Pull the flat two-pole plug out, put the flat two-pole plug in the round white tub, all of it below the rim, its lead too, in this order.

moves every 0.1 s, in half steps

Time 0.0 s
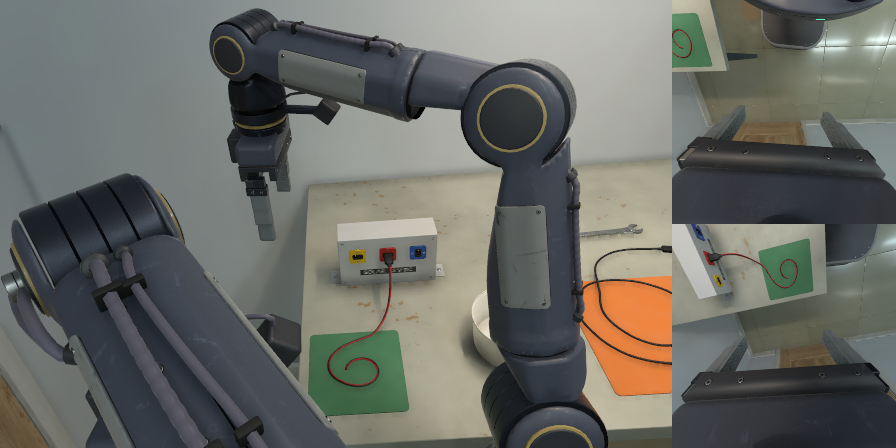C535 R473605404500600500491500400110e541555367 L467602307500600500491500400110e515554245

R501498498 L501498498
R506500500500504500500
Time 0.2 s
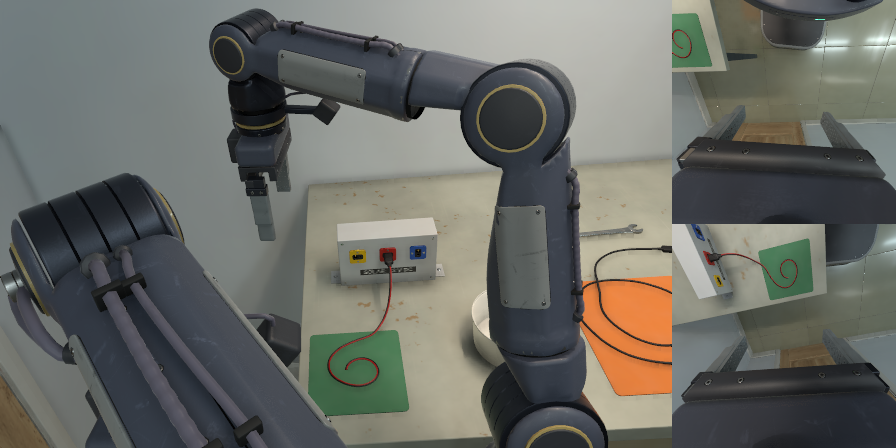C535 R473605404500600500491500400110e541555367 L467602307500600500491500400110e515554245

R512506505500508500492
R520514513500516500500
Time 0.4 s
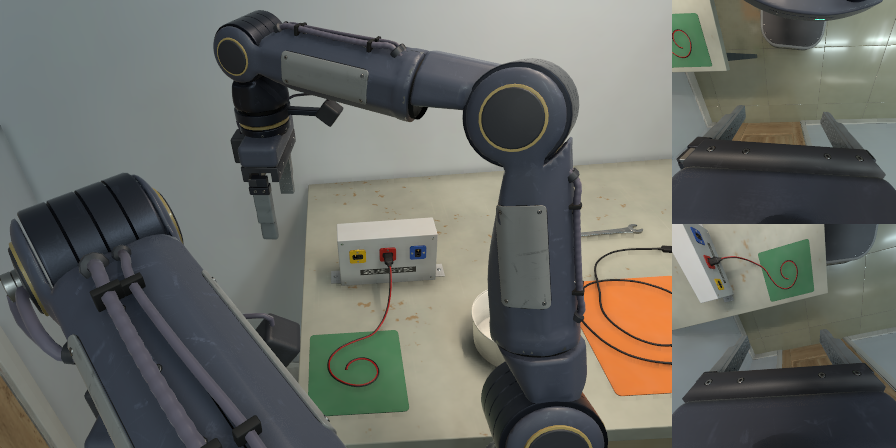C535 R474606405500600500487500401102e542555367 L467601307500600500491500400110e515554245

R526520520500526500493
R532526526500532500500
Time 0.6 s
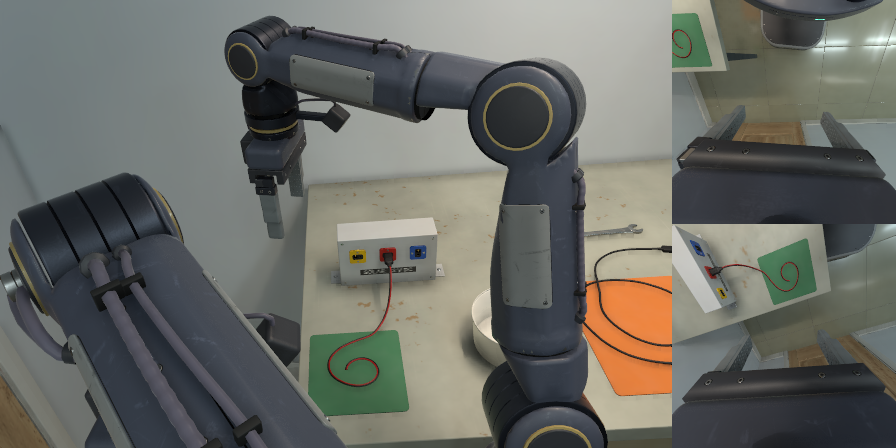C535 R477608408500600500476500403095e543555368 L467601307500600500491500400110e515554245

R538528531500534500493
R540530532502536501500
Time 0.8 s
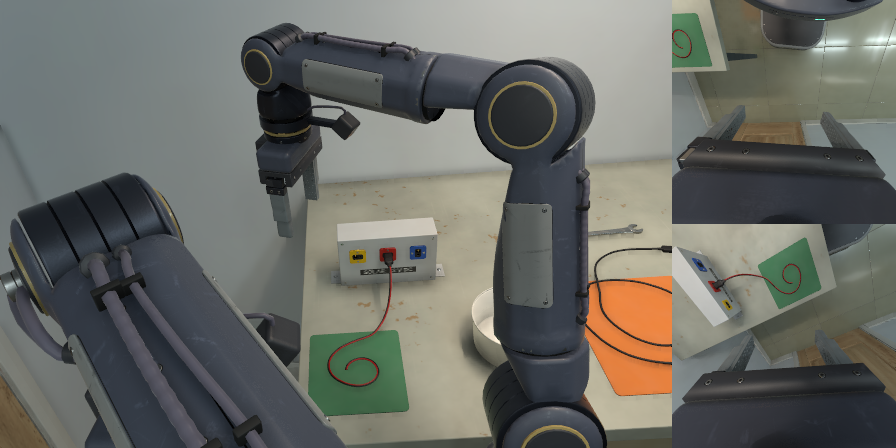C535 R481612412500600500464500407088e545555368 L467601307500600500491500400110e515554245

R538530531502536499494
R538530531500536500500
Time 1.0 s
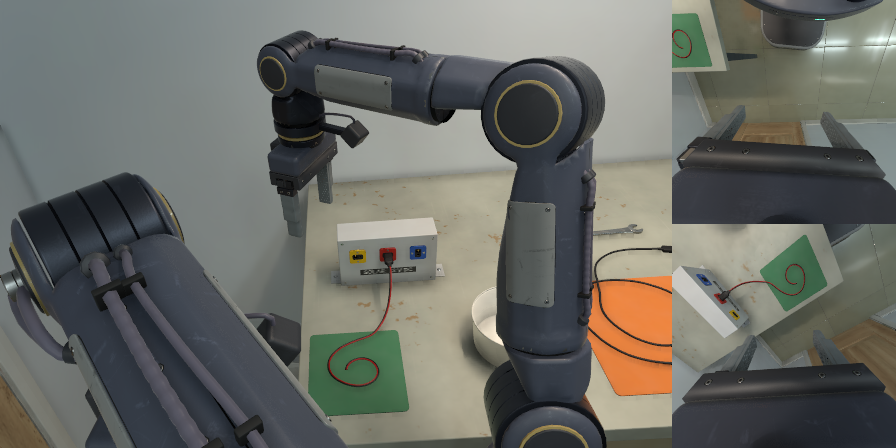C535 R485615415500600500452500413082e547555368 L467601306500600500491500400110e515554245

R538530531500538500493
R540530531500538500500
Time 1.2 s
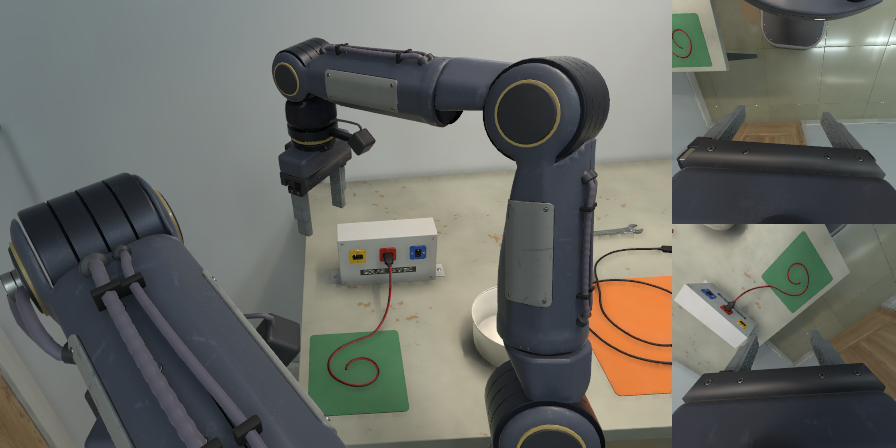C535 R488619419500600500440500420075e548555368 L467601307500600500491500400110e515554245

R540530531500536500493
R540530531500536500500
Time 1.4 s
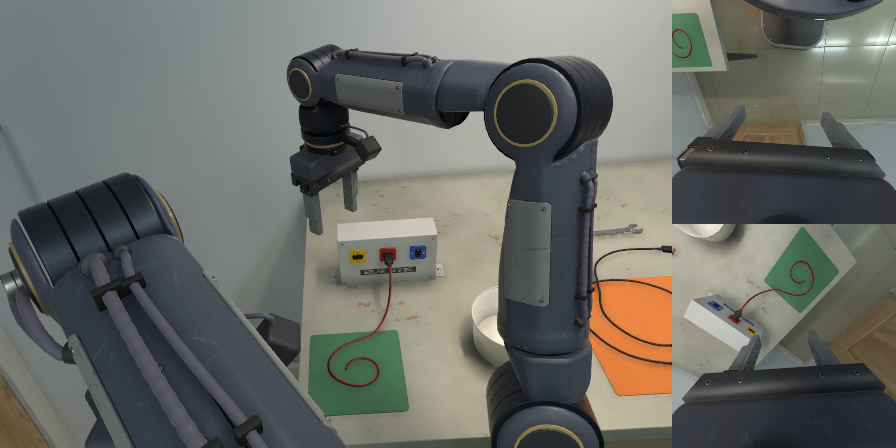C535 R493622423500600500430500429068e548555368 L467601307500600500491500400110e515554245

R538530531502536499493
R538530531502536499500
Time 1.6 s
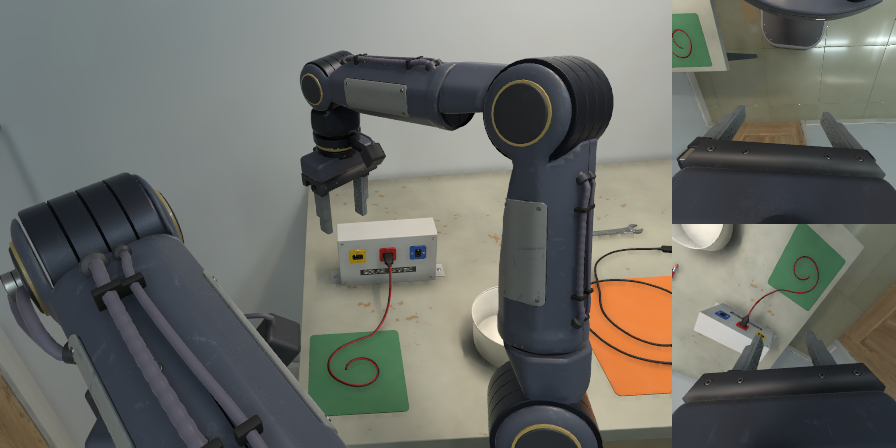C535 R496626426500600500421500439061e548555368 L467601307500600500491500400110e515554245

R538530533502536499494
R540530531500536500500
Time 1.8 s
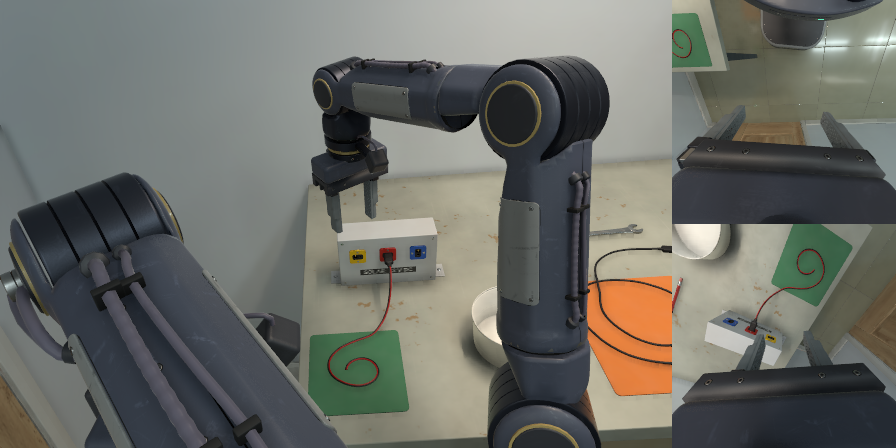C535 R500629430500600500413500450055e547555368 L467602307500600500491500400110e515554246

R540530531500538500493
R540530531501536502500
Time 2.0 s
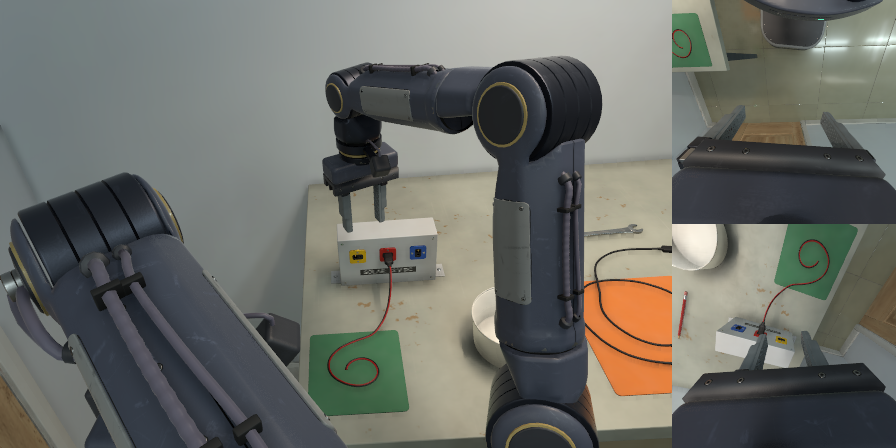C535 R504633433500600500407500463048e546555369 L467602307500600500491500400110e515554246

R538530531502536501493
R538534531502536499500
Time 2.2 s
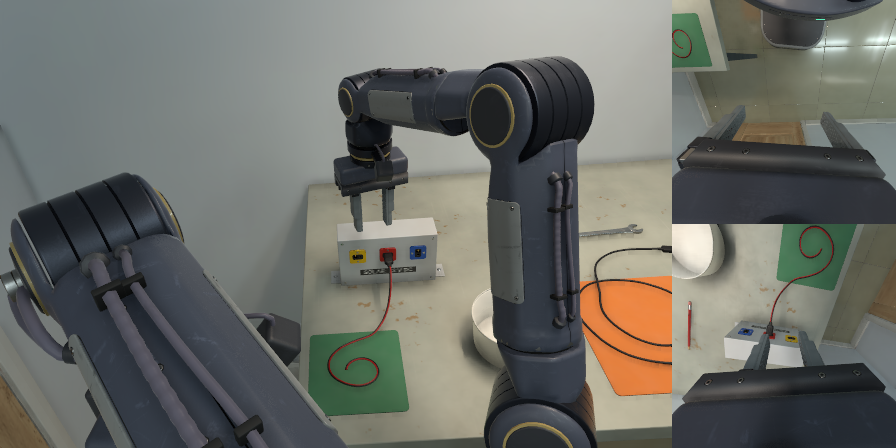C535 R508636437500600500403500476041e544556370 L467601307500600500491500400110e515554245

R538542533500538500497
R534554532500532500500
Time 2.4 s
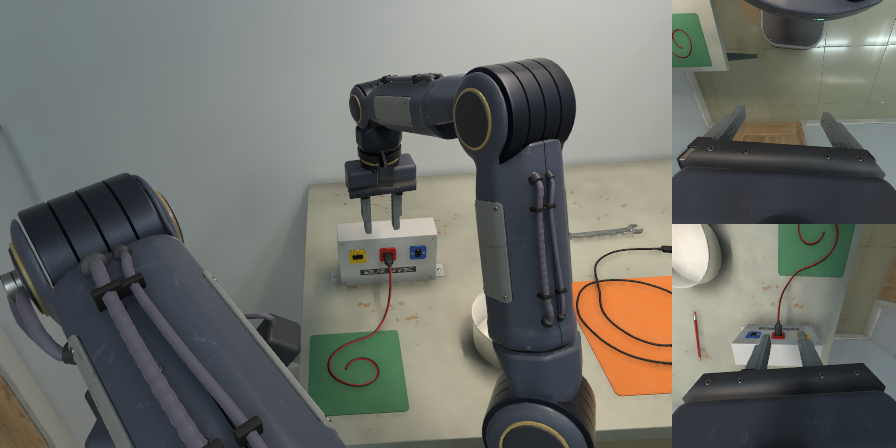C535 R512641441500600500401500489038e541557372 L467602307500600500491500400110e515554245

R526564528502524499500
R516562520502514499500
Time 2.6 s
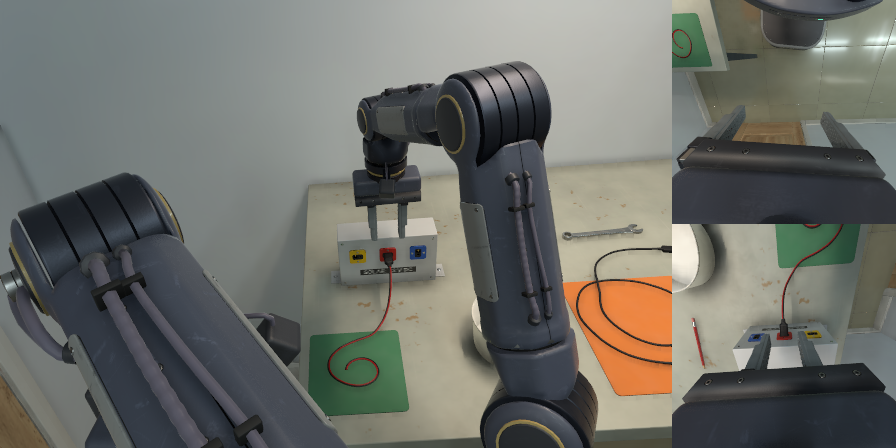C535 R514649444501600500400501497038e537559374 L467602307500600500491500400110e515554245

R507548510500506500500
R503528503
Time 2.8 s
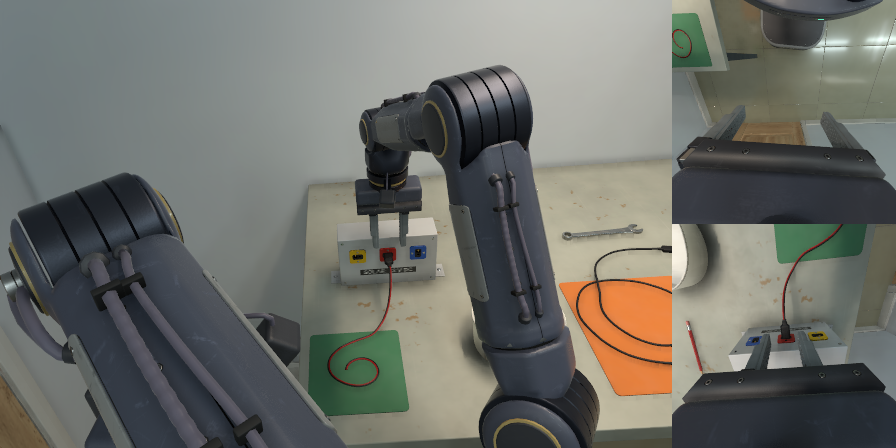C535 R515654445501600500400501499038e533560377 L467602307500600500491500400110e515554245

hold
R501500498
hold
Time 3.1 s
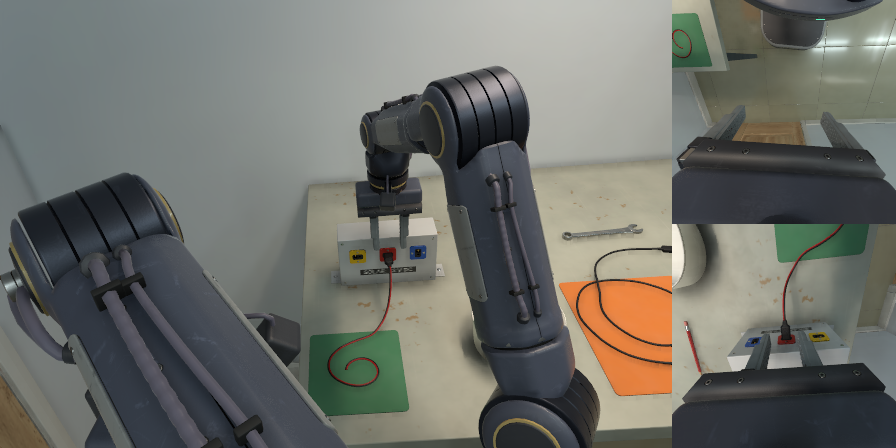C535 R515654445500600500400500498038e533561377 L467601306500600500491500400110e515554245

hold
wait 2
R503496495
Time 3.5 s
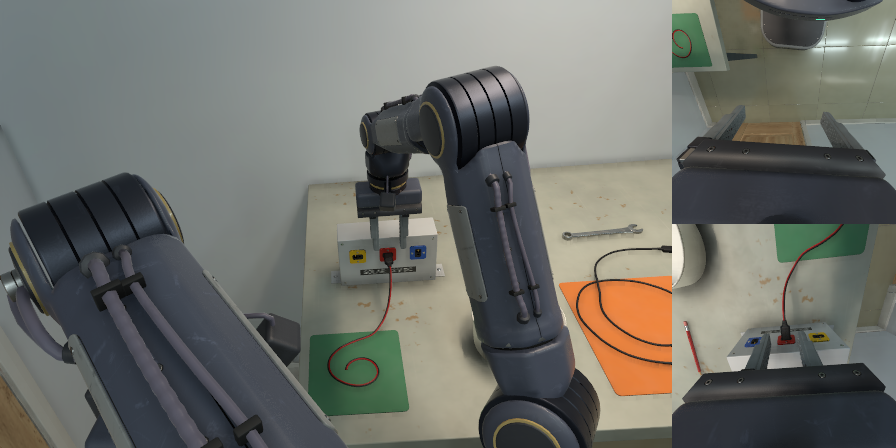C535 R515654445501600500400501498038e533561377 L467601307500600500491500400110e515554245

hold
R501496498
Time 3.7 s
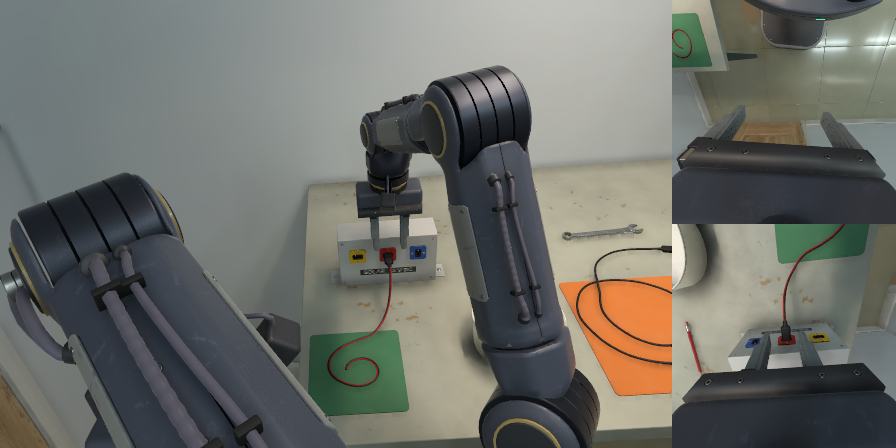C535 R515654445501600500400501498038e533560377 L467601306500600500491500400110e515554245

hold
hold
R500512500
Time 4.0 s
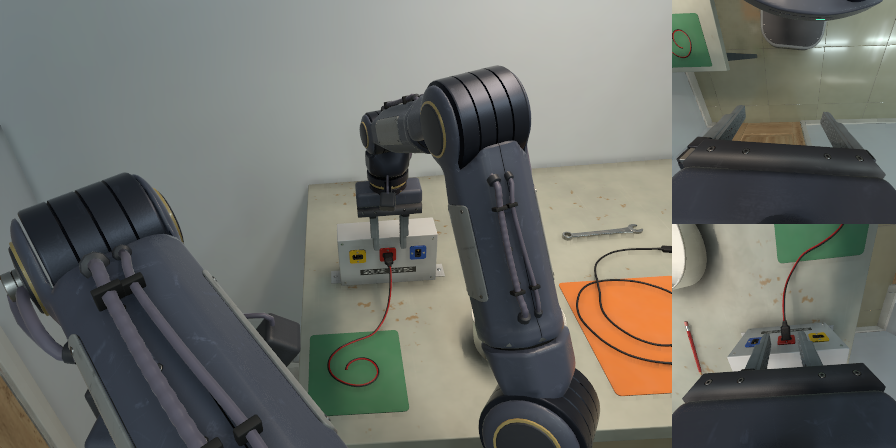C535 R515654445501600500400501498038e533560377 L467601307500600500491500400110e515554245

R499526502
R499534504501498502500
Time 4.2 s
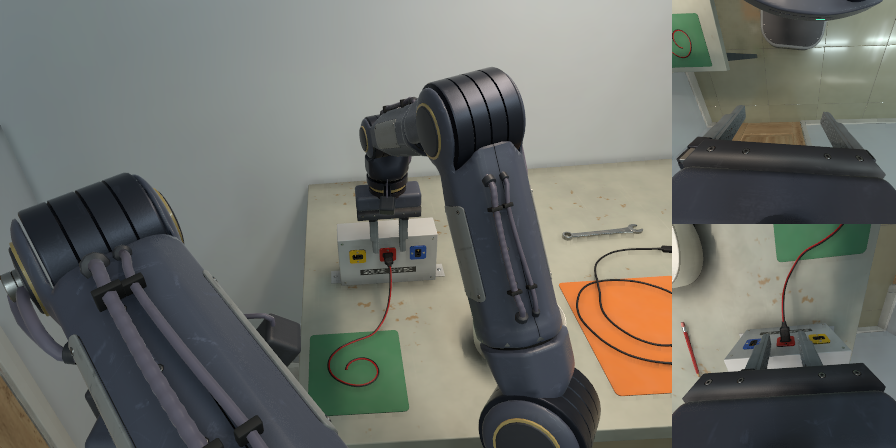C535 R514657445500600500400500498038e531562378 L467601306500600500491500400110e515554245

R501534504
R502532499
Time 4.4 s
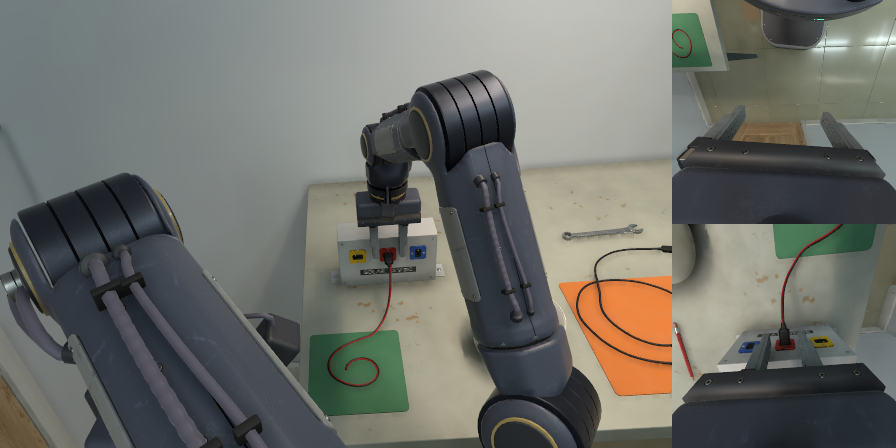C535 R514661446500600500400500497038e530563380 L467601307500600500491500400110e515554245

R501524498
R501512498
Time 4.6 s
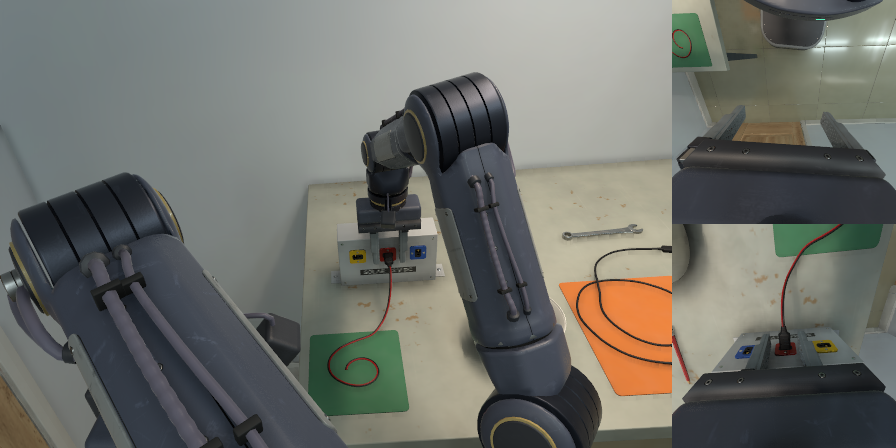C535 R514664446500600500400500497038e529564381 L467601307500600500491500400110e515554245

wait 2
R501498498500500500462
hold
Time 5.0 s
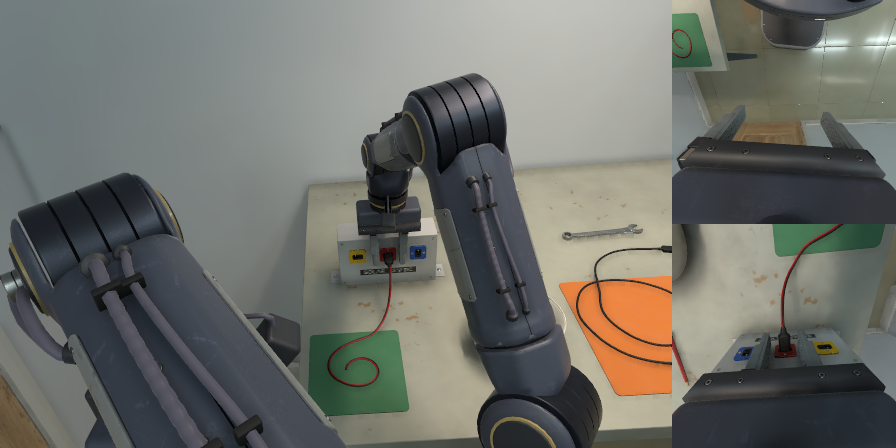C535 R514664446500600500400500497038e528564381 L467601306500600500491500400110e515554245

hold
hold
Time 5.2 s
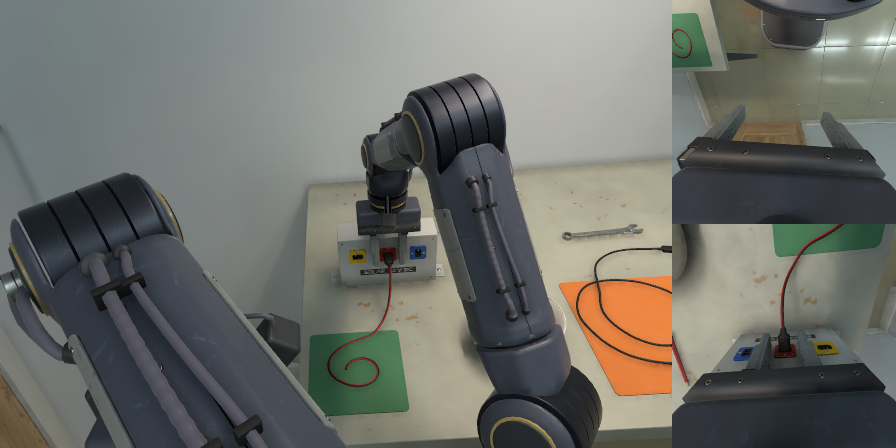C535 R514664446500600500400500497030e528564381 L467601307500600500491500400110e515554245

hold
hold
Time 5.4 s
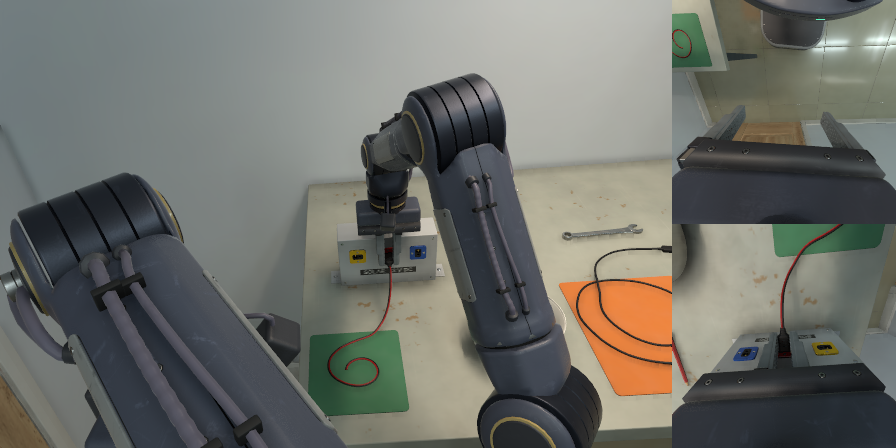C535 R514664446500600500400500497016e528564381 L467601307500600500491500400110e515554245

hold
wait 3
R501498489
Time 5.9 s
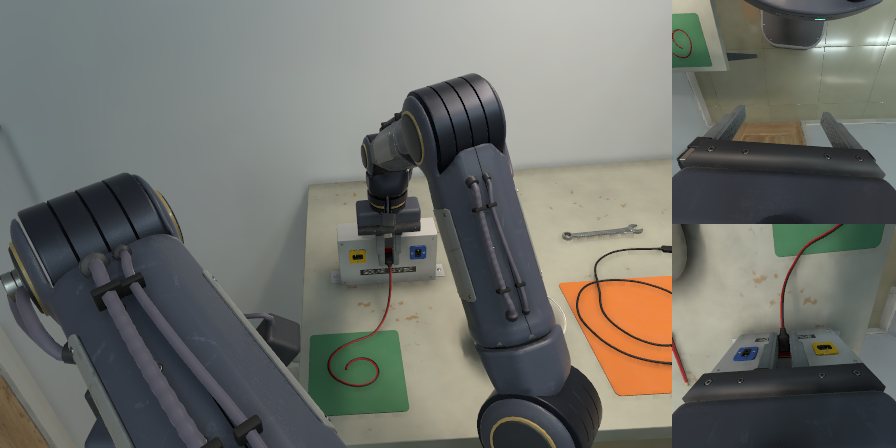C535 R514664446500600500400500497016e528564381 L467602307500600500491500400110e515554245

R502498479
R502498468
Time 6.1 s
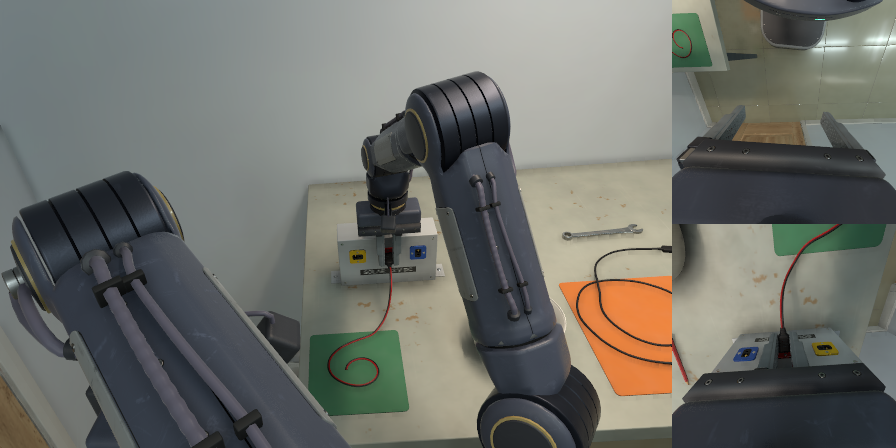C535 R514665445500600502400500497016e529563380 L467602307500600500491500400110e515554245

R503496460
R502496464
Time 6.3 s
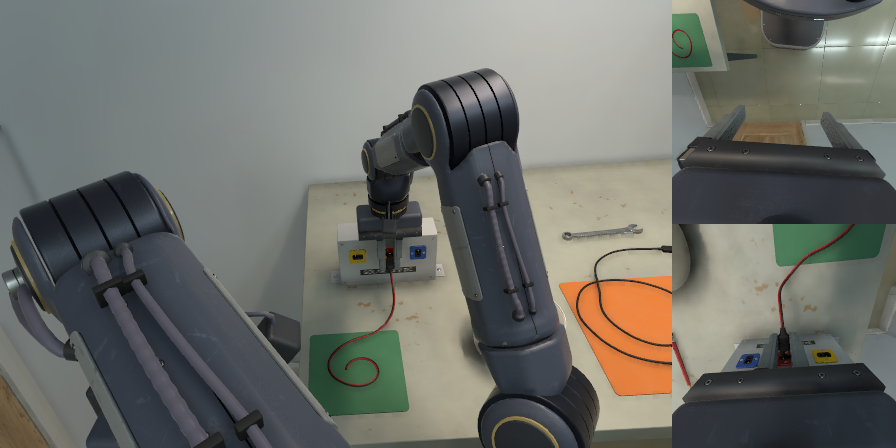C535 R514664441500600500400500497016e531562378 L467601306500600500491500400110e515554245

hold
L502500501
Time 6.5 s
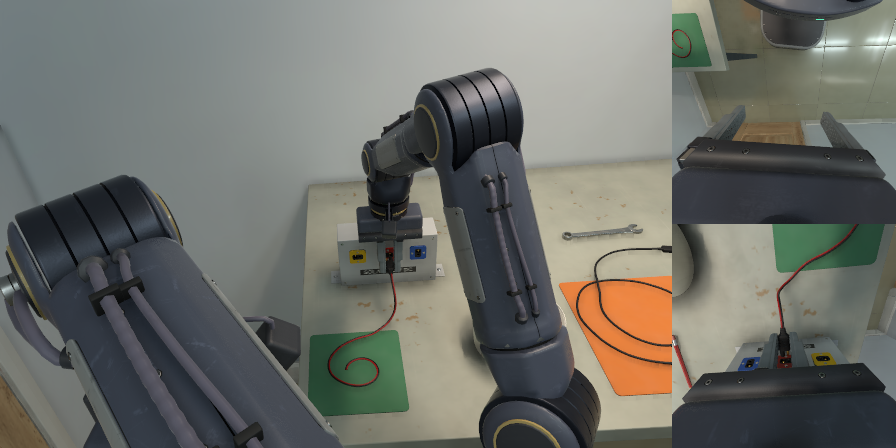C535 R514664440500600500400500497016e531561378 L467601306500600500491500400110e515554245

R502500499
R501498498
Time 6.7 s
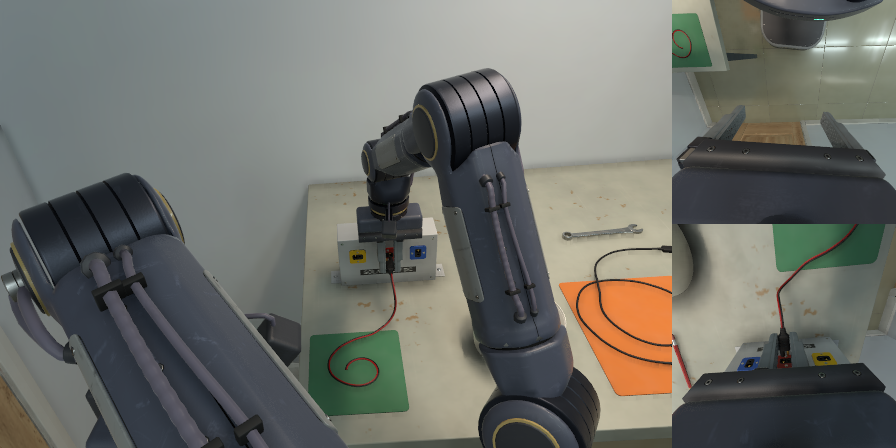C535 R514664441500600500400500497016e531562378 L467602307500600500491500400110e515554245

R501496498
R499486496
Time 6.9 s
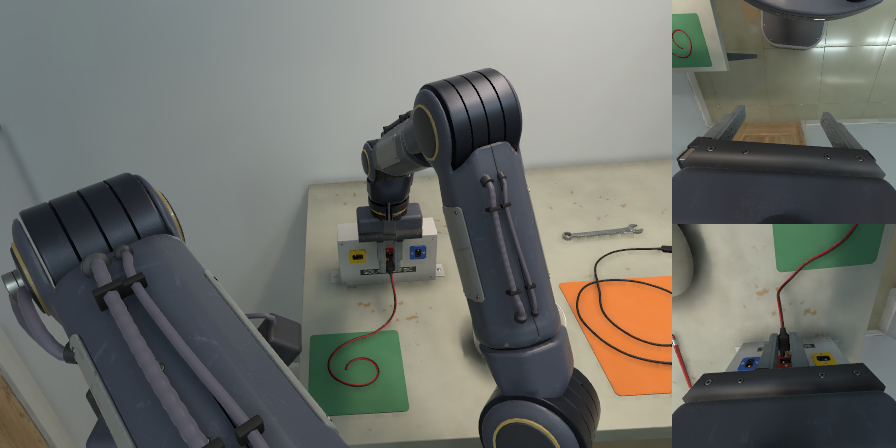C535 R514664440500600500400500497016e531561378 L467602307500600500491500400110e515554245

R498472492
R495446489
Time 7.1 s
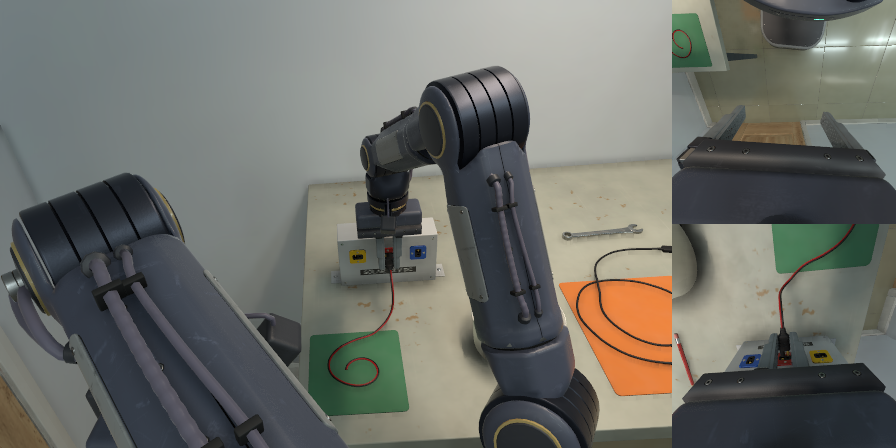C535 R514661440500600500400500497016e533560377 L467602307500600500491500400110e515554245

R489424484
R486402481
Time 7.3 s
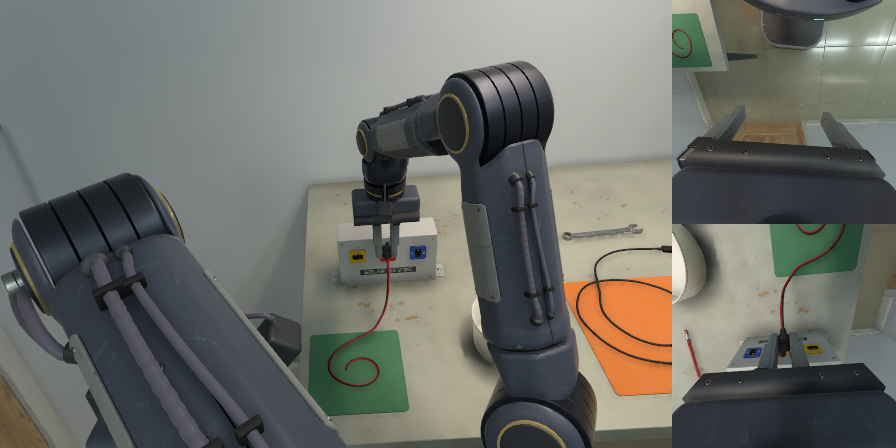C535 R512652438500600500400500497016e537558374 L467602306500600500491500400110e515554245

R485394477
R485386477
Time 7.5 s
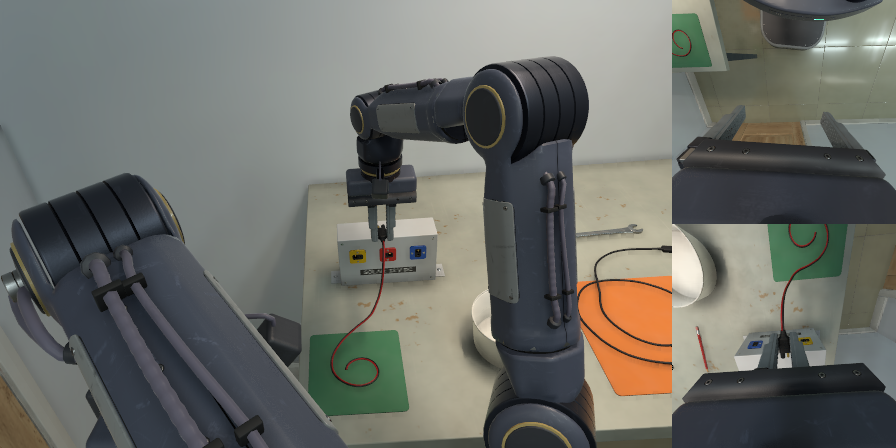C535 R511640436500600500400500497016e543556370 L467602306500600500491500400110e515554245

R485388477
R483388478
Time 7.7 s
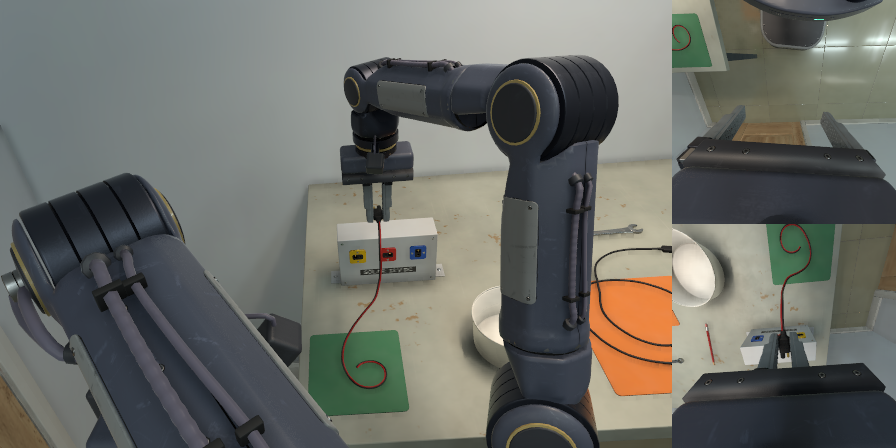C535 R509628434500600500400500497016e549555368 L467602306500600500491500400110e515554245

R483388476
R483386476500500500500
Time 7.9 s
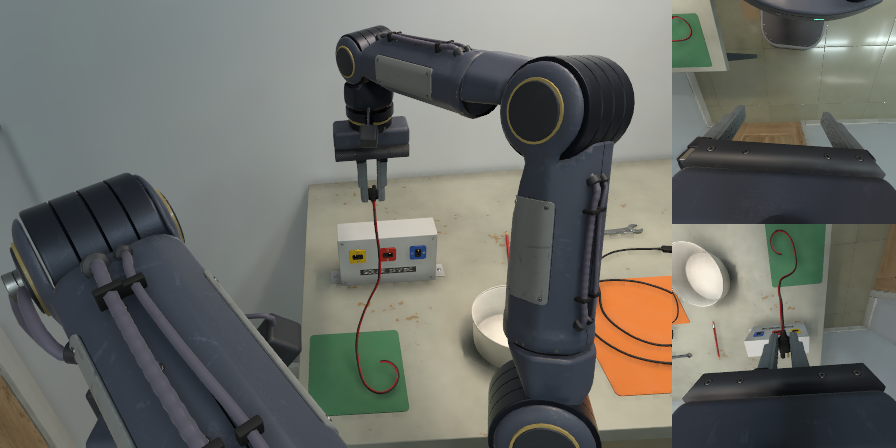C535 R507616431500600500400500497016e552555367 L467602307500600500491500400110e515554245

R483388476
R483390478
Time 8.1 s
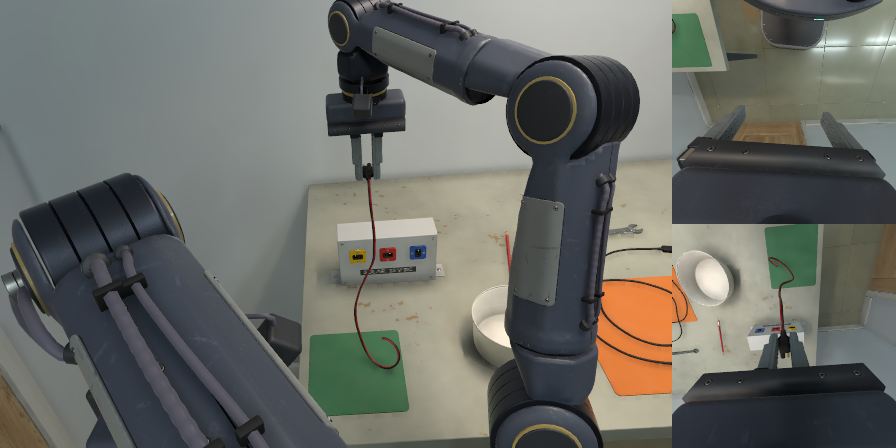C535 R505604429499600501400499498016e553555367 L467602306500600500491500400110e515554245

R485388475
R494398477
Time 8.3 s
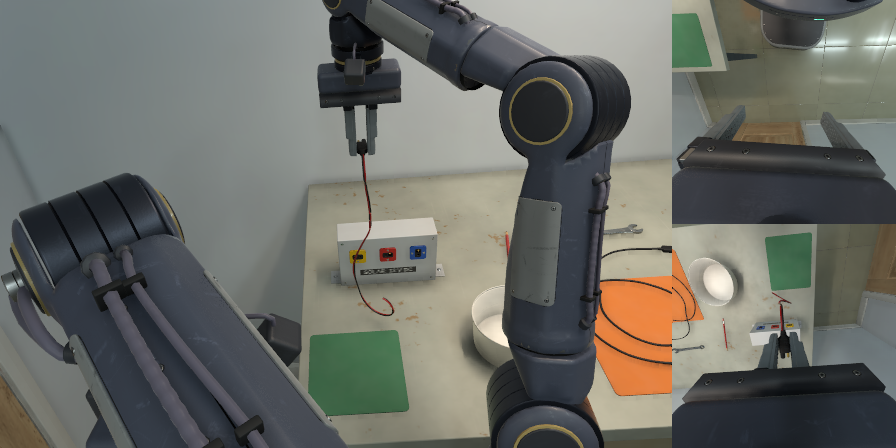C535 R504592427499600500400499498016e552555367 L467602307500600500491500400110e515554245

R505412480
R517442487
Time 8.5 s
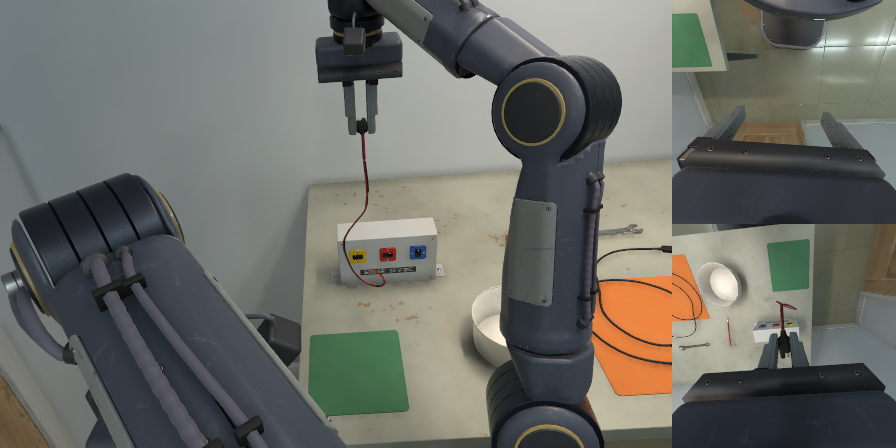C535 R505584425499600500400499498016e550555368 L467602307500600500491500400110e515554245

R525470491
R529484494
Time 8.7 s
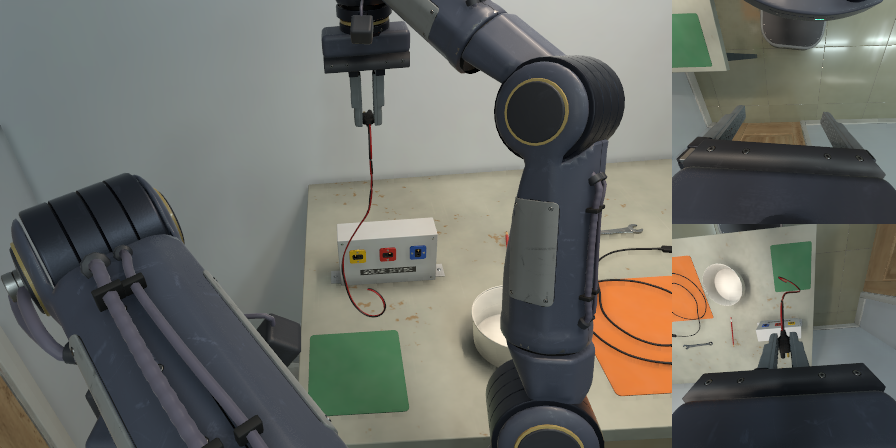C535 R508582425500600500400500497016e550555367 L467602307500600500491500400110e515554245

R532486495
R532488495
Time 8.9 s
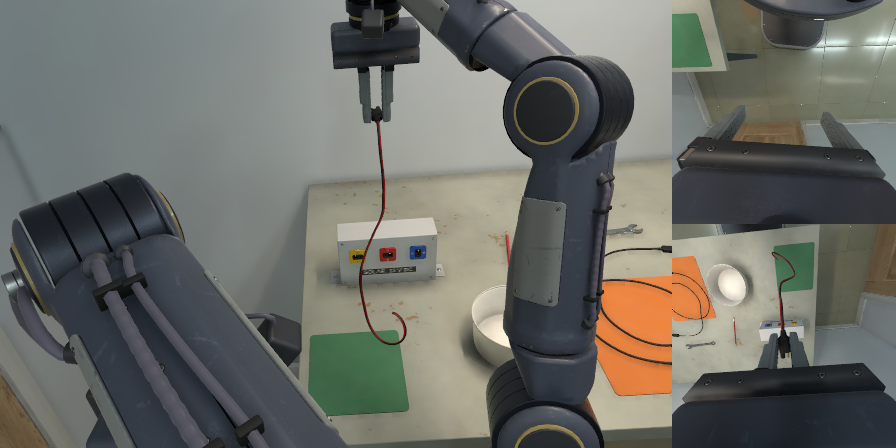C535 R511581425499600500400499497016e552555367 L467602307500600500491500400110e515554245

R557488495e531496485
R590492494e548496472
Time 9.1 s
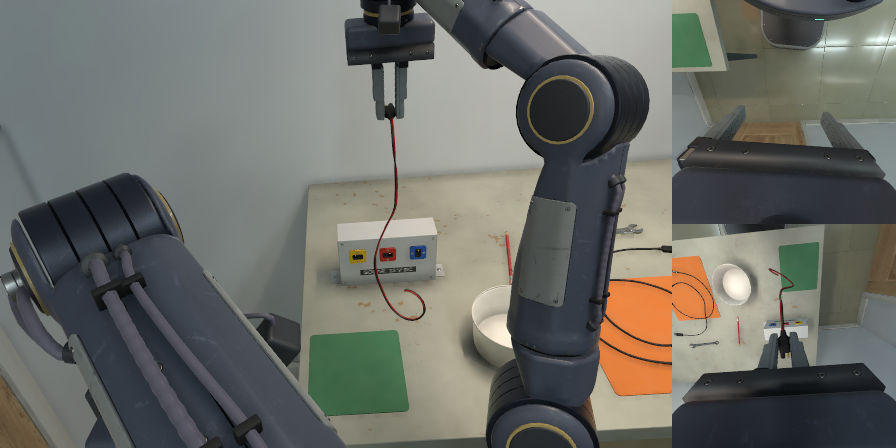C535 R517580425500600500400500497016e555554366 L467602307500600500491500400110e515554245

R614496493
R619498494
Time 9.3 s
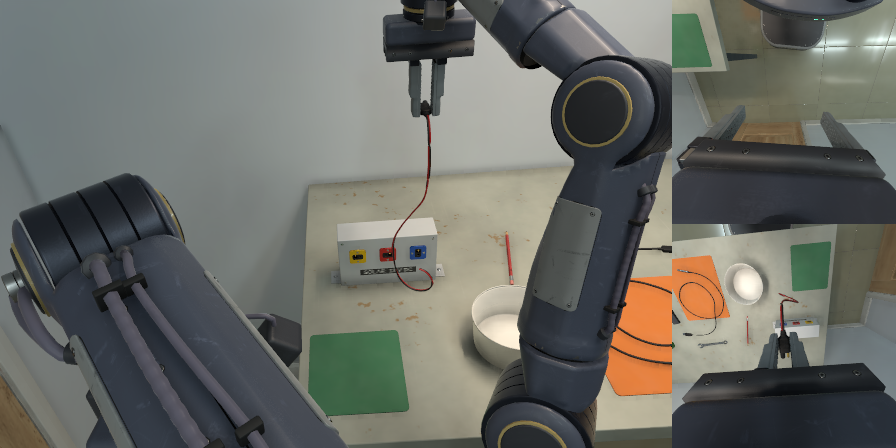C535 R530580424499600500400499497016e562554362 L467601306500600500491500400110e515554245

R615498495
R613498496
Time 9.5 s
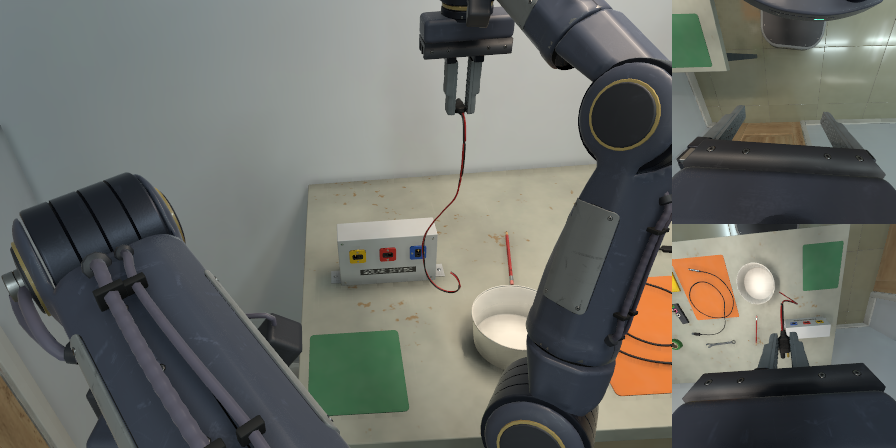C535 R542580424499600500400499497016e567554359 L467602307500600500491500400110e515554245

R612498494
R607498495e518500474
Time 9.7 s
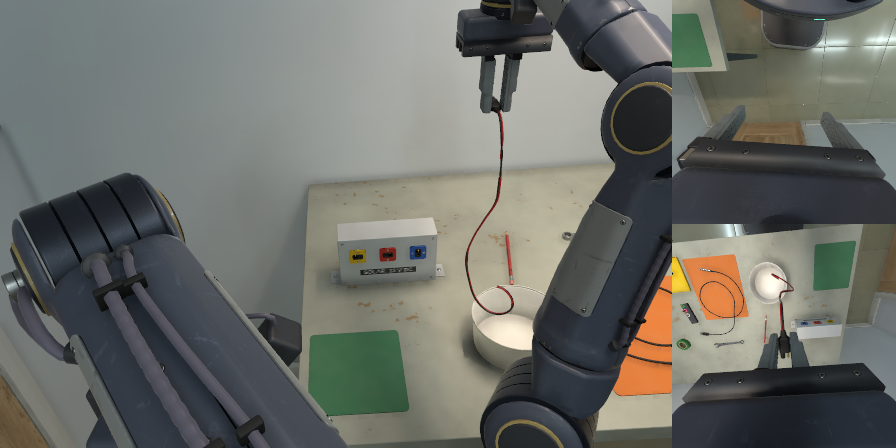C535 R554580424499600500400499497016e571554356 L467602307500600500491500400110e515554245

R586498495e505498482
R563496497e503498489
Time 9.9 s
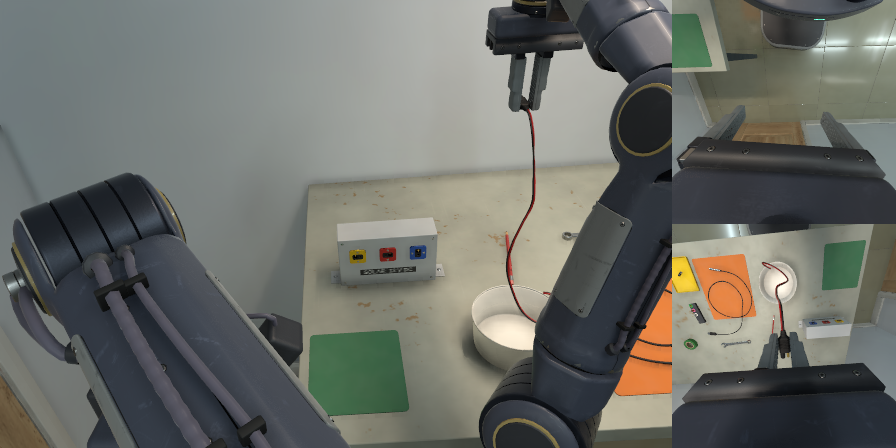C535 R562580424499600500400499497016e572554354 L467602306500600500491500400110e515554245

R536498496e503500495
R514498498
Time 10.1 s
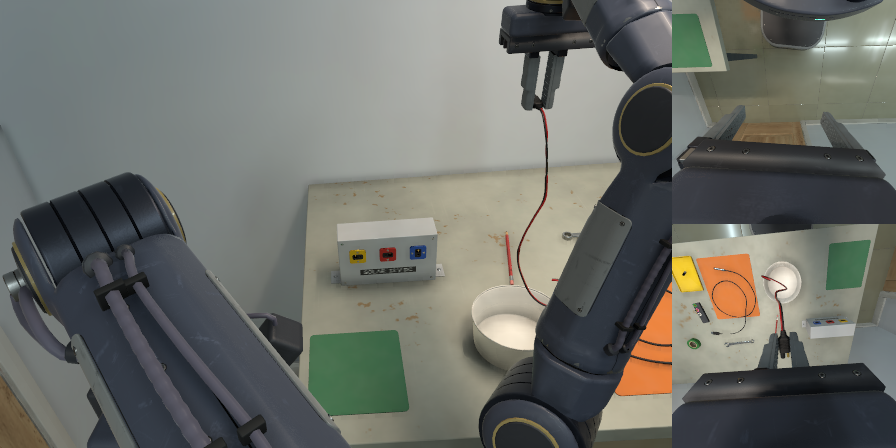C535 R565580424499600500400499497016e573554353 L467602307500600500491500400110e515554245

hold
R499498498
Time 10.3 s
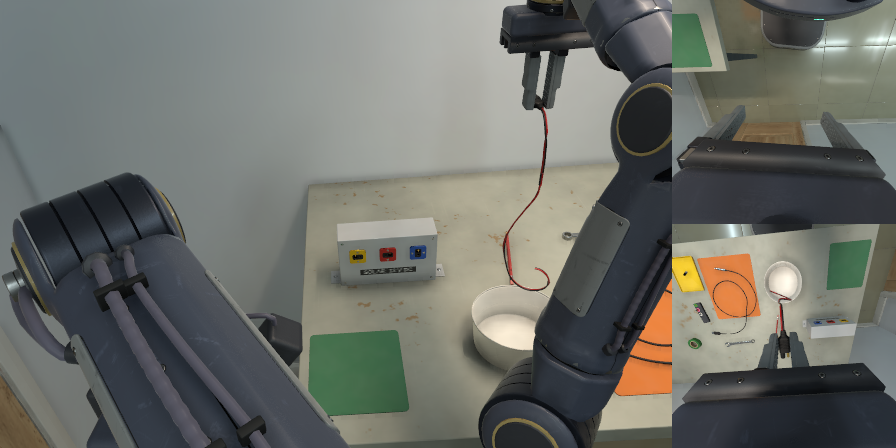C535 R565580424500600500400500497016e572554353 L467601307500600500491500400110e515554245

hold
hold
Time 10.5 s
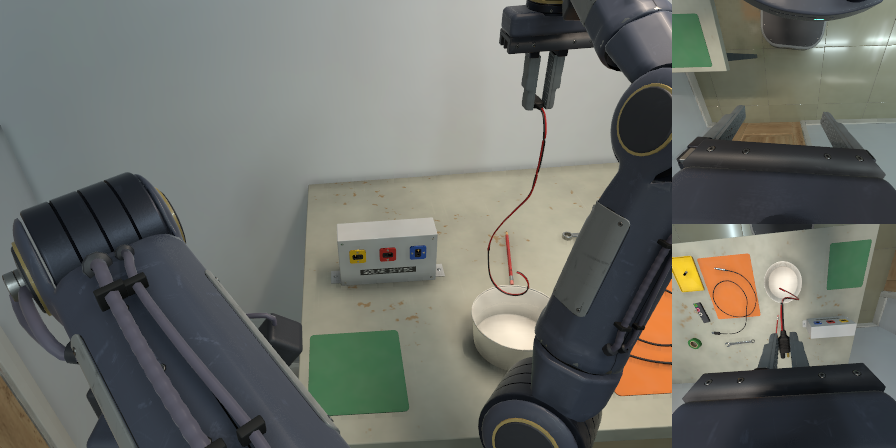C535 R565580424500600500400500497016e572554353 L467601307500600500491500400110e515554245

hold
hold
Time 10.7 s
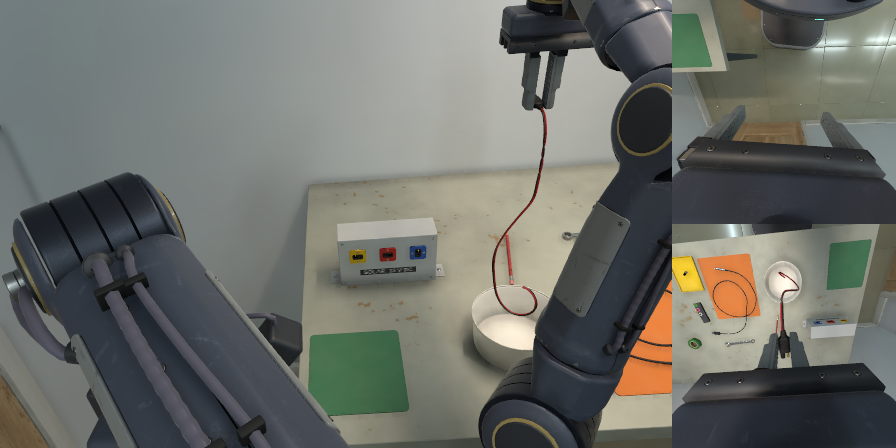C535 R565580424500600500400500497016e572554353 L467601307500600500491500400110e515554245

hold
hold
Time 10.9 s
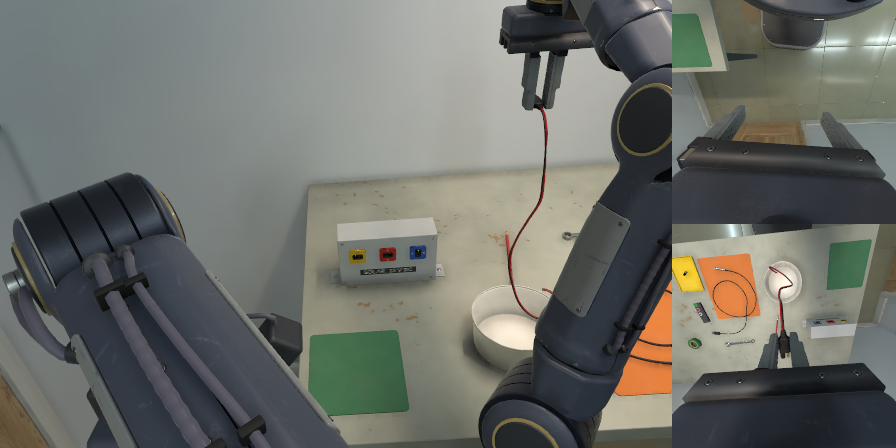C535 R565580424500600500400500497016e572554353 L467602307500600500491500400110e515554245

hold
hold
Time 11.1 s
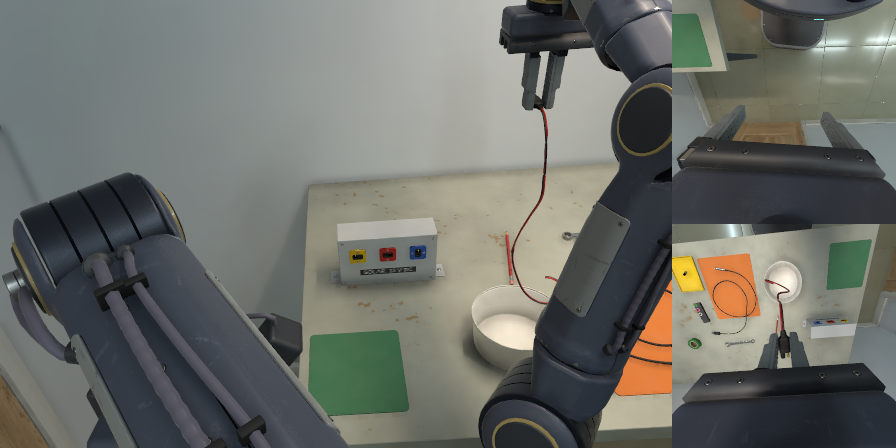C535 R565580424500600500400500497016e572554353 L467602307500600500491500400110e515554245

hold
hold
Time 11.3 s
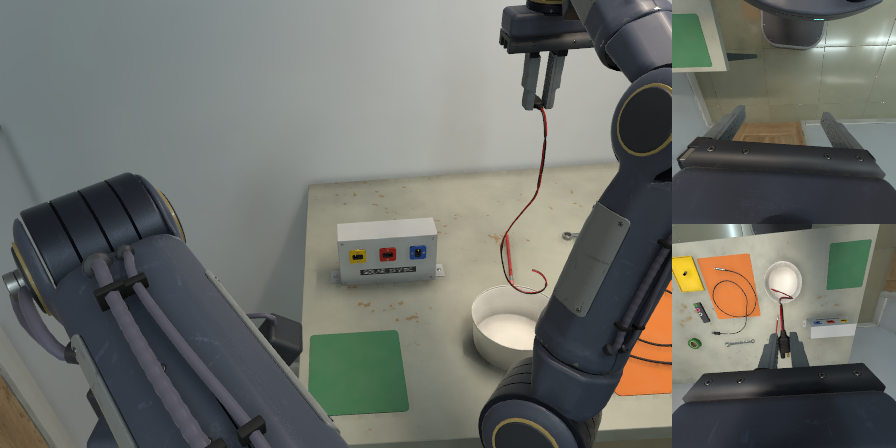C535 R565580424500600500400500497016e572554353 L467602307500600500491500400110e515554245

hold
hold
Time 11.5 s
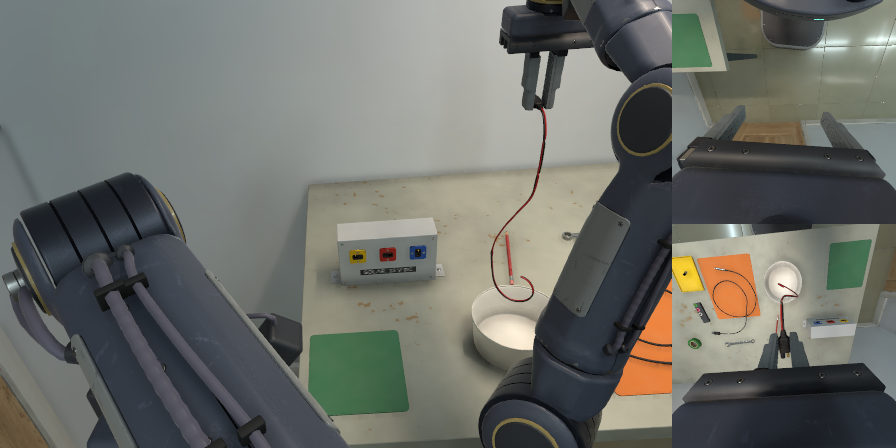C535 R565580424500600500400500497016e572554353 L467602307500600500491500400110e515554245

hold
hold
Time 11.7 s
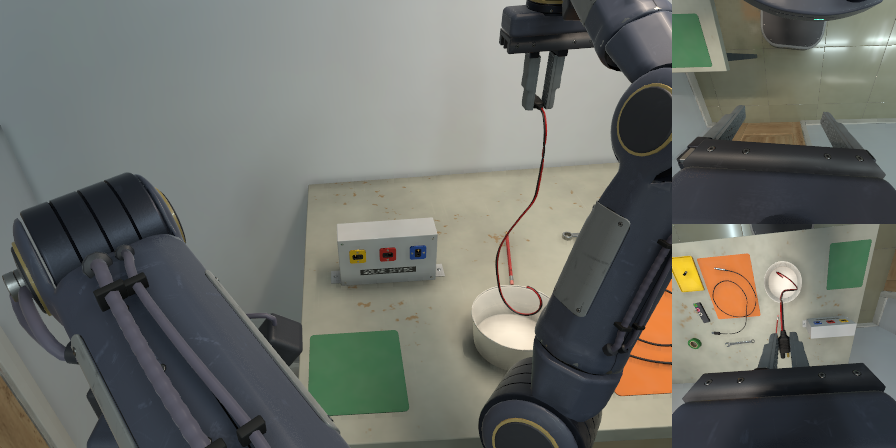C535 R565580424500600500400500497016e572554353 L467602307500600500491500400110e515554245

hold
hold
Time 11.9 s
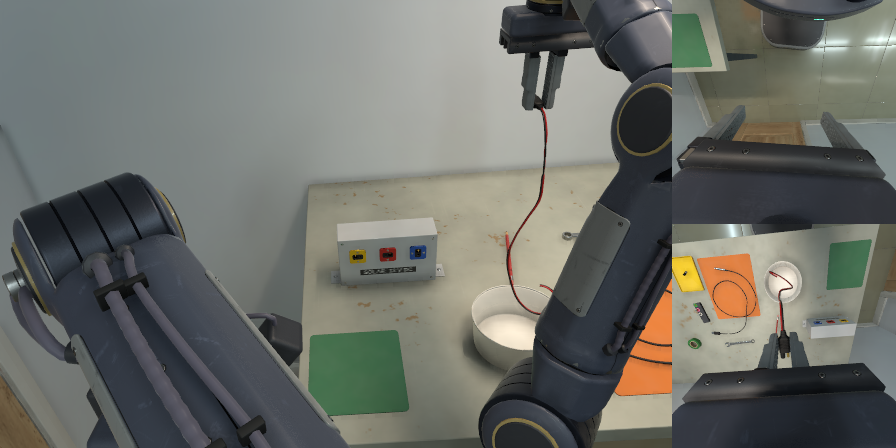C535 R565580424500600500400500497016e572554353 L467602307500600500491500400110e515554245

hold
hold
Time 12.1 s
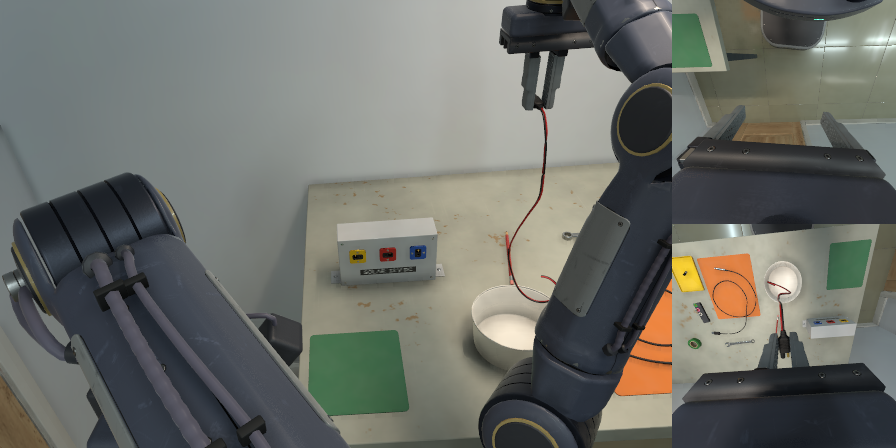C535 R565580424500600500400500497016e572554353 L467602307500600500491500400110e515554245

hold
hold
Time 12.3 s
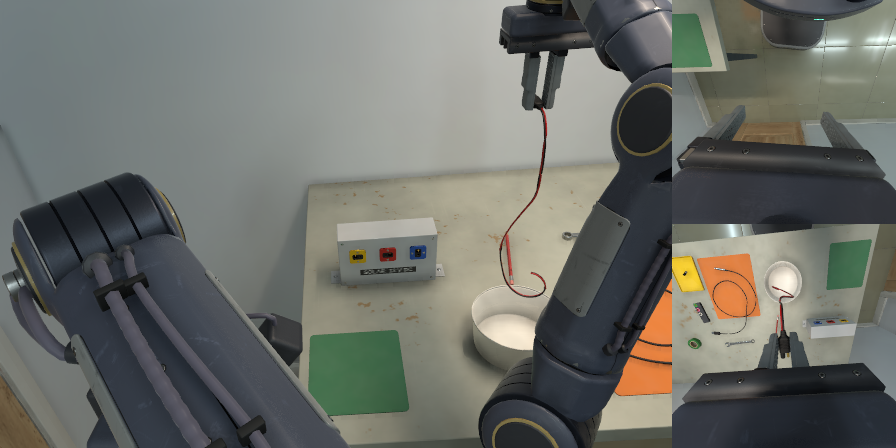C535 R565580424500600500400500497016e572554353 L467602307500600500491500400110e515554245

hold
hold
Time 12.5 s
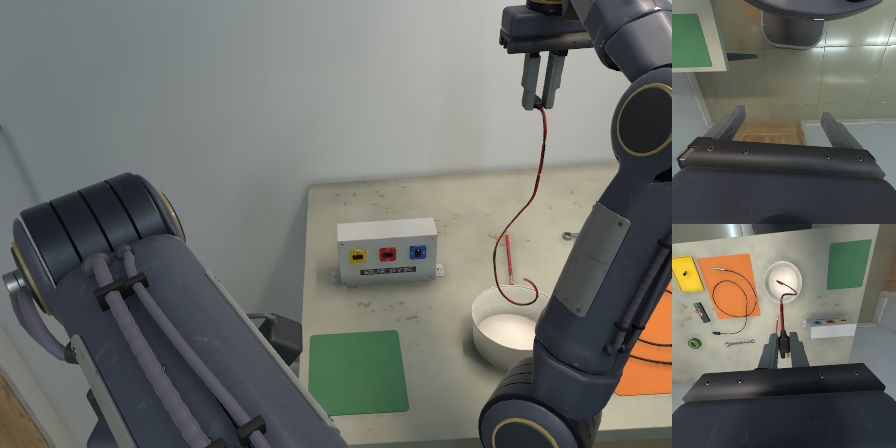C535 R565580424500600500400500497016e572554353 L467602307500600500491500400110e515554245

hold
hold
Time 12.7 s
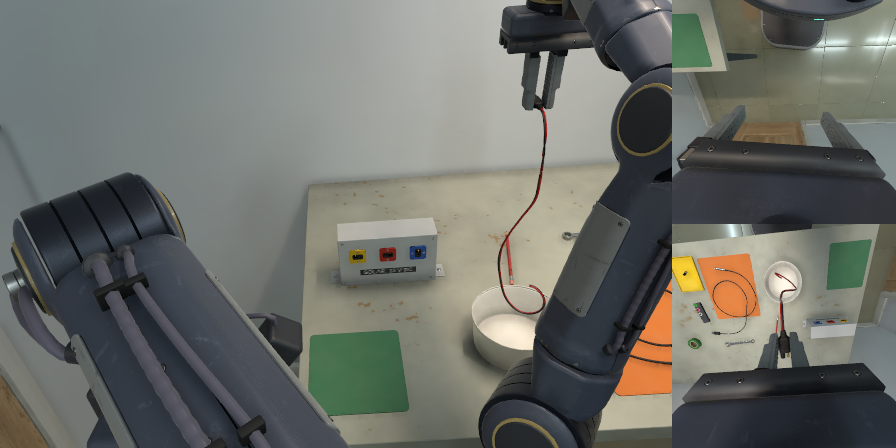C535 R565580424500600500400500497016e572554353 L467602307500600500491500400110e515554245

hold
hold
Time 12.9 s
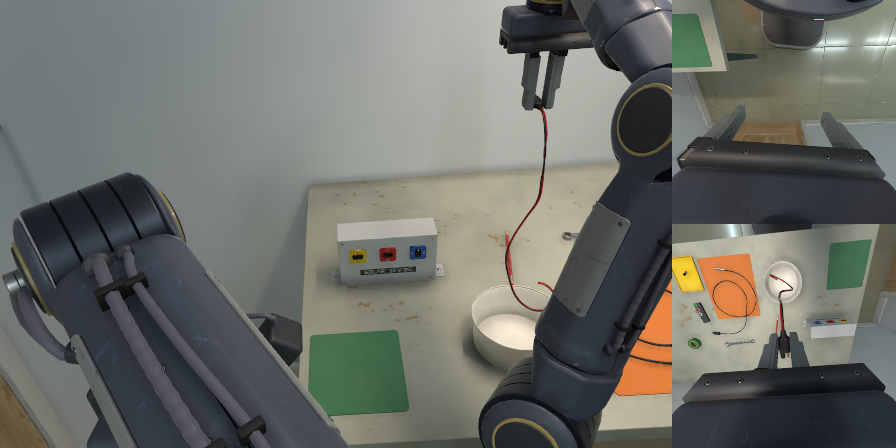C535 R565580424500600500400500497016e572554353 L467602307500600500491500400110e515554245

hold
hold
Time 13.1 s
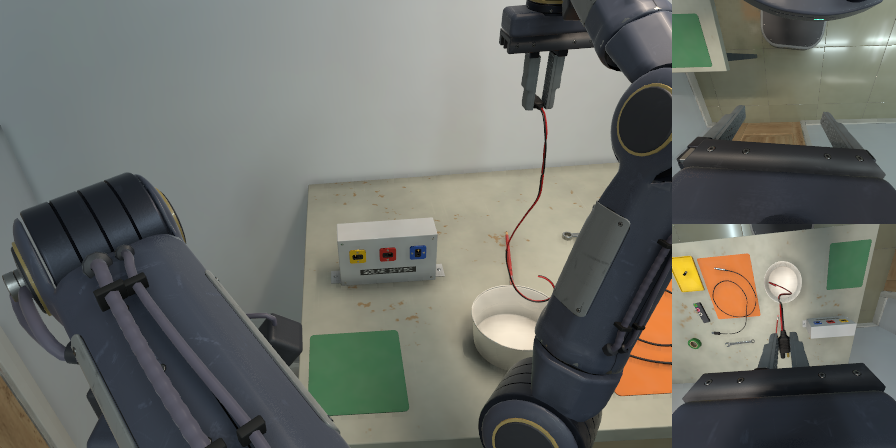C535 R565580424500600500400500497016e572554353 L467602307500600500491500400110e515554245

hold
hold
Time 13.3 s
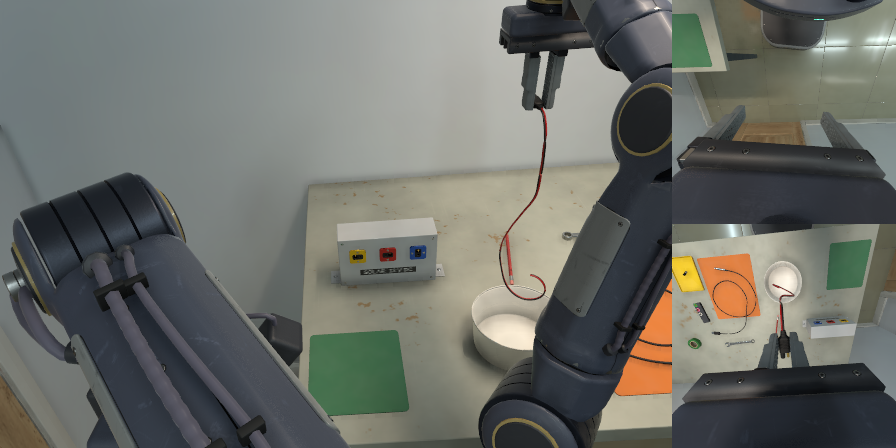C535 R565580424500600500400500497016e572554353 L467602307500600500491500400110e515554245

hold
hold
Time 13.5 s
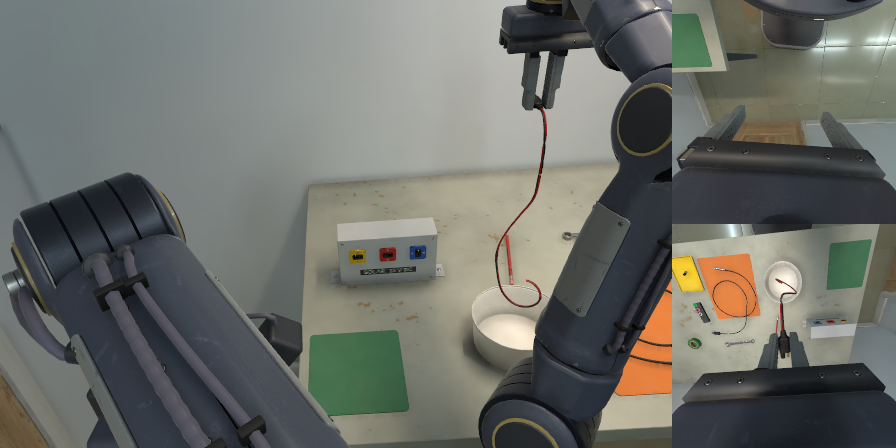C535 R565580424500600500400500497016e572554353 L467602307500600500491500400110e515554245

hold
hold
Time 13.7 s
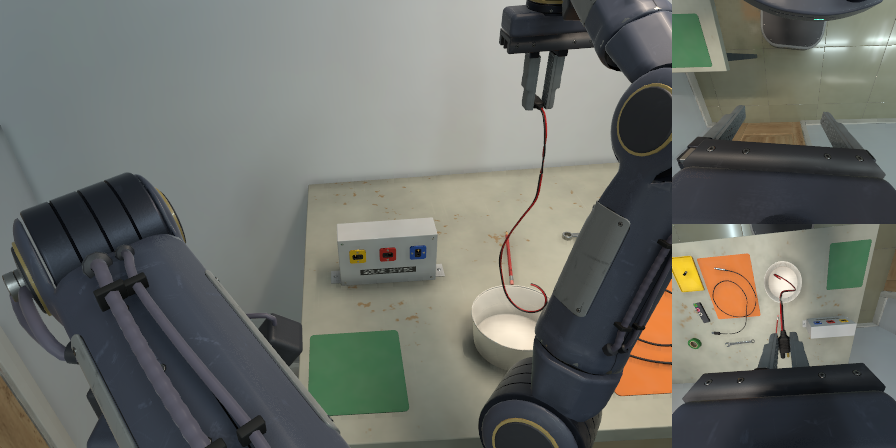C535 R565580424500600500400500497016e572554353 L467602307500600500491500400110e515554245

hold
hold
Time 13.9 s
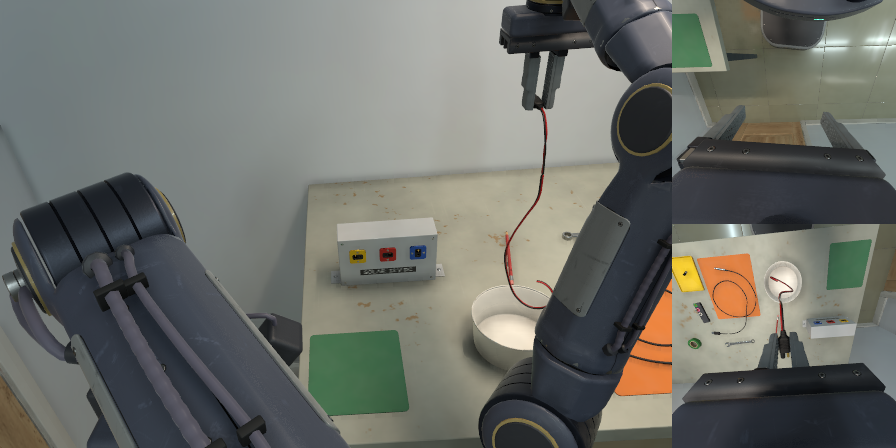C535 R565580424500600500400500497016e572554353 L467602307500600500491500400110e515554245

hold
hold
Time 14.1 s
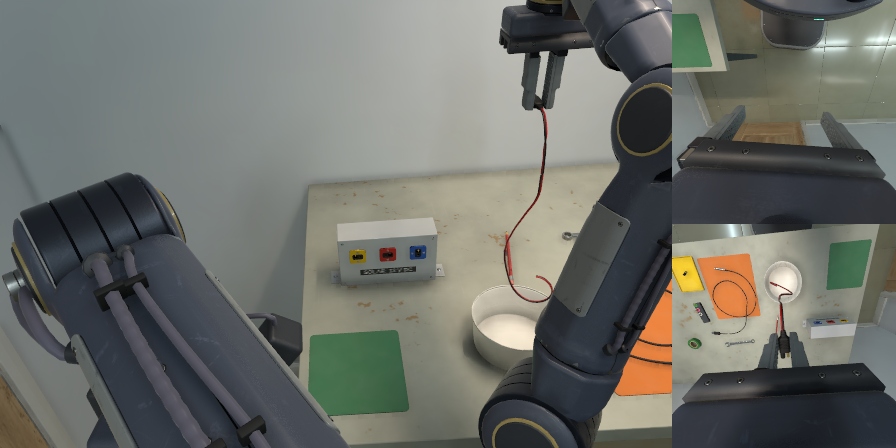C535 R565580424500600500400500497016e572554353 L467602307500600500491500400110e515554245

hold
hold
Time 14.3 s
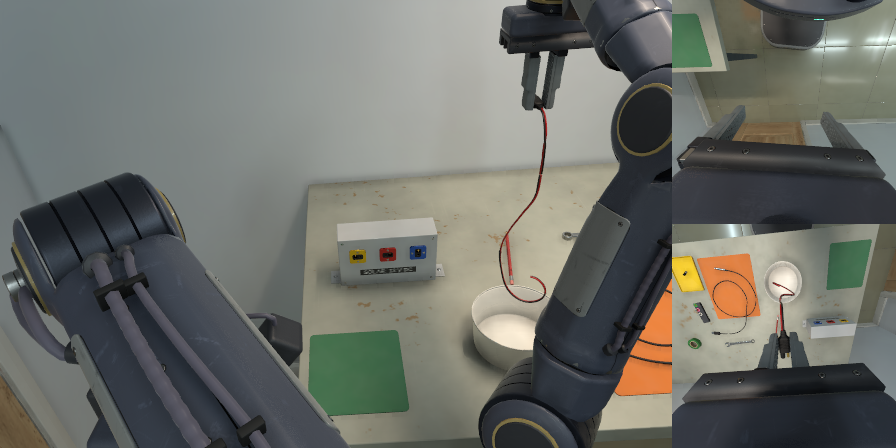C535 R565580424500600500400500497016e572554353 L467602307500600500491500400110e515554245

hold
hold
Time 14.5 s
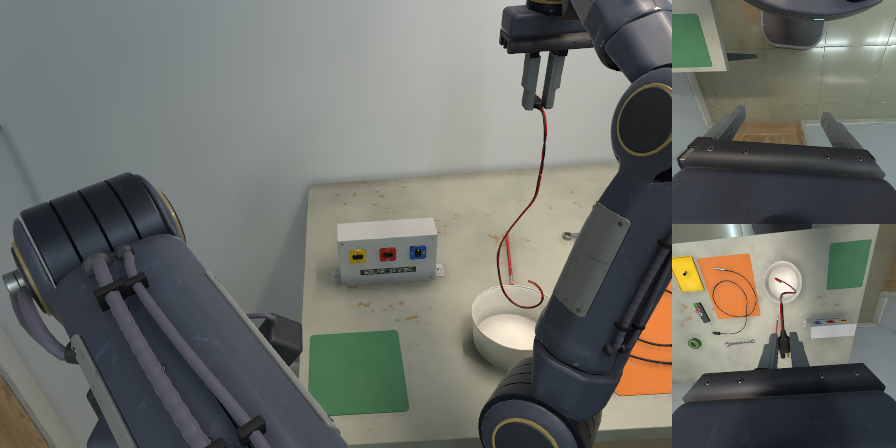C535 R565580424500600500400500497016e572554353 L467602307500600500491500400110e515554245

hold
hold
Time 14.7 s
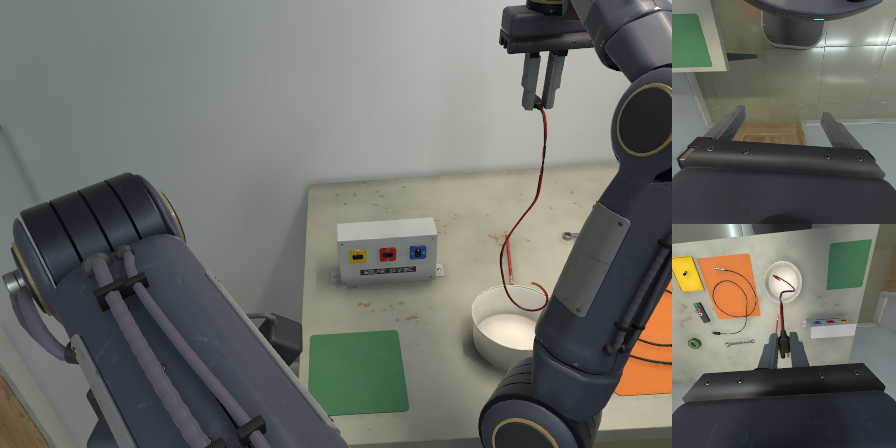C535 R565580424500600500400500497016e572554353 L467602307500600500491500400110e515554245

hold
hold
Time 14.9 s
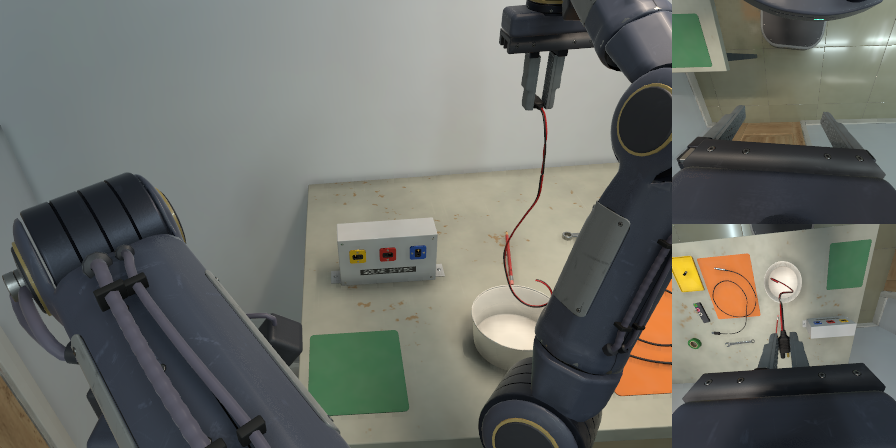C535 R565580424500600500400500497016e572554353 L467602307500600500491500400110e515554245

hold
hold
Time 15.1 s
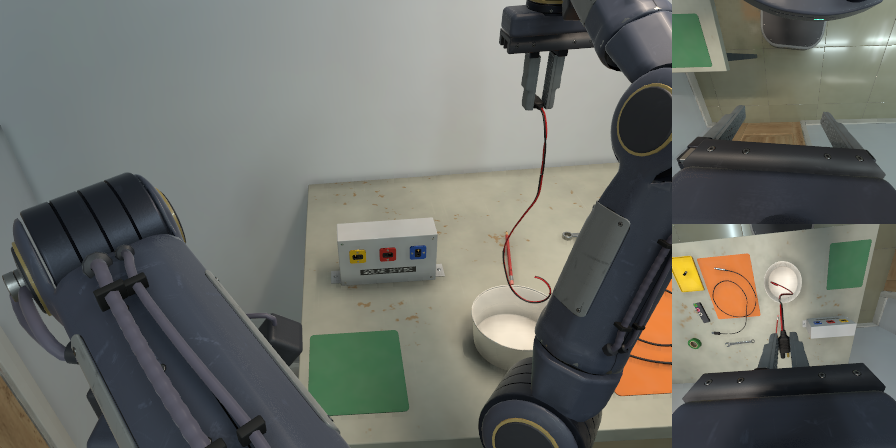C535 R565580424500600500400500497016e572554353 L467602307500600500491500400110e515554245

hold
hold
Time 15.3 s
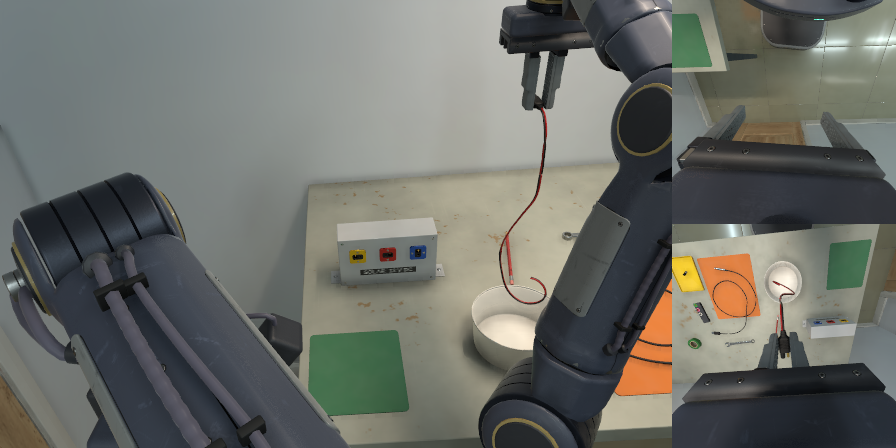C535 R565580424500600500400500497016e572554353 L467602307500600500491500400110e515554245

hold
hold
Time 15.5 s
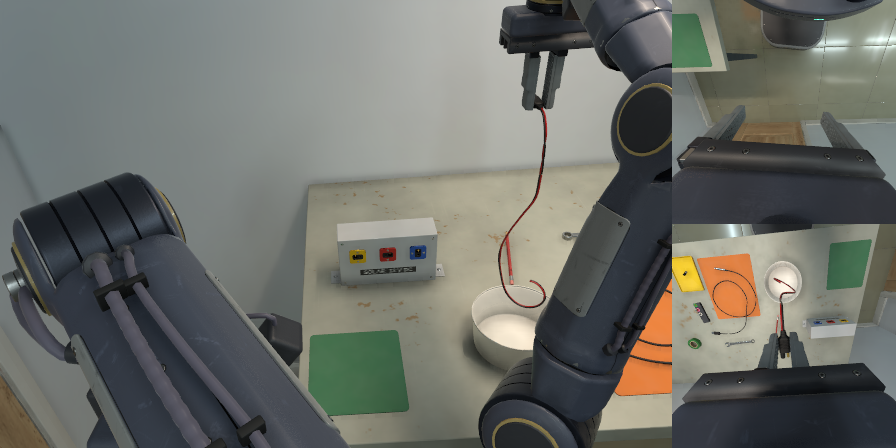C535 R565580424500600500400500497016e572554353 L467602307500600500491500400110e515554245

hold
hold
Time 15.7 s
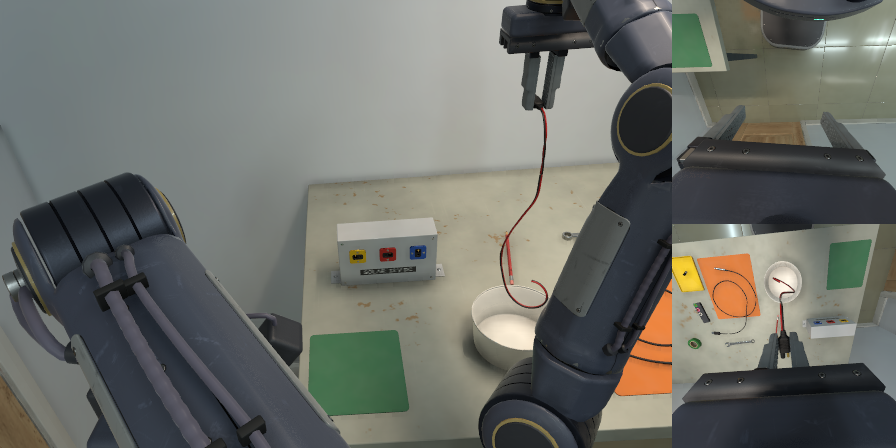C535 R565580424500600500400500497016e572554353 L467602307500600500491500400110e515554245

hold
hold
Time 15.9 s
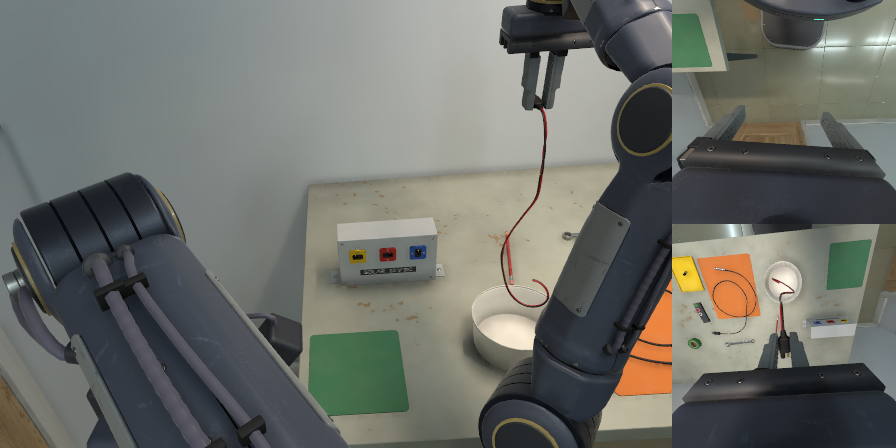C535 R565580424500600500400500497016e572554353 L467602307500600500491500400110e515554245

hold
hold
R501514498
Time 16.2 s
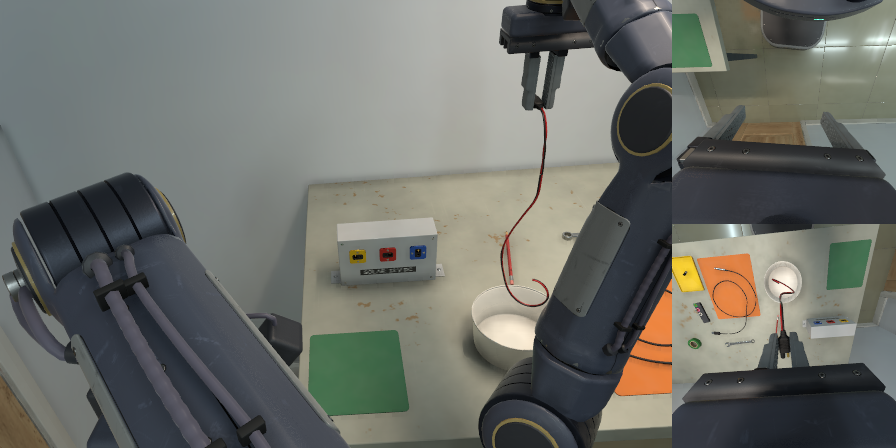C535 R565580424500600500400500497016e572554353 L467602307500600500491500400110e515554245

R499532498
R499556498
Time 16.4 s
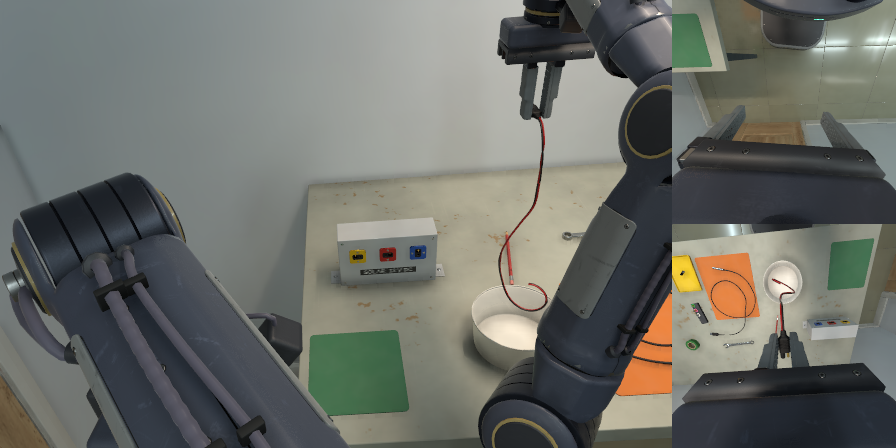C535 R565585424500600500400500497016e573554352 L467602307500600500491500400110e515554245

R502574499
R502586499
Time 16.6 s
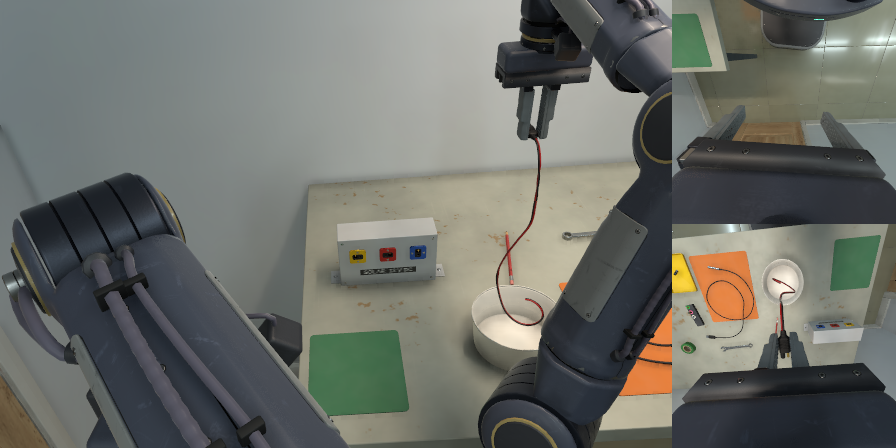C535 R565594424500600500400500497016e576555350 L467601306500600500491500400110e515554245

R501590498
R501594496
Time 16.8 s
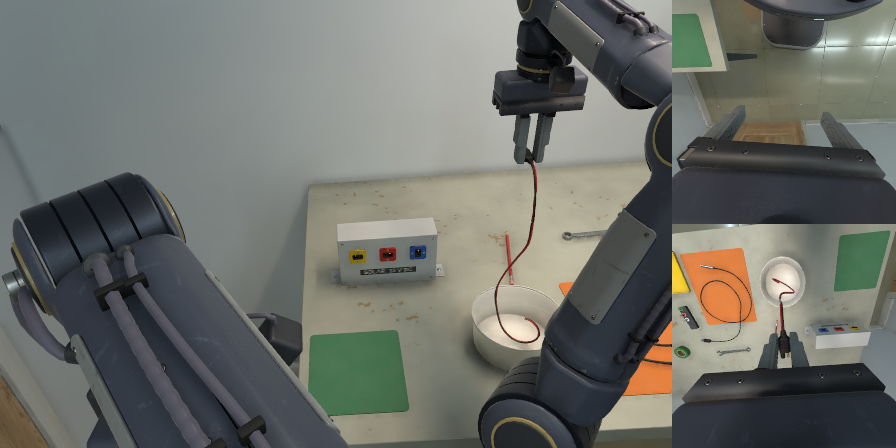C535 R565604424500600500400500497016e578555348 L467601306500600500491500400110e515554245

R500598494
R500600494
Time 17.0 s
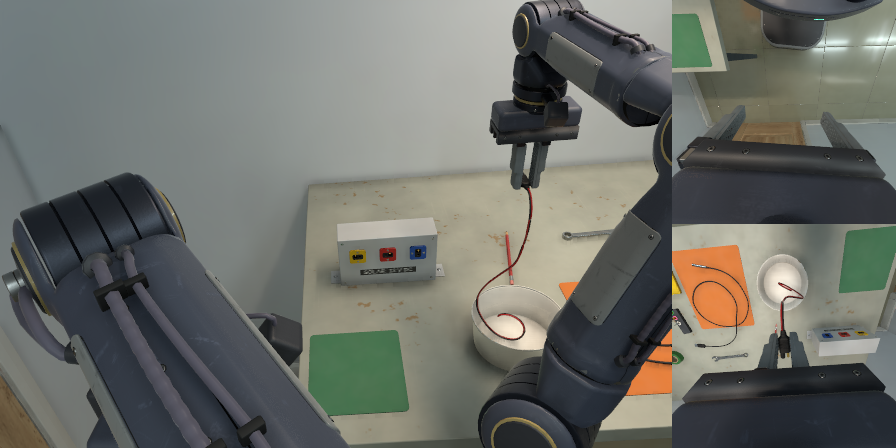C535 R565614424500600500400500497016e579556347 L467601306500600500491500400110e515554245

R502600493
R502600491
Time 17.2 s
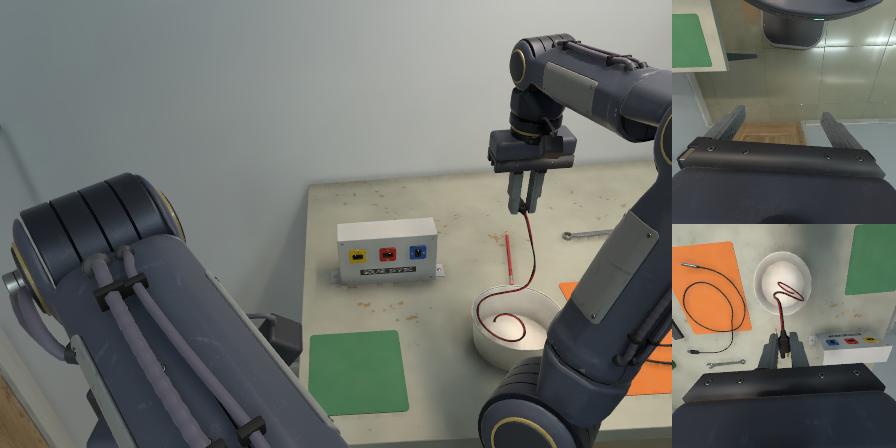C535 R565626423500600500400500497016e579556347 L467601306500600500491500400110e515554245

R501598487
R499594482e500500508
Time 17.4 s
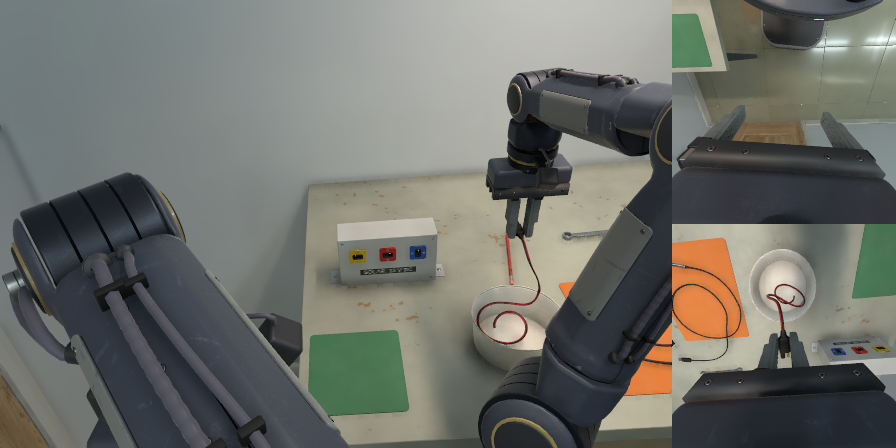C535 R565636422500600500400500497016e578556348 L467601307500600500491500400110e515554245

R500592477e499500511
R501592475e494498514
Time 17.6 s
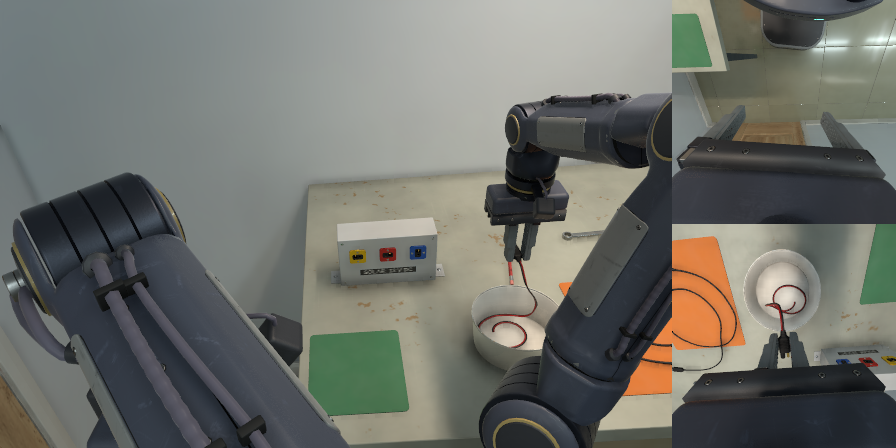C535 R565647420500600500400500498016e578556349 L467601306500600500491500400110e515554245

R501590473e486498518
R501584475
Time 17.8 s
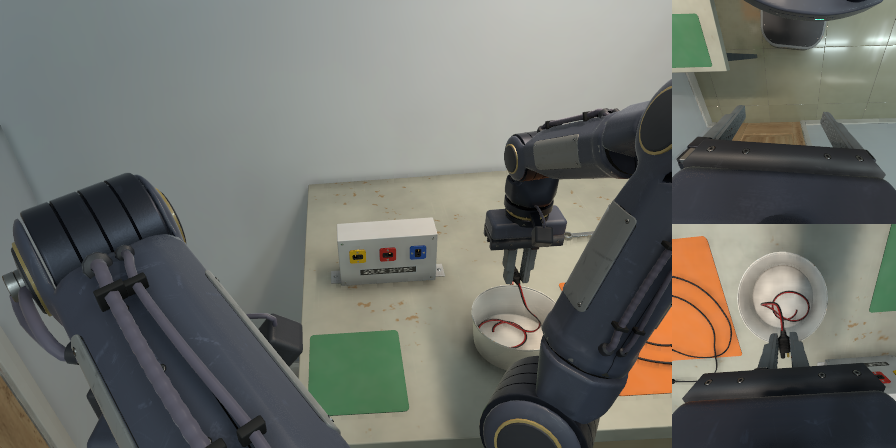C535 R565656417500600500400500497016e577555351 L467602306500600500491500400110e515554245

R502576479
R502566485
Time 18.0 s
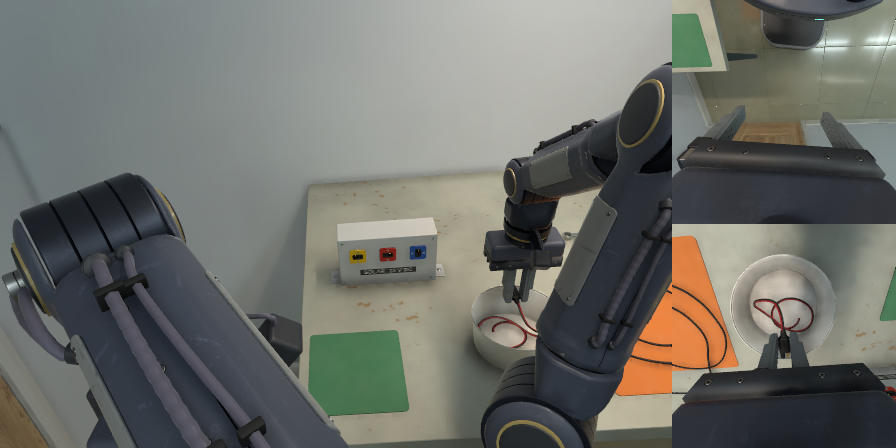C535 R565664415500600500400500498016e574555355 L467601306500600500491500400110e515554245

R499558490
R500550494
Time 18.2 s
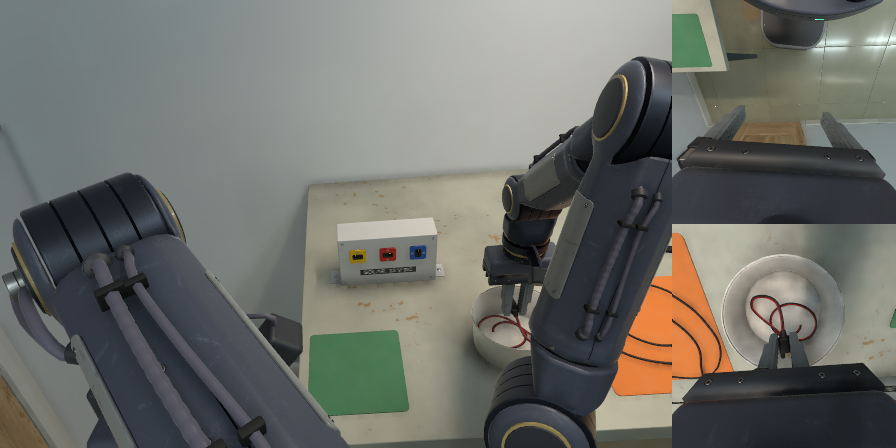C535 R565671414500600500400500498016e570555359 L467601307500600500491500400110e515554245

R501542498e474504540
R501538498
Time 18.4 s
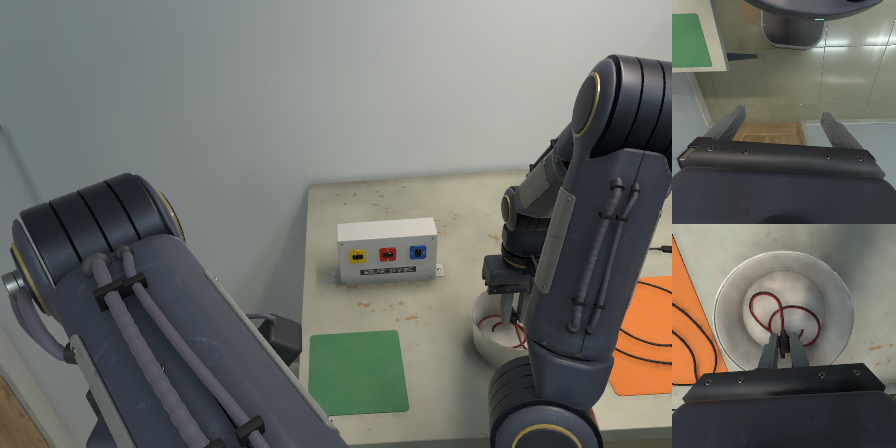C535 R565675414500600500400500497016e567555364 L467601307500600500491500400110e515554245

R500532500
R502518499
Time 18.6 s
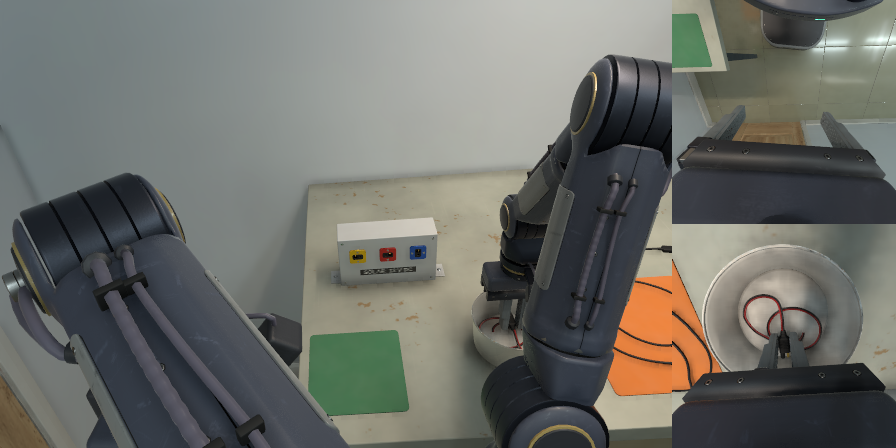C535 R565678414500600500400500497016e567557367 L467602307500600500491500400110e515554245

hold
hold
hold
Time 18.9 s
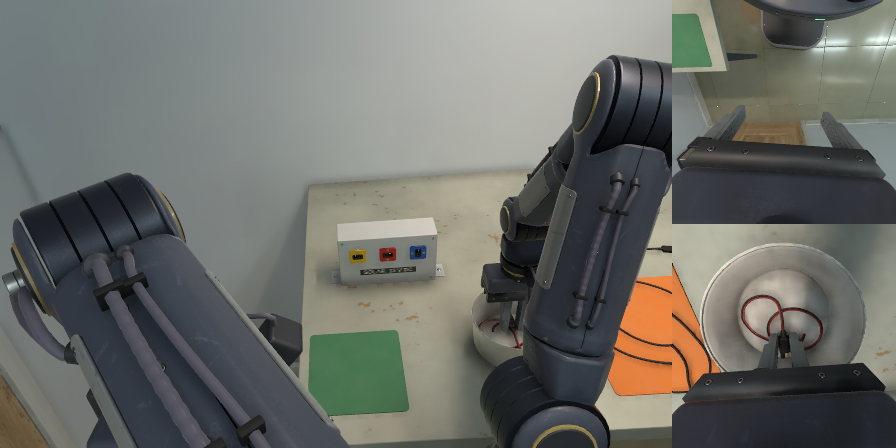C535 R565679414500600500400500497016e568557367 L467602306500600500491500400110e515554245

R501498498500500500518
hold
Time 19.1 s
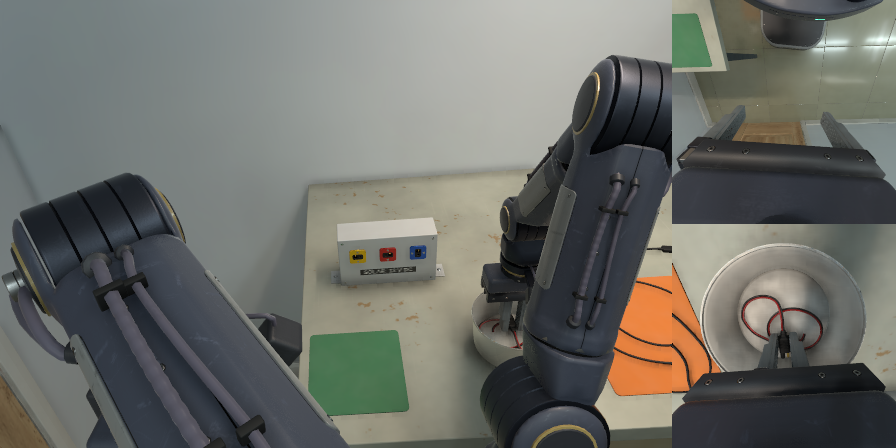C535 R565679414500600500400500497016e568557367 L467602307500600500491500400110e515554245

hold
hold
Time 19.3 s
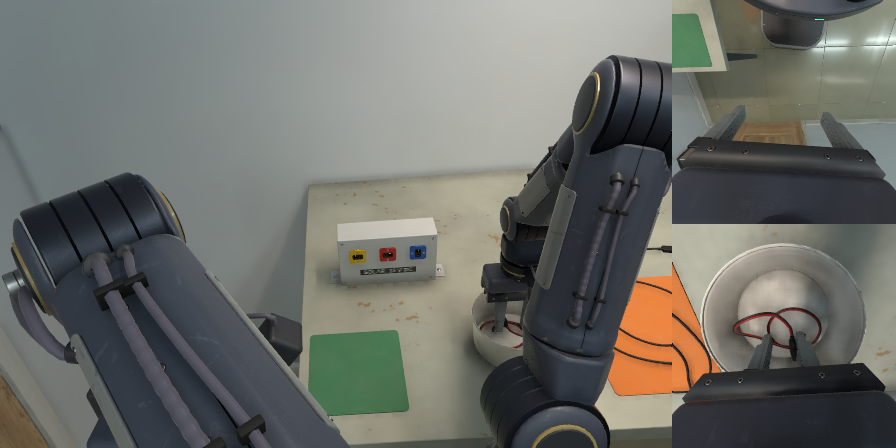C535 R565679414500600500400500497034e568557367 L467602307500600500491500400110e515554245

R499496498
R499484498
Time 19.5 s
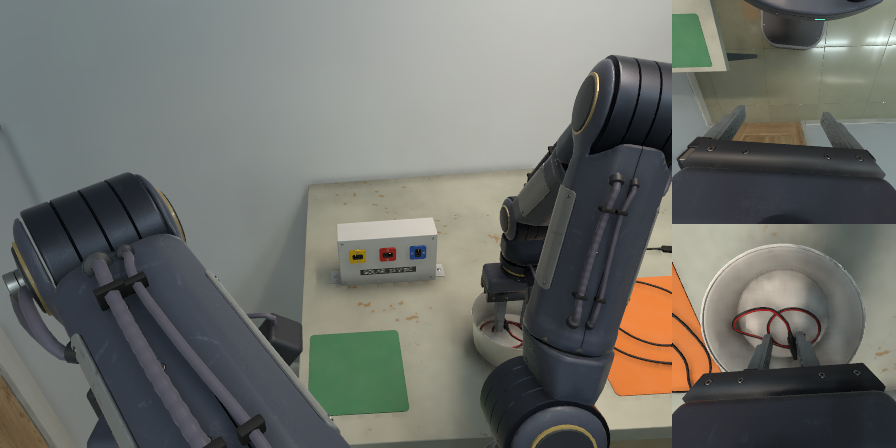C535 R565678414500600500400500497034e568557367 L467602307500600500491500400110e515554245

R501470498
R501462498
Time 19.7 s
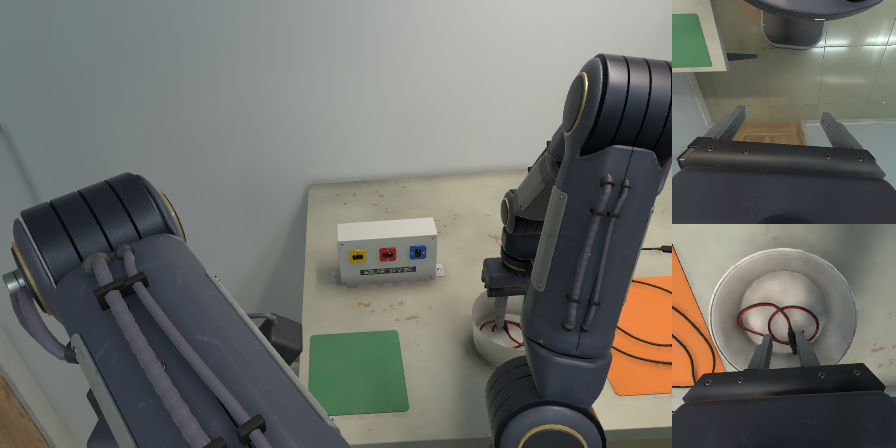C535 R565675414500600500400500498034e565555365 L467602306500600500491500400110e515554245

R499458498e515492463
R501452498e537496454
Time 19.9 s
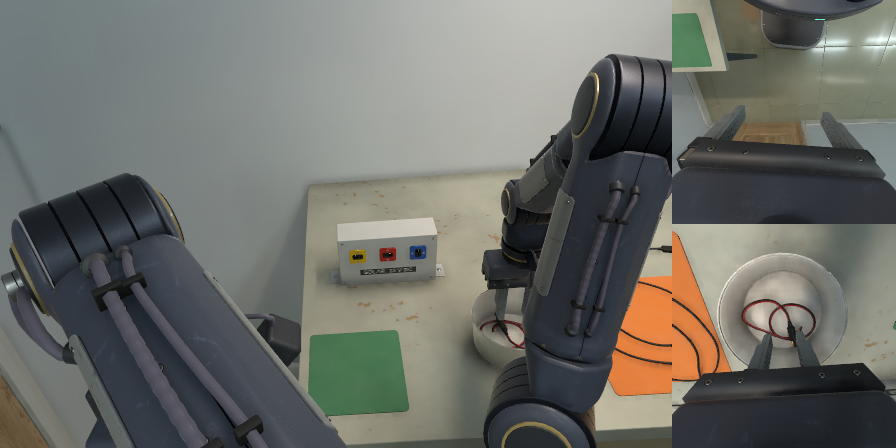C535 R565670414500600500400500497034e566554361 L467602307500600500491500400110e515554245

R501444498e540498449
R501424498
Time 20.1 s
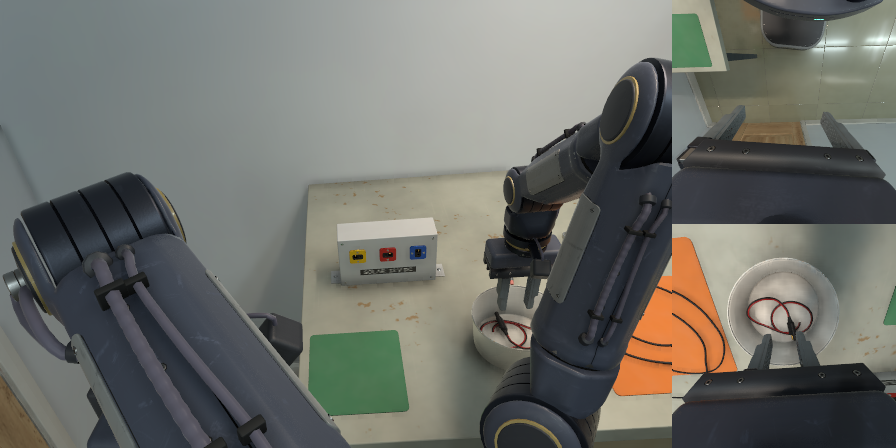C535 R565664414500600500400500497034e570554356 L467602307500600500491500400110e515554245

R502408499
R501408498
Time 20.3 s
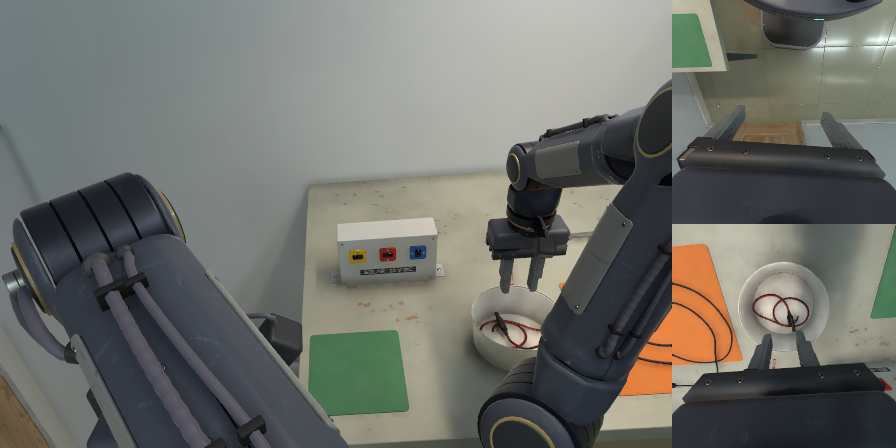C535 R565653414500600501400500497034e575555349 L467601306500600500491500400110e515554246

R499420498
R499442498
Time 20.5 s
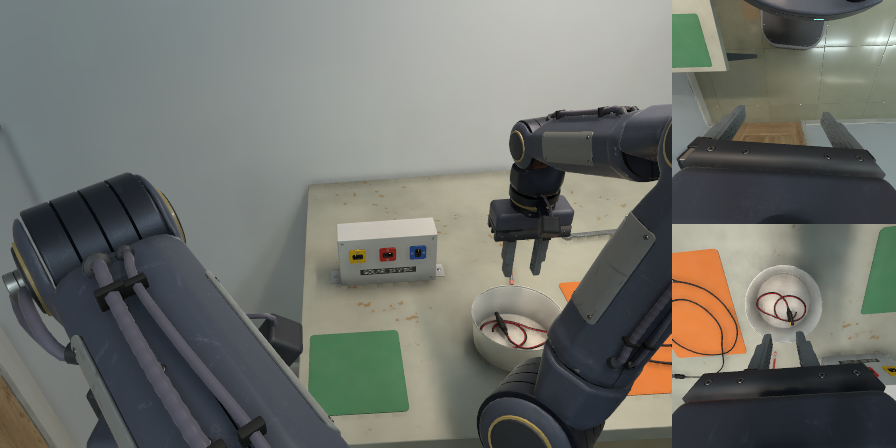C535 R565645414500600501400500498034e578555344 L467601306500600500491500400110e515554246

R499466498
R499484498
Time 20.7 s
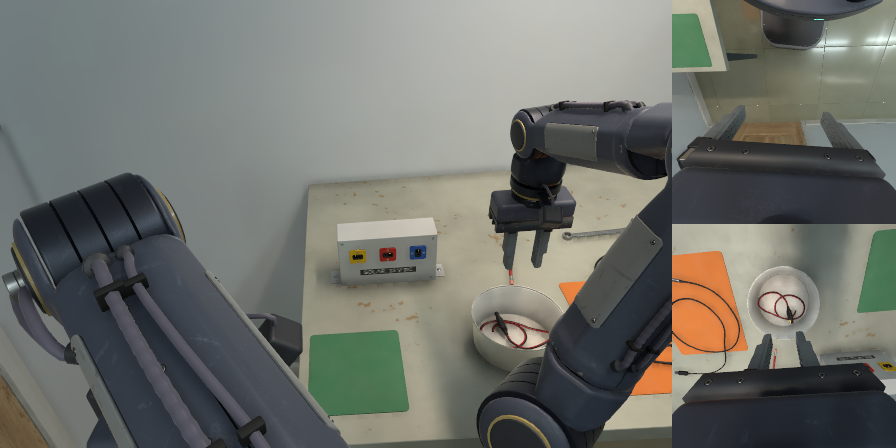C535 R565643414500600500400500497034e579555342 L467601306500600500491500400110e515554245

hold
hold
hold
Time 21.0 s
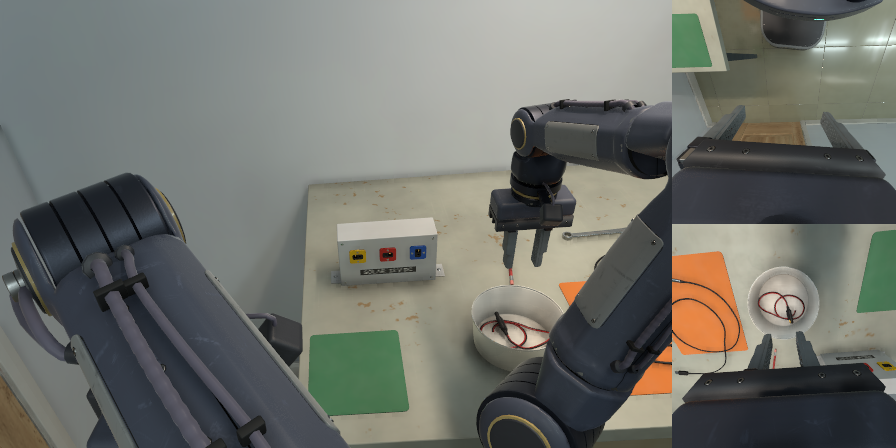C535 R565642414500600500400500497034e579555342 L467601306500600500491500400110e515554245

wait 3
R500500500
hold
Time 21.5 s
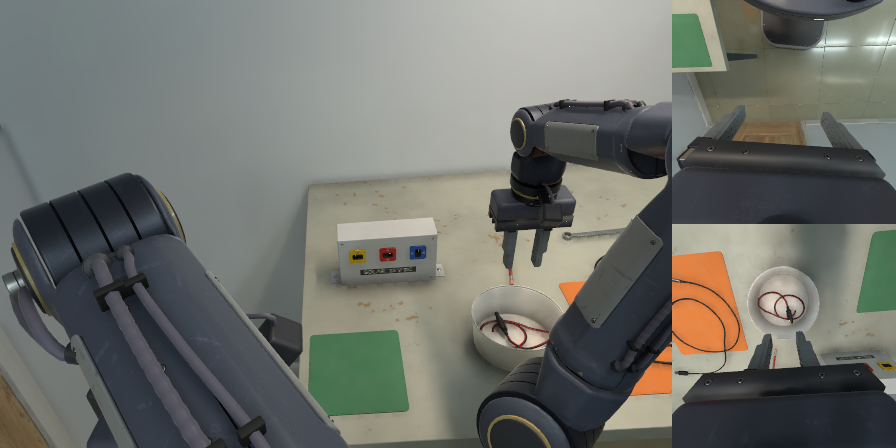C535 R565643414500600500400500497034e579555343 L467601306500600500491500400110e515554245

hold
hold
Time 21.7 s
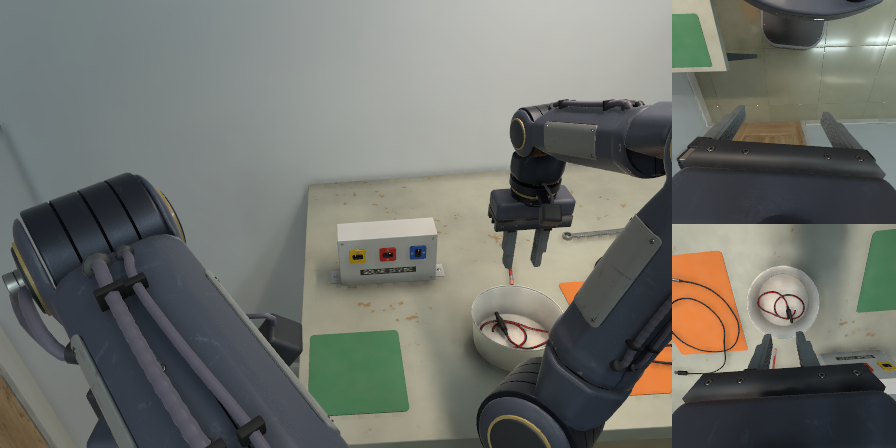C535 R565643414500600500400500497034e579555343 L467601306500600500491500400110e515554245

hold
hold
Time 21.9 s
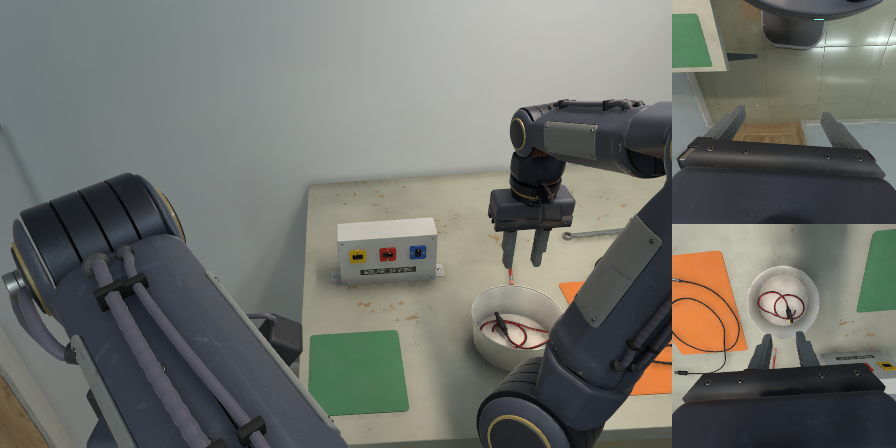C535 R565643414500600500400500497034e579555343 L467601306500600500491500400110e515554245

hold
hold
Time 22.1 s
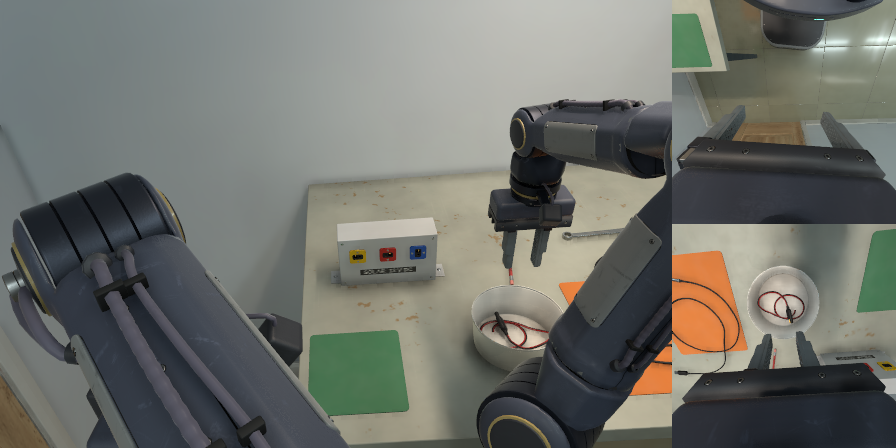C535 R565643414500600500400500497034e579555343 L467601306500600500491500400110e515554245

hold
hold
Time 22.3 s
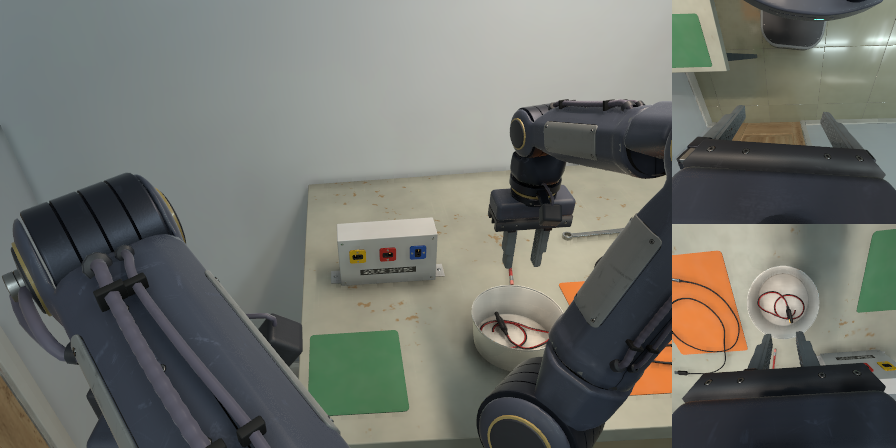C535 R565643414500600500400500497034e579555343 L467601306500600500491500400110e515554245

done
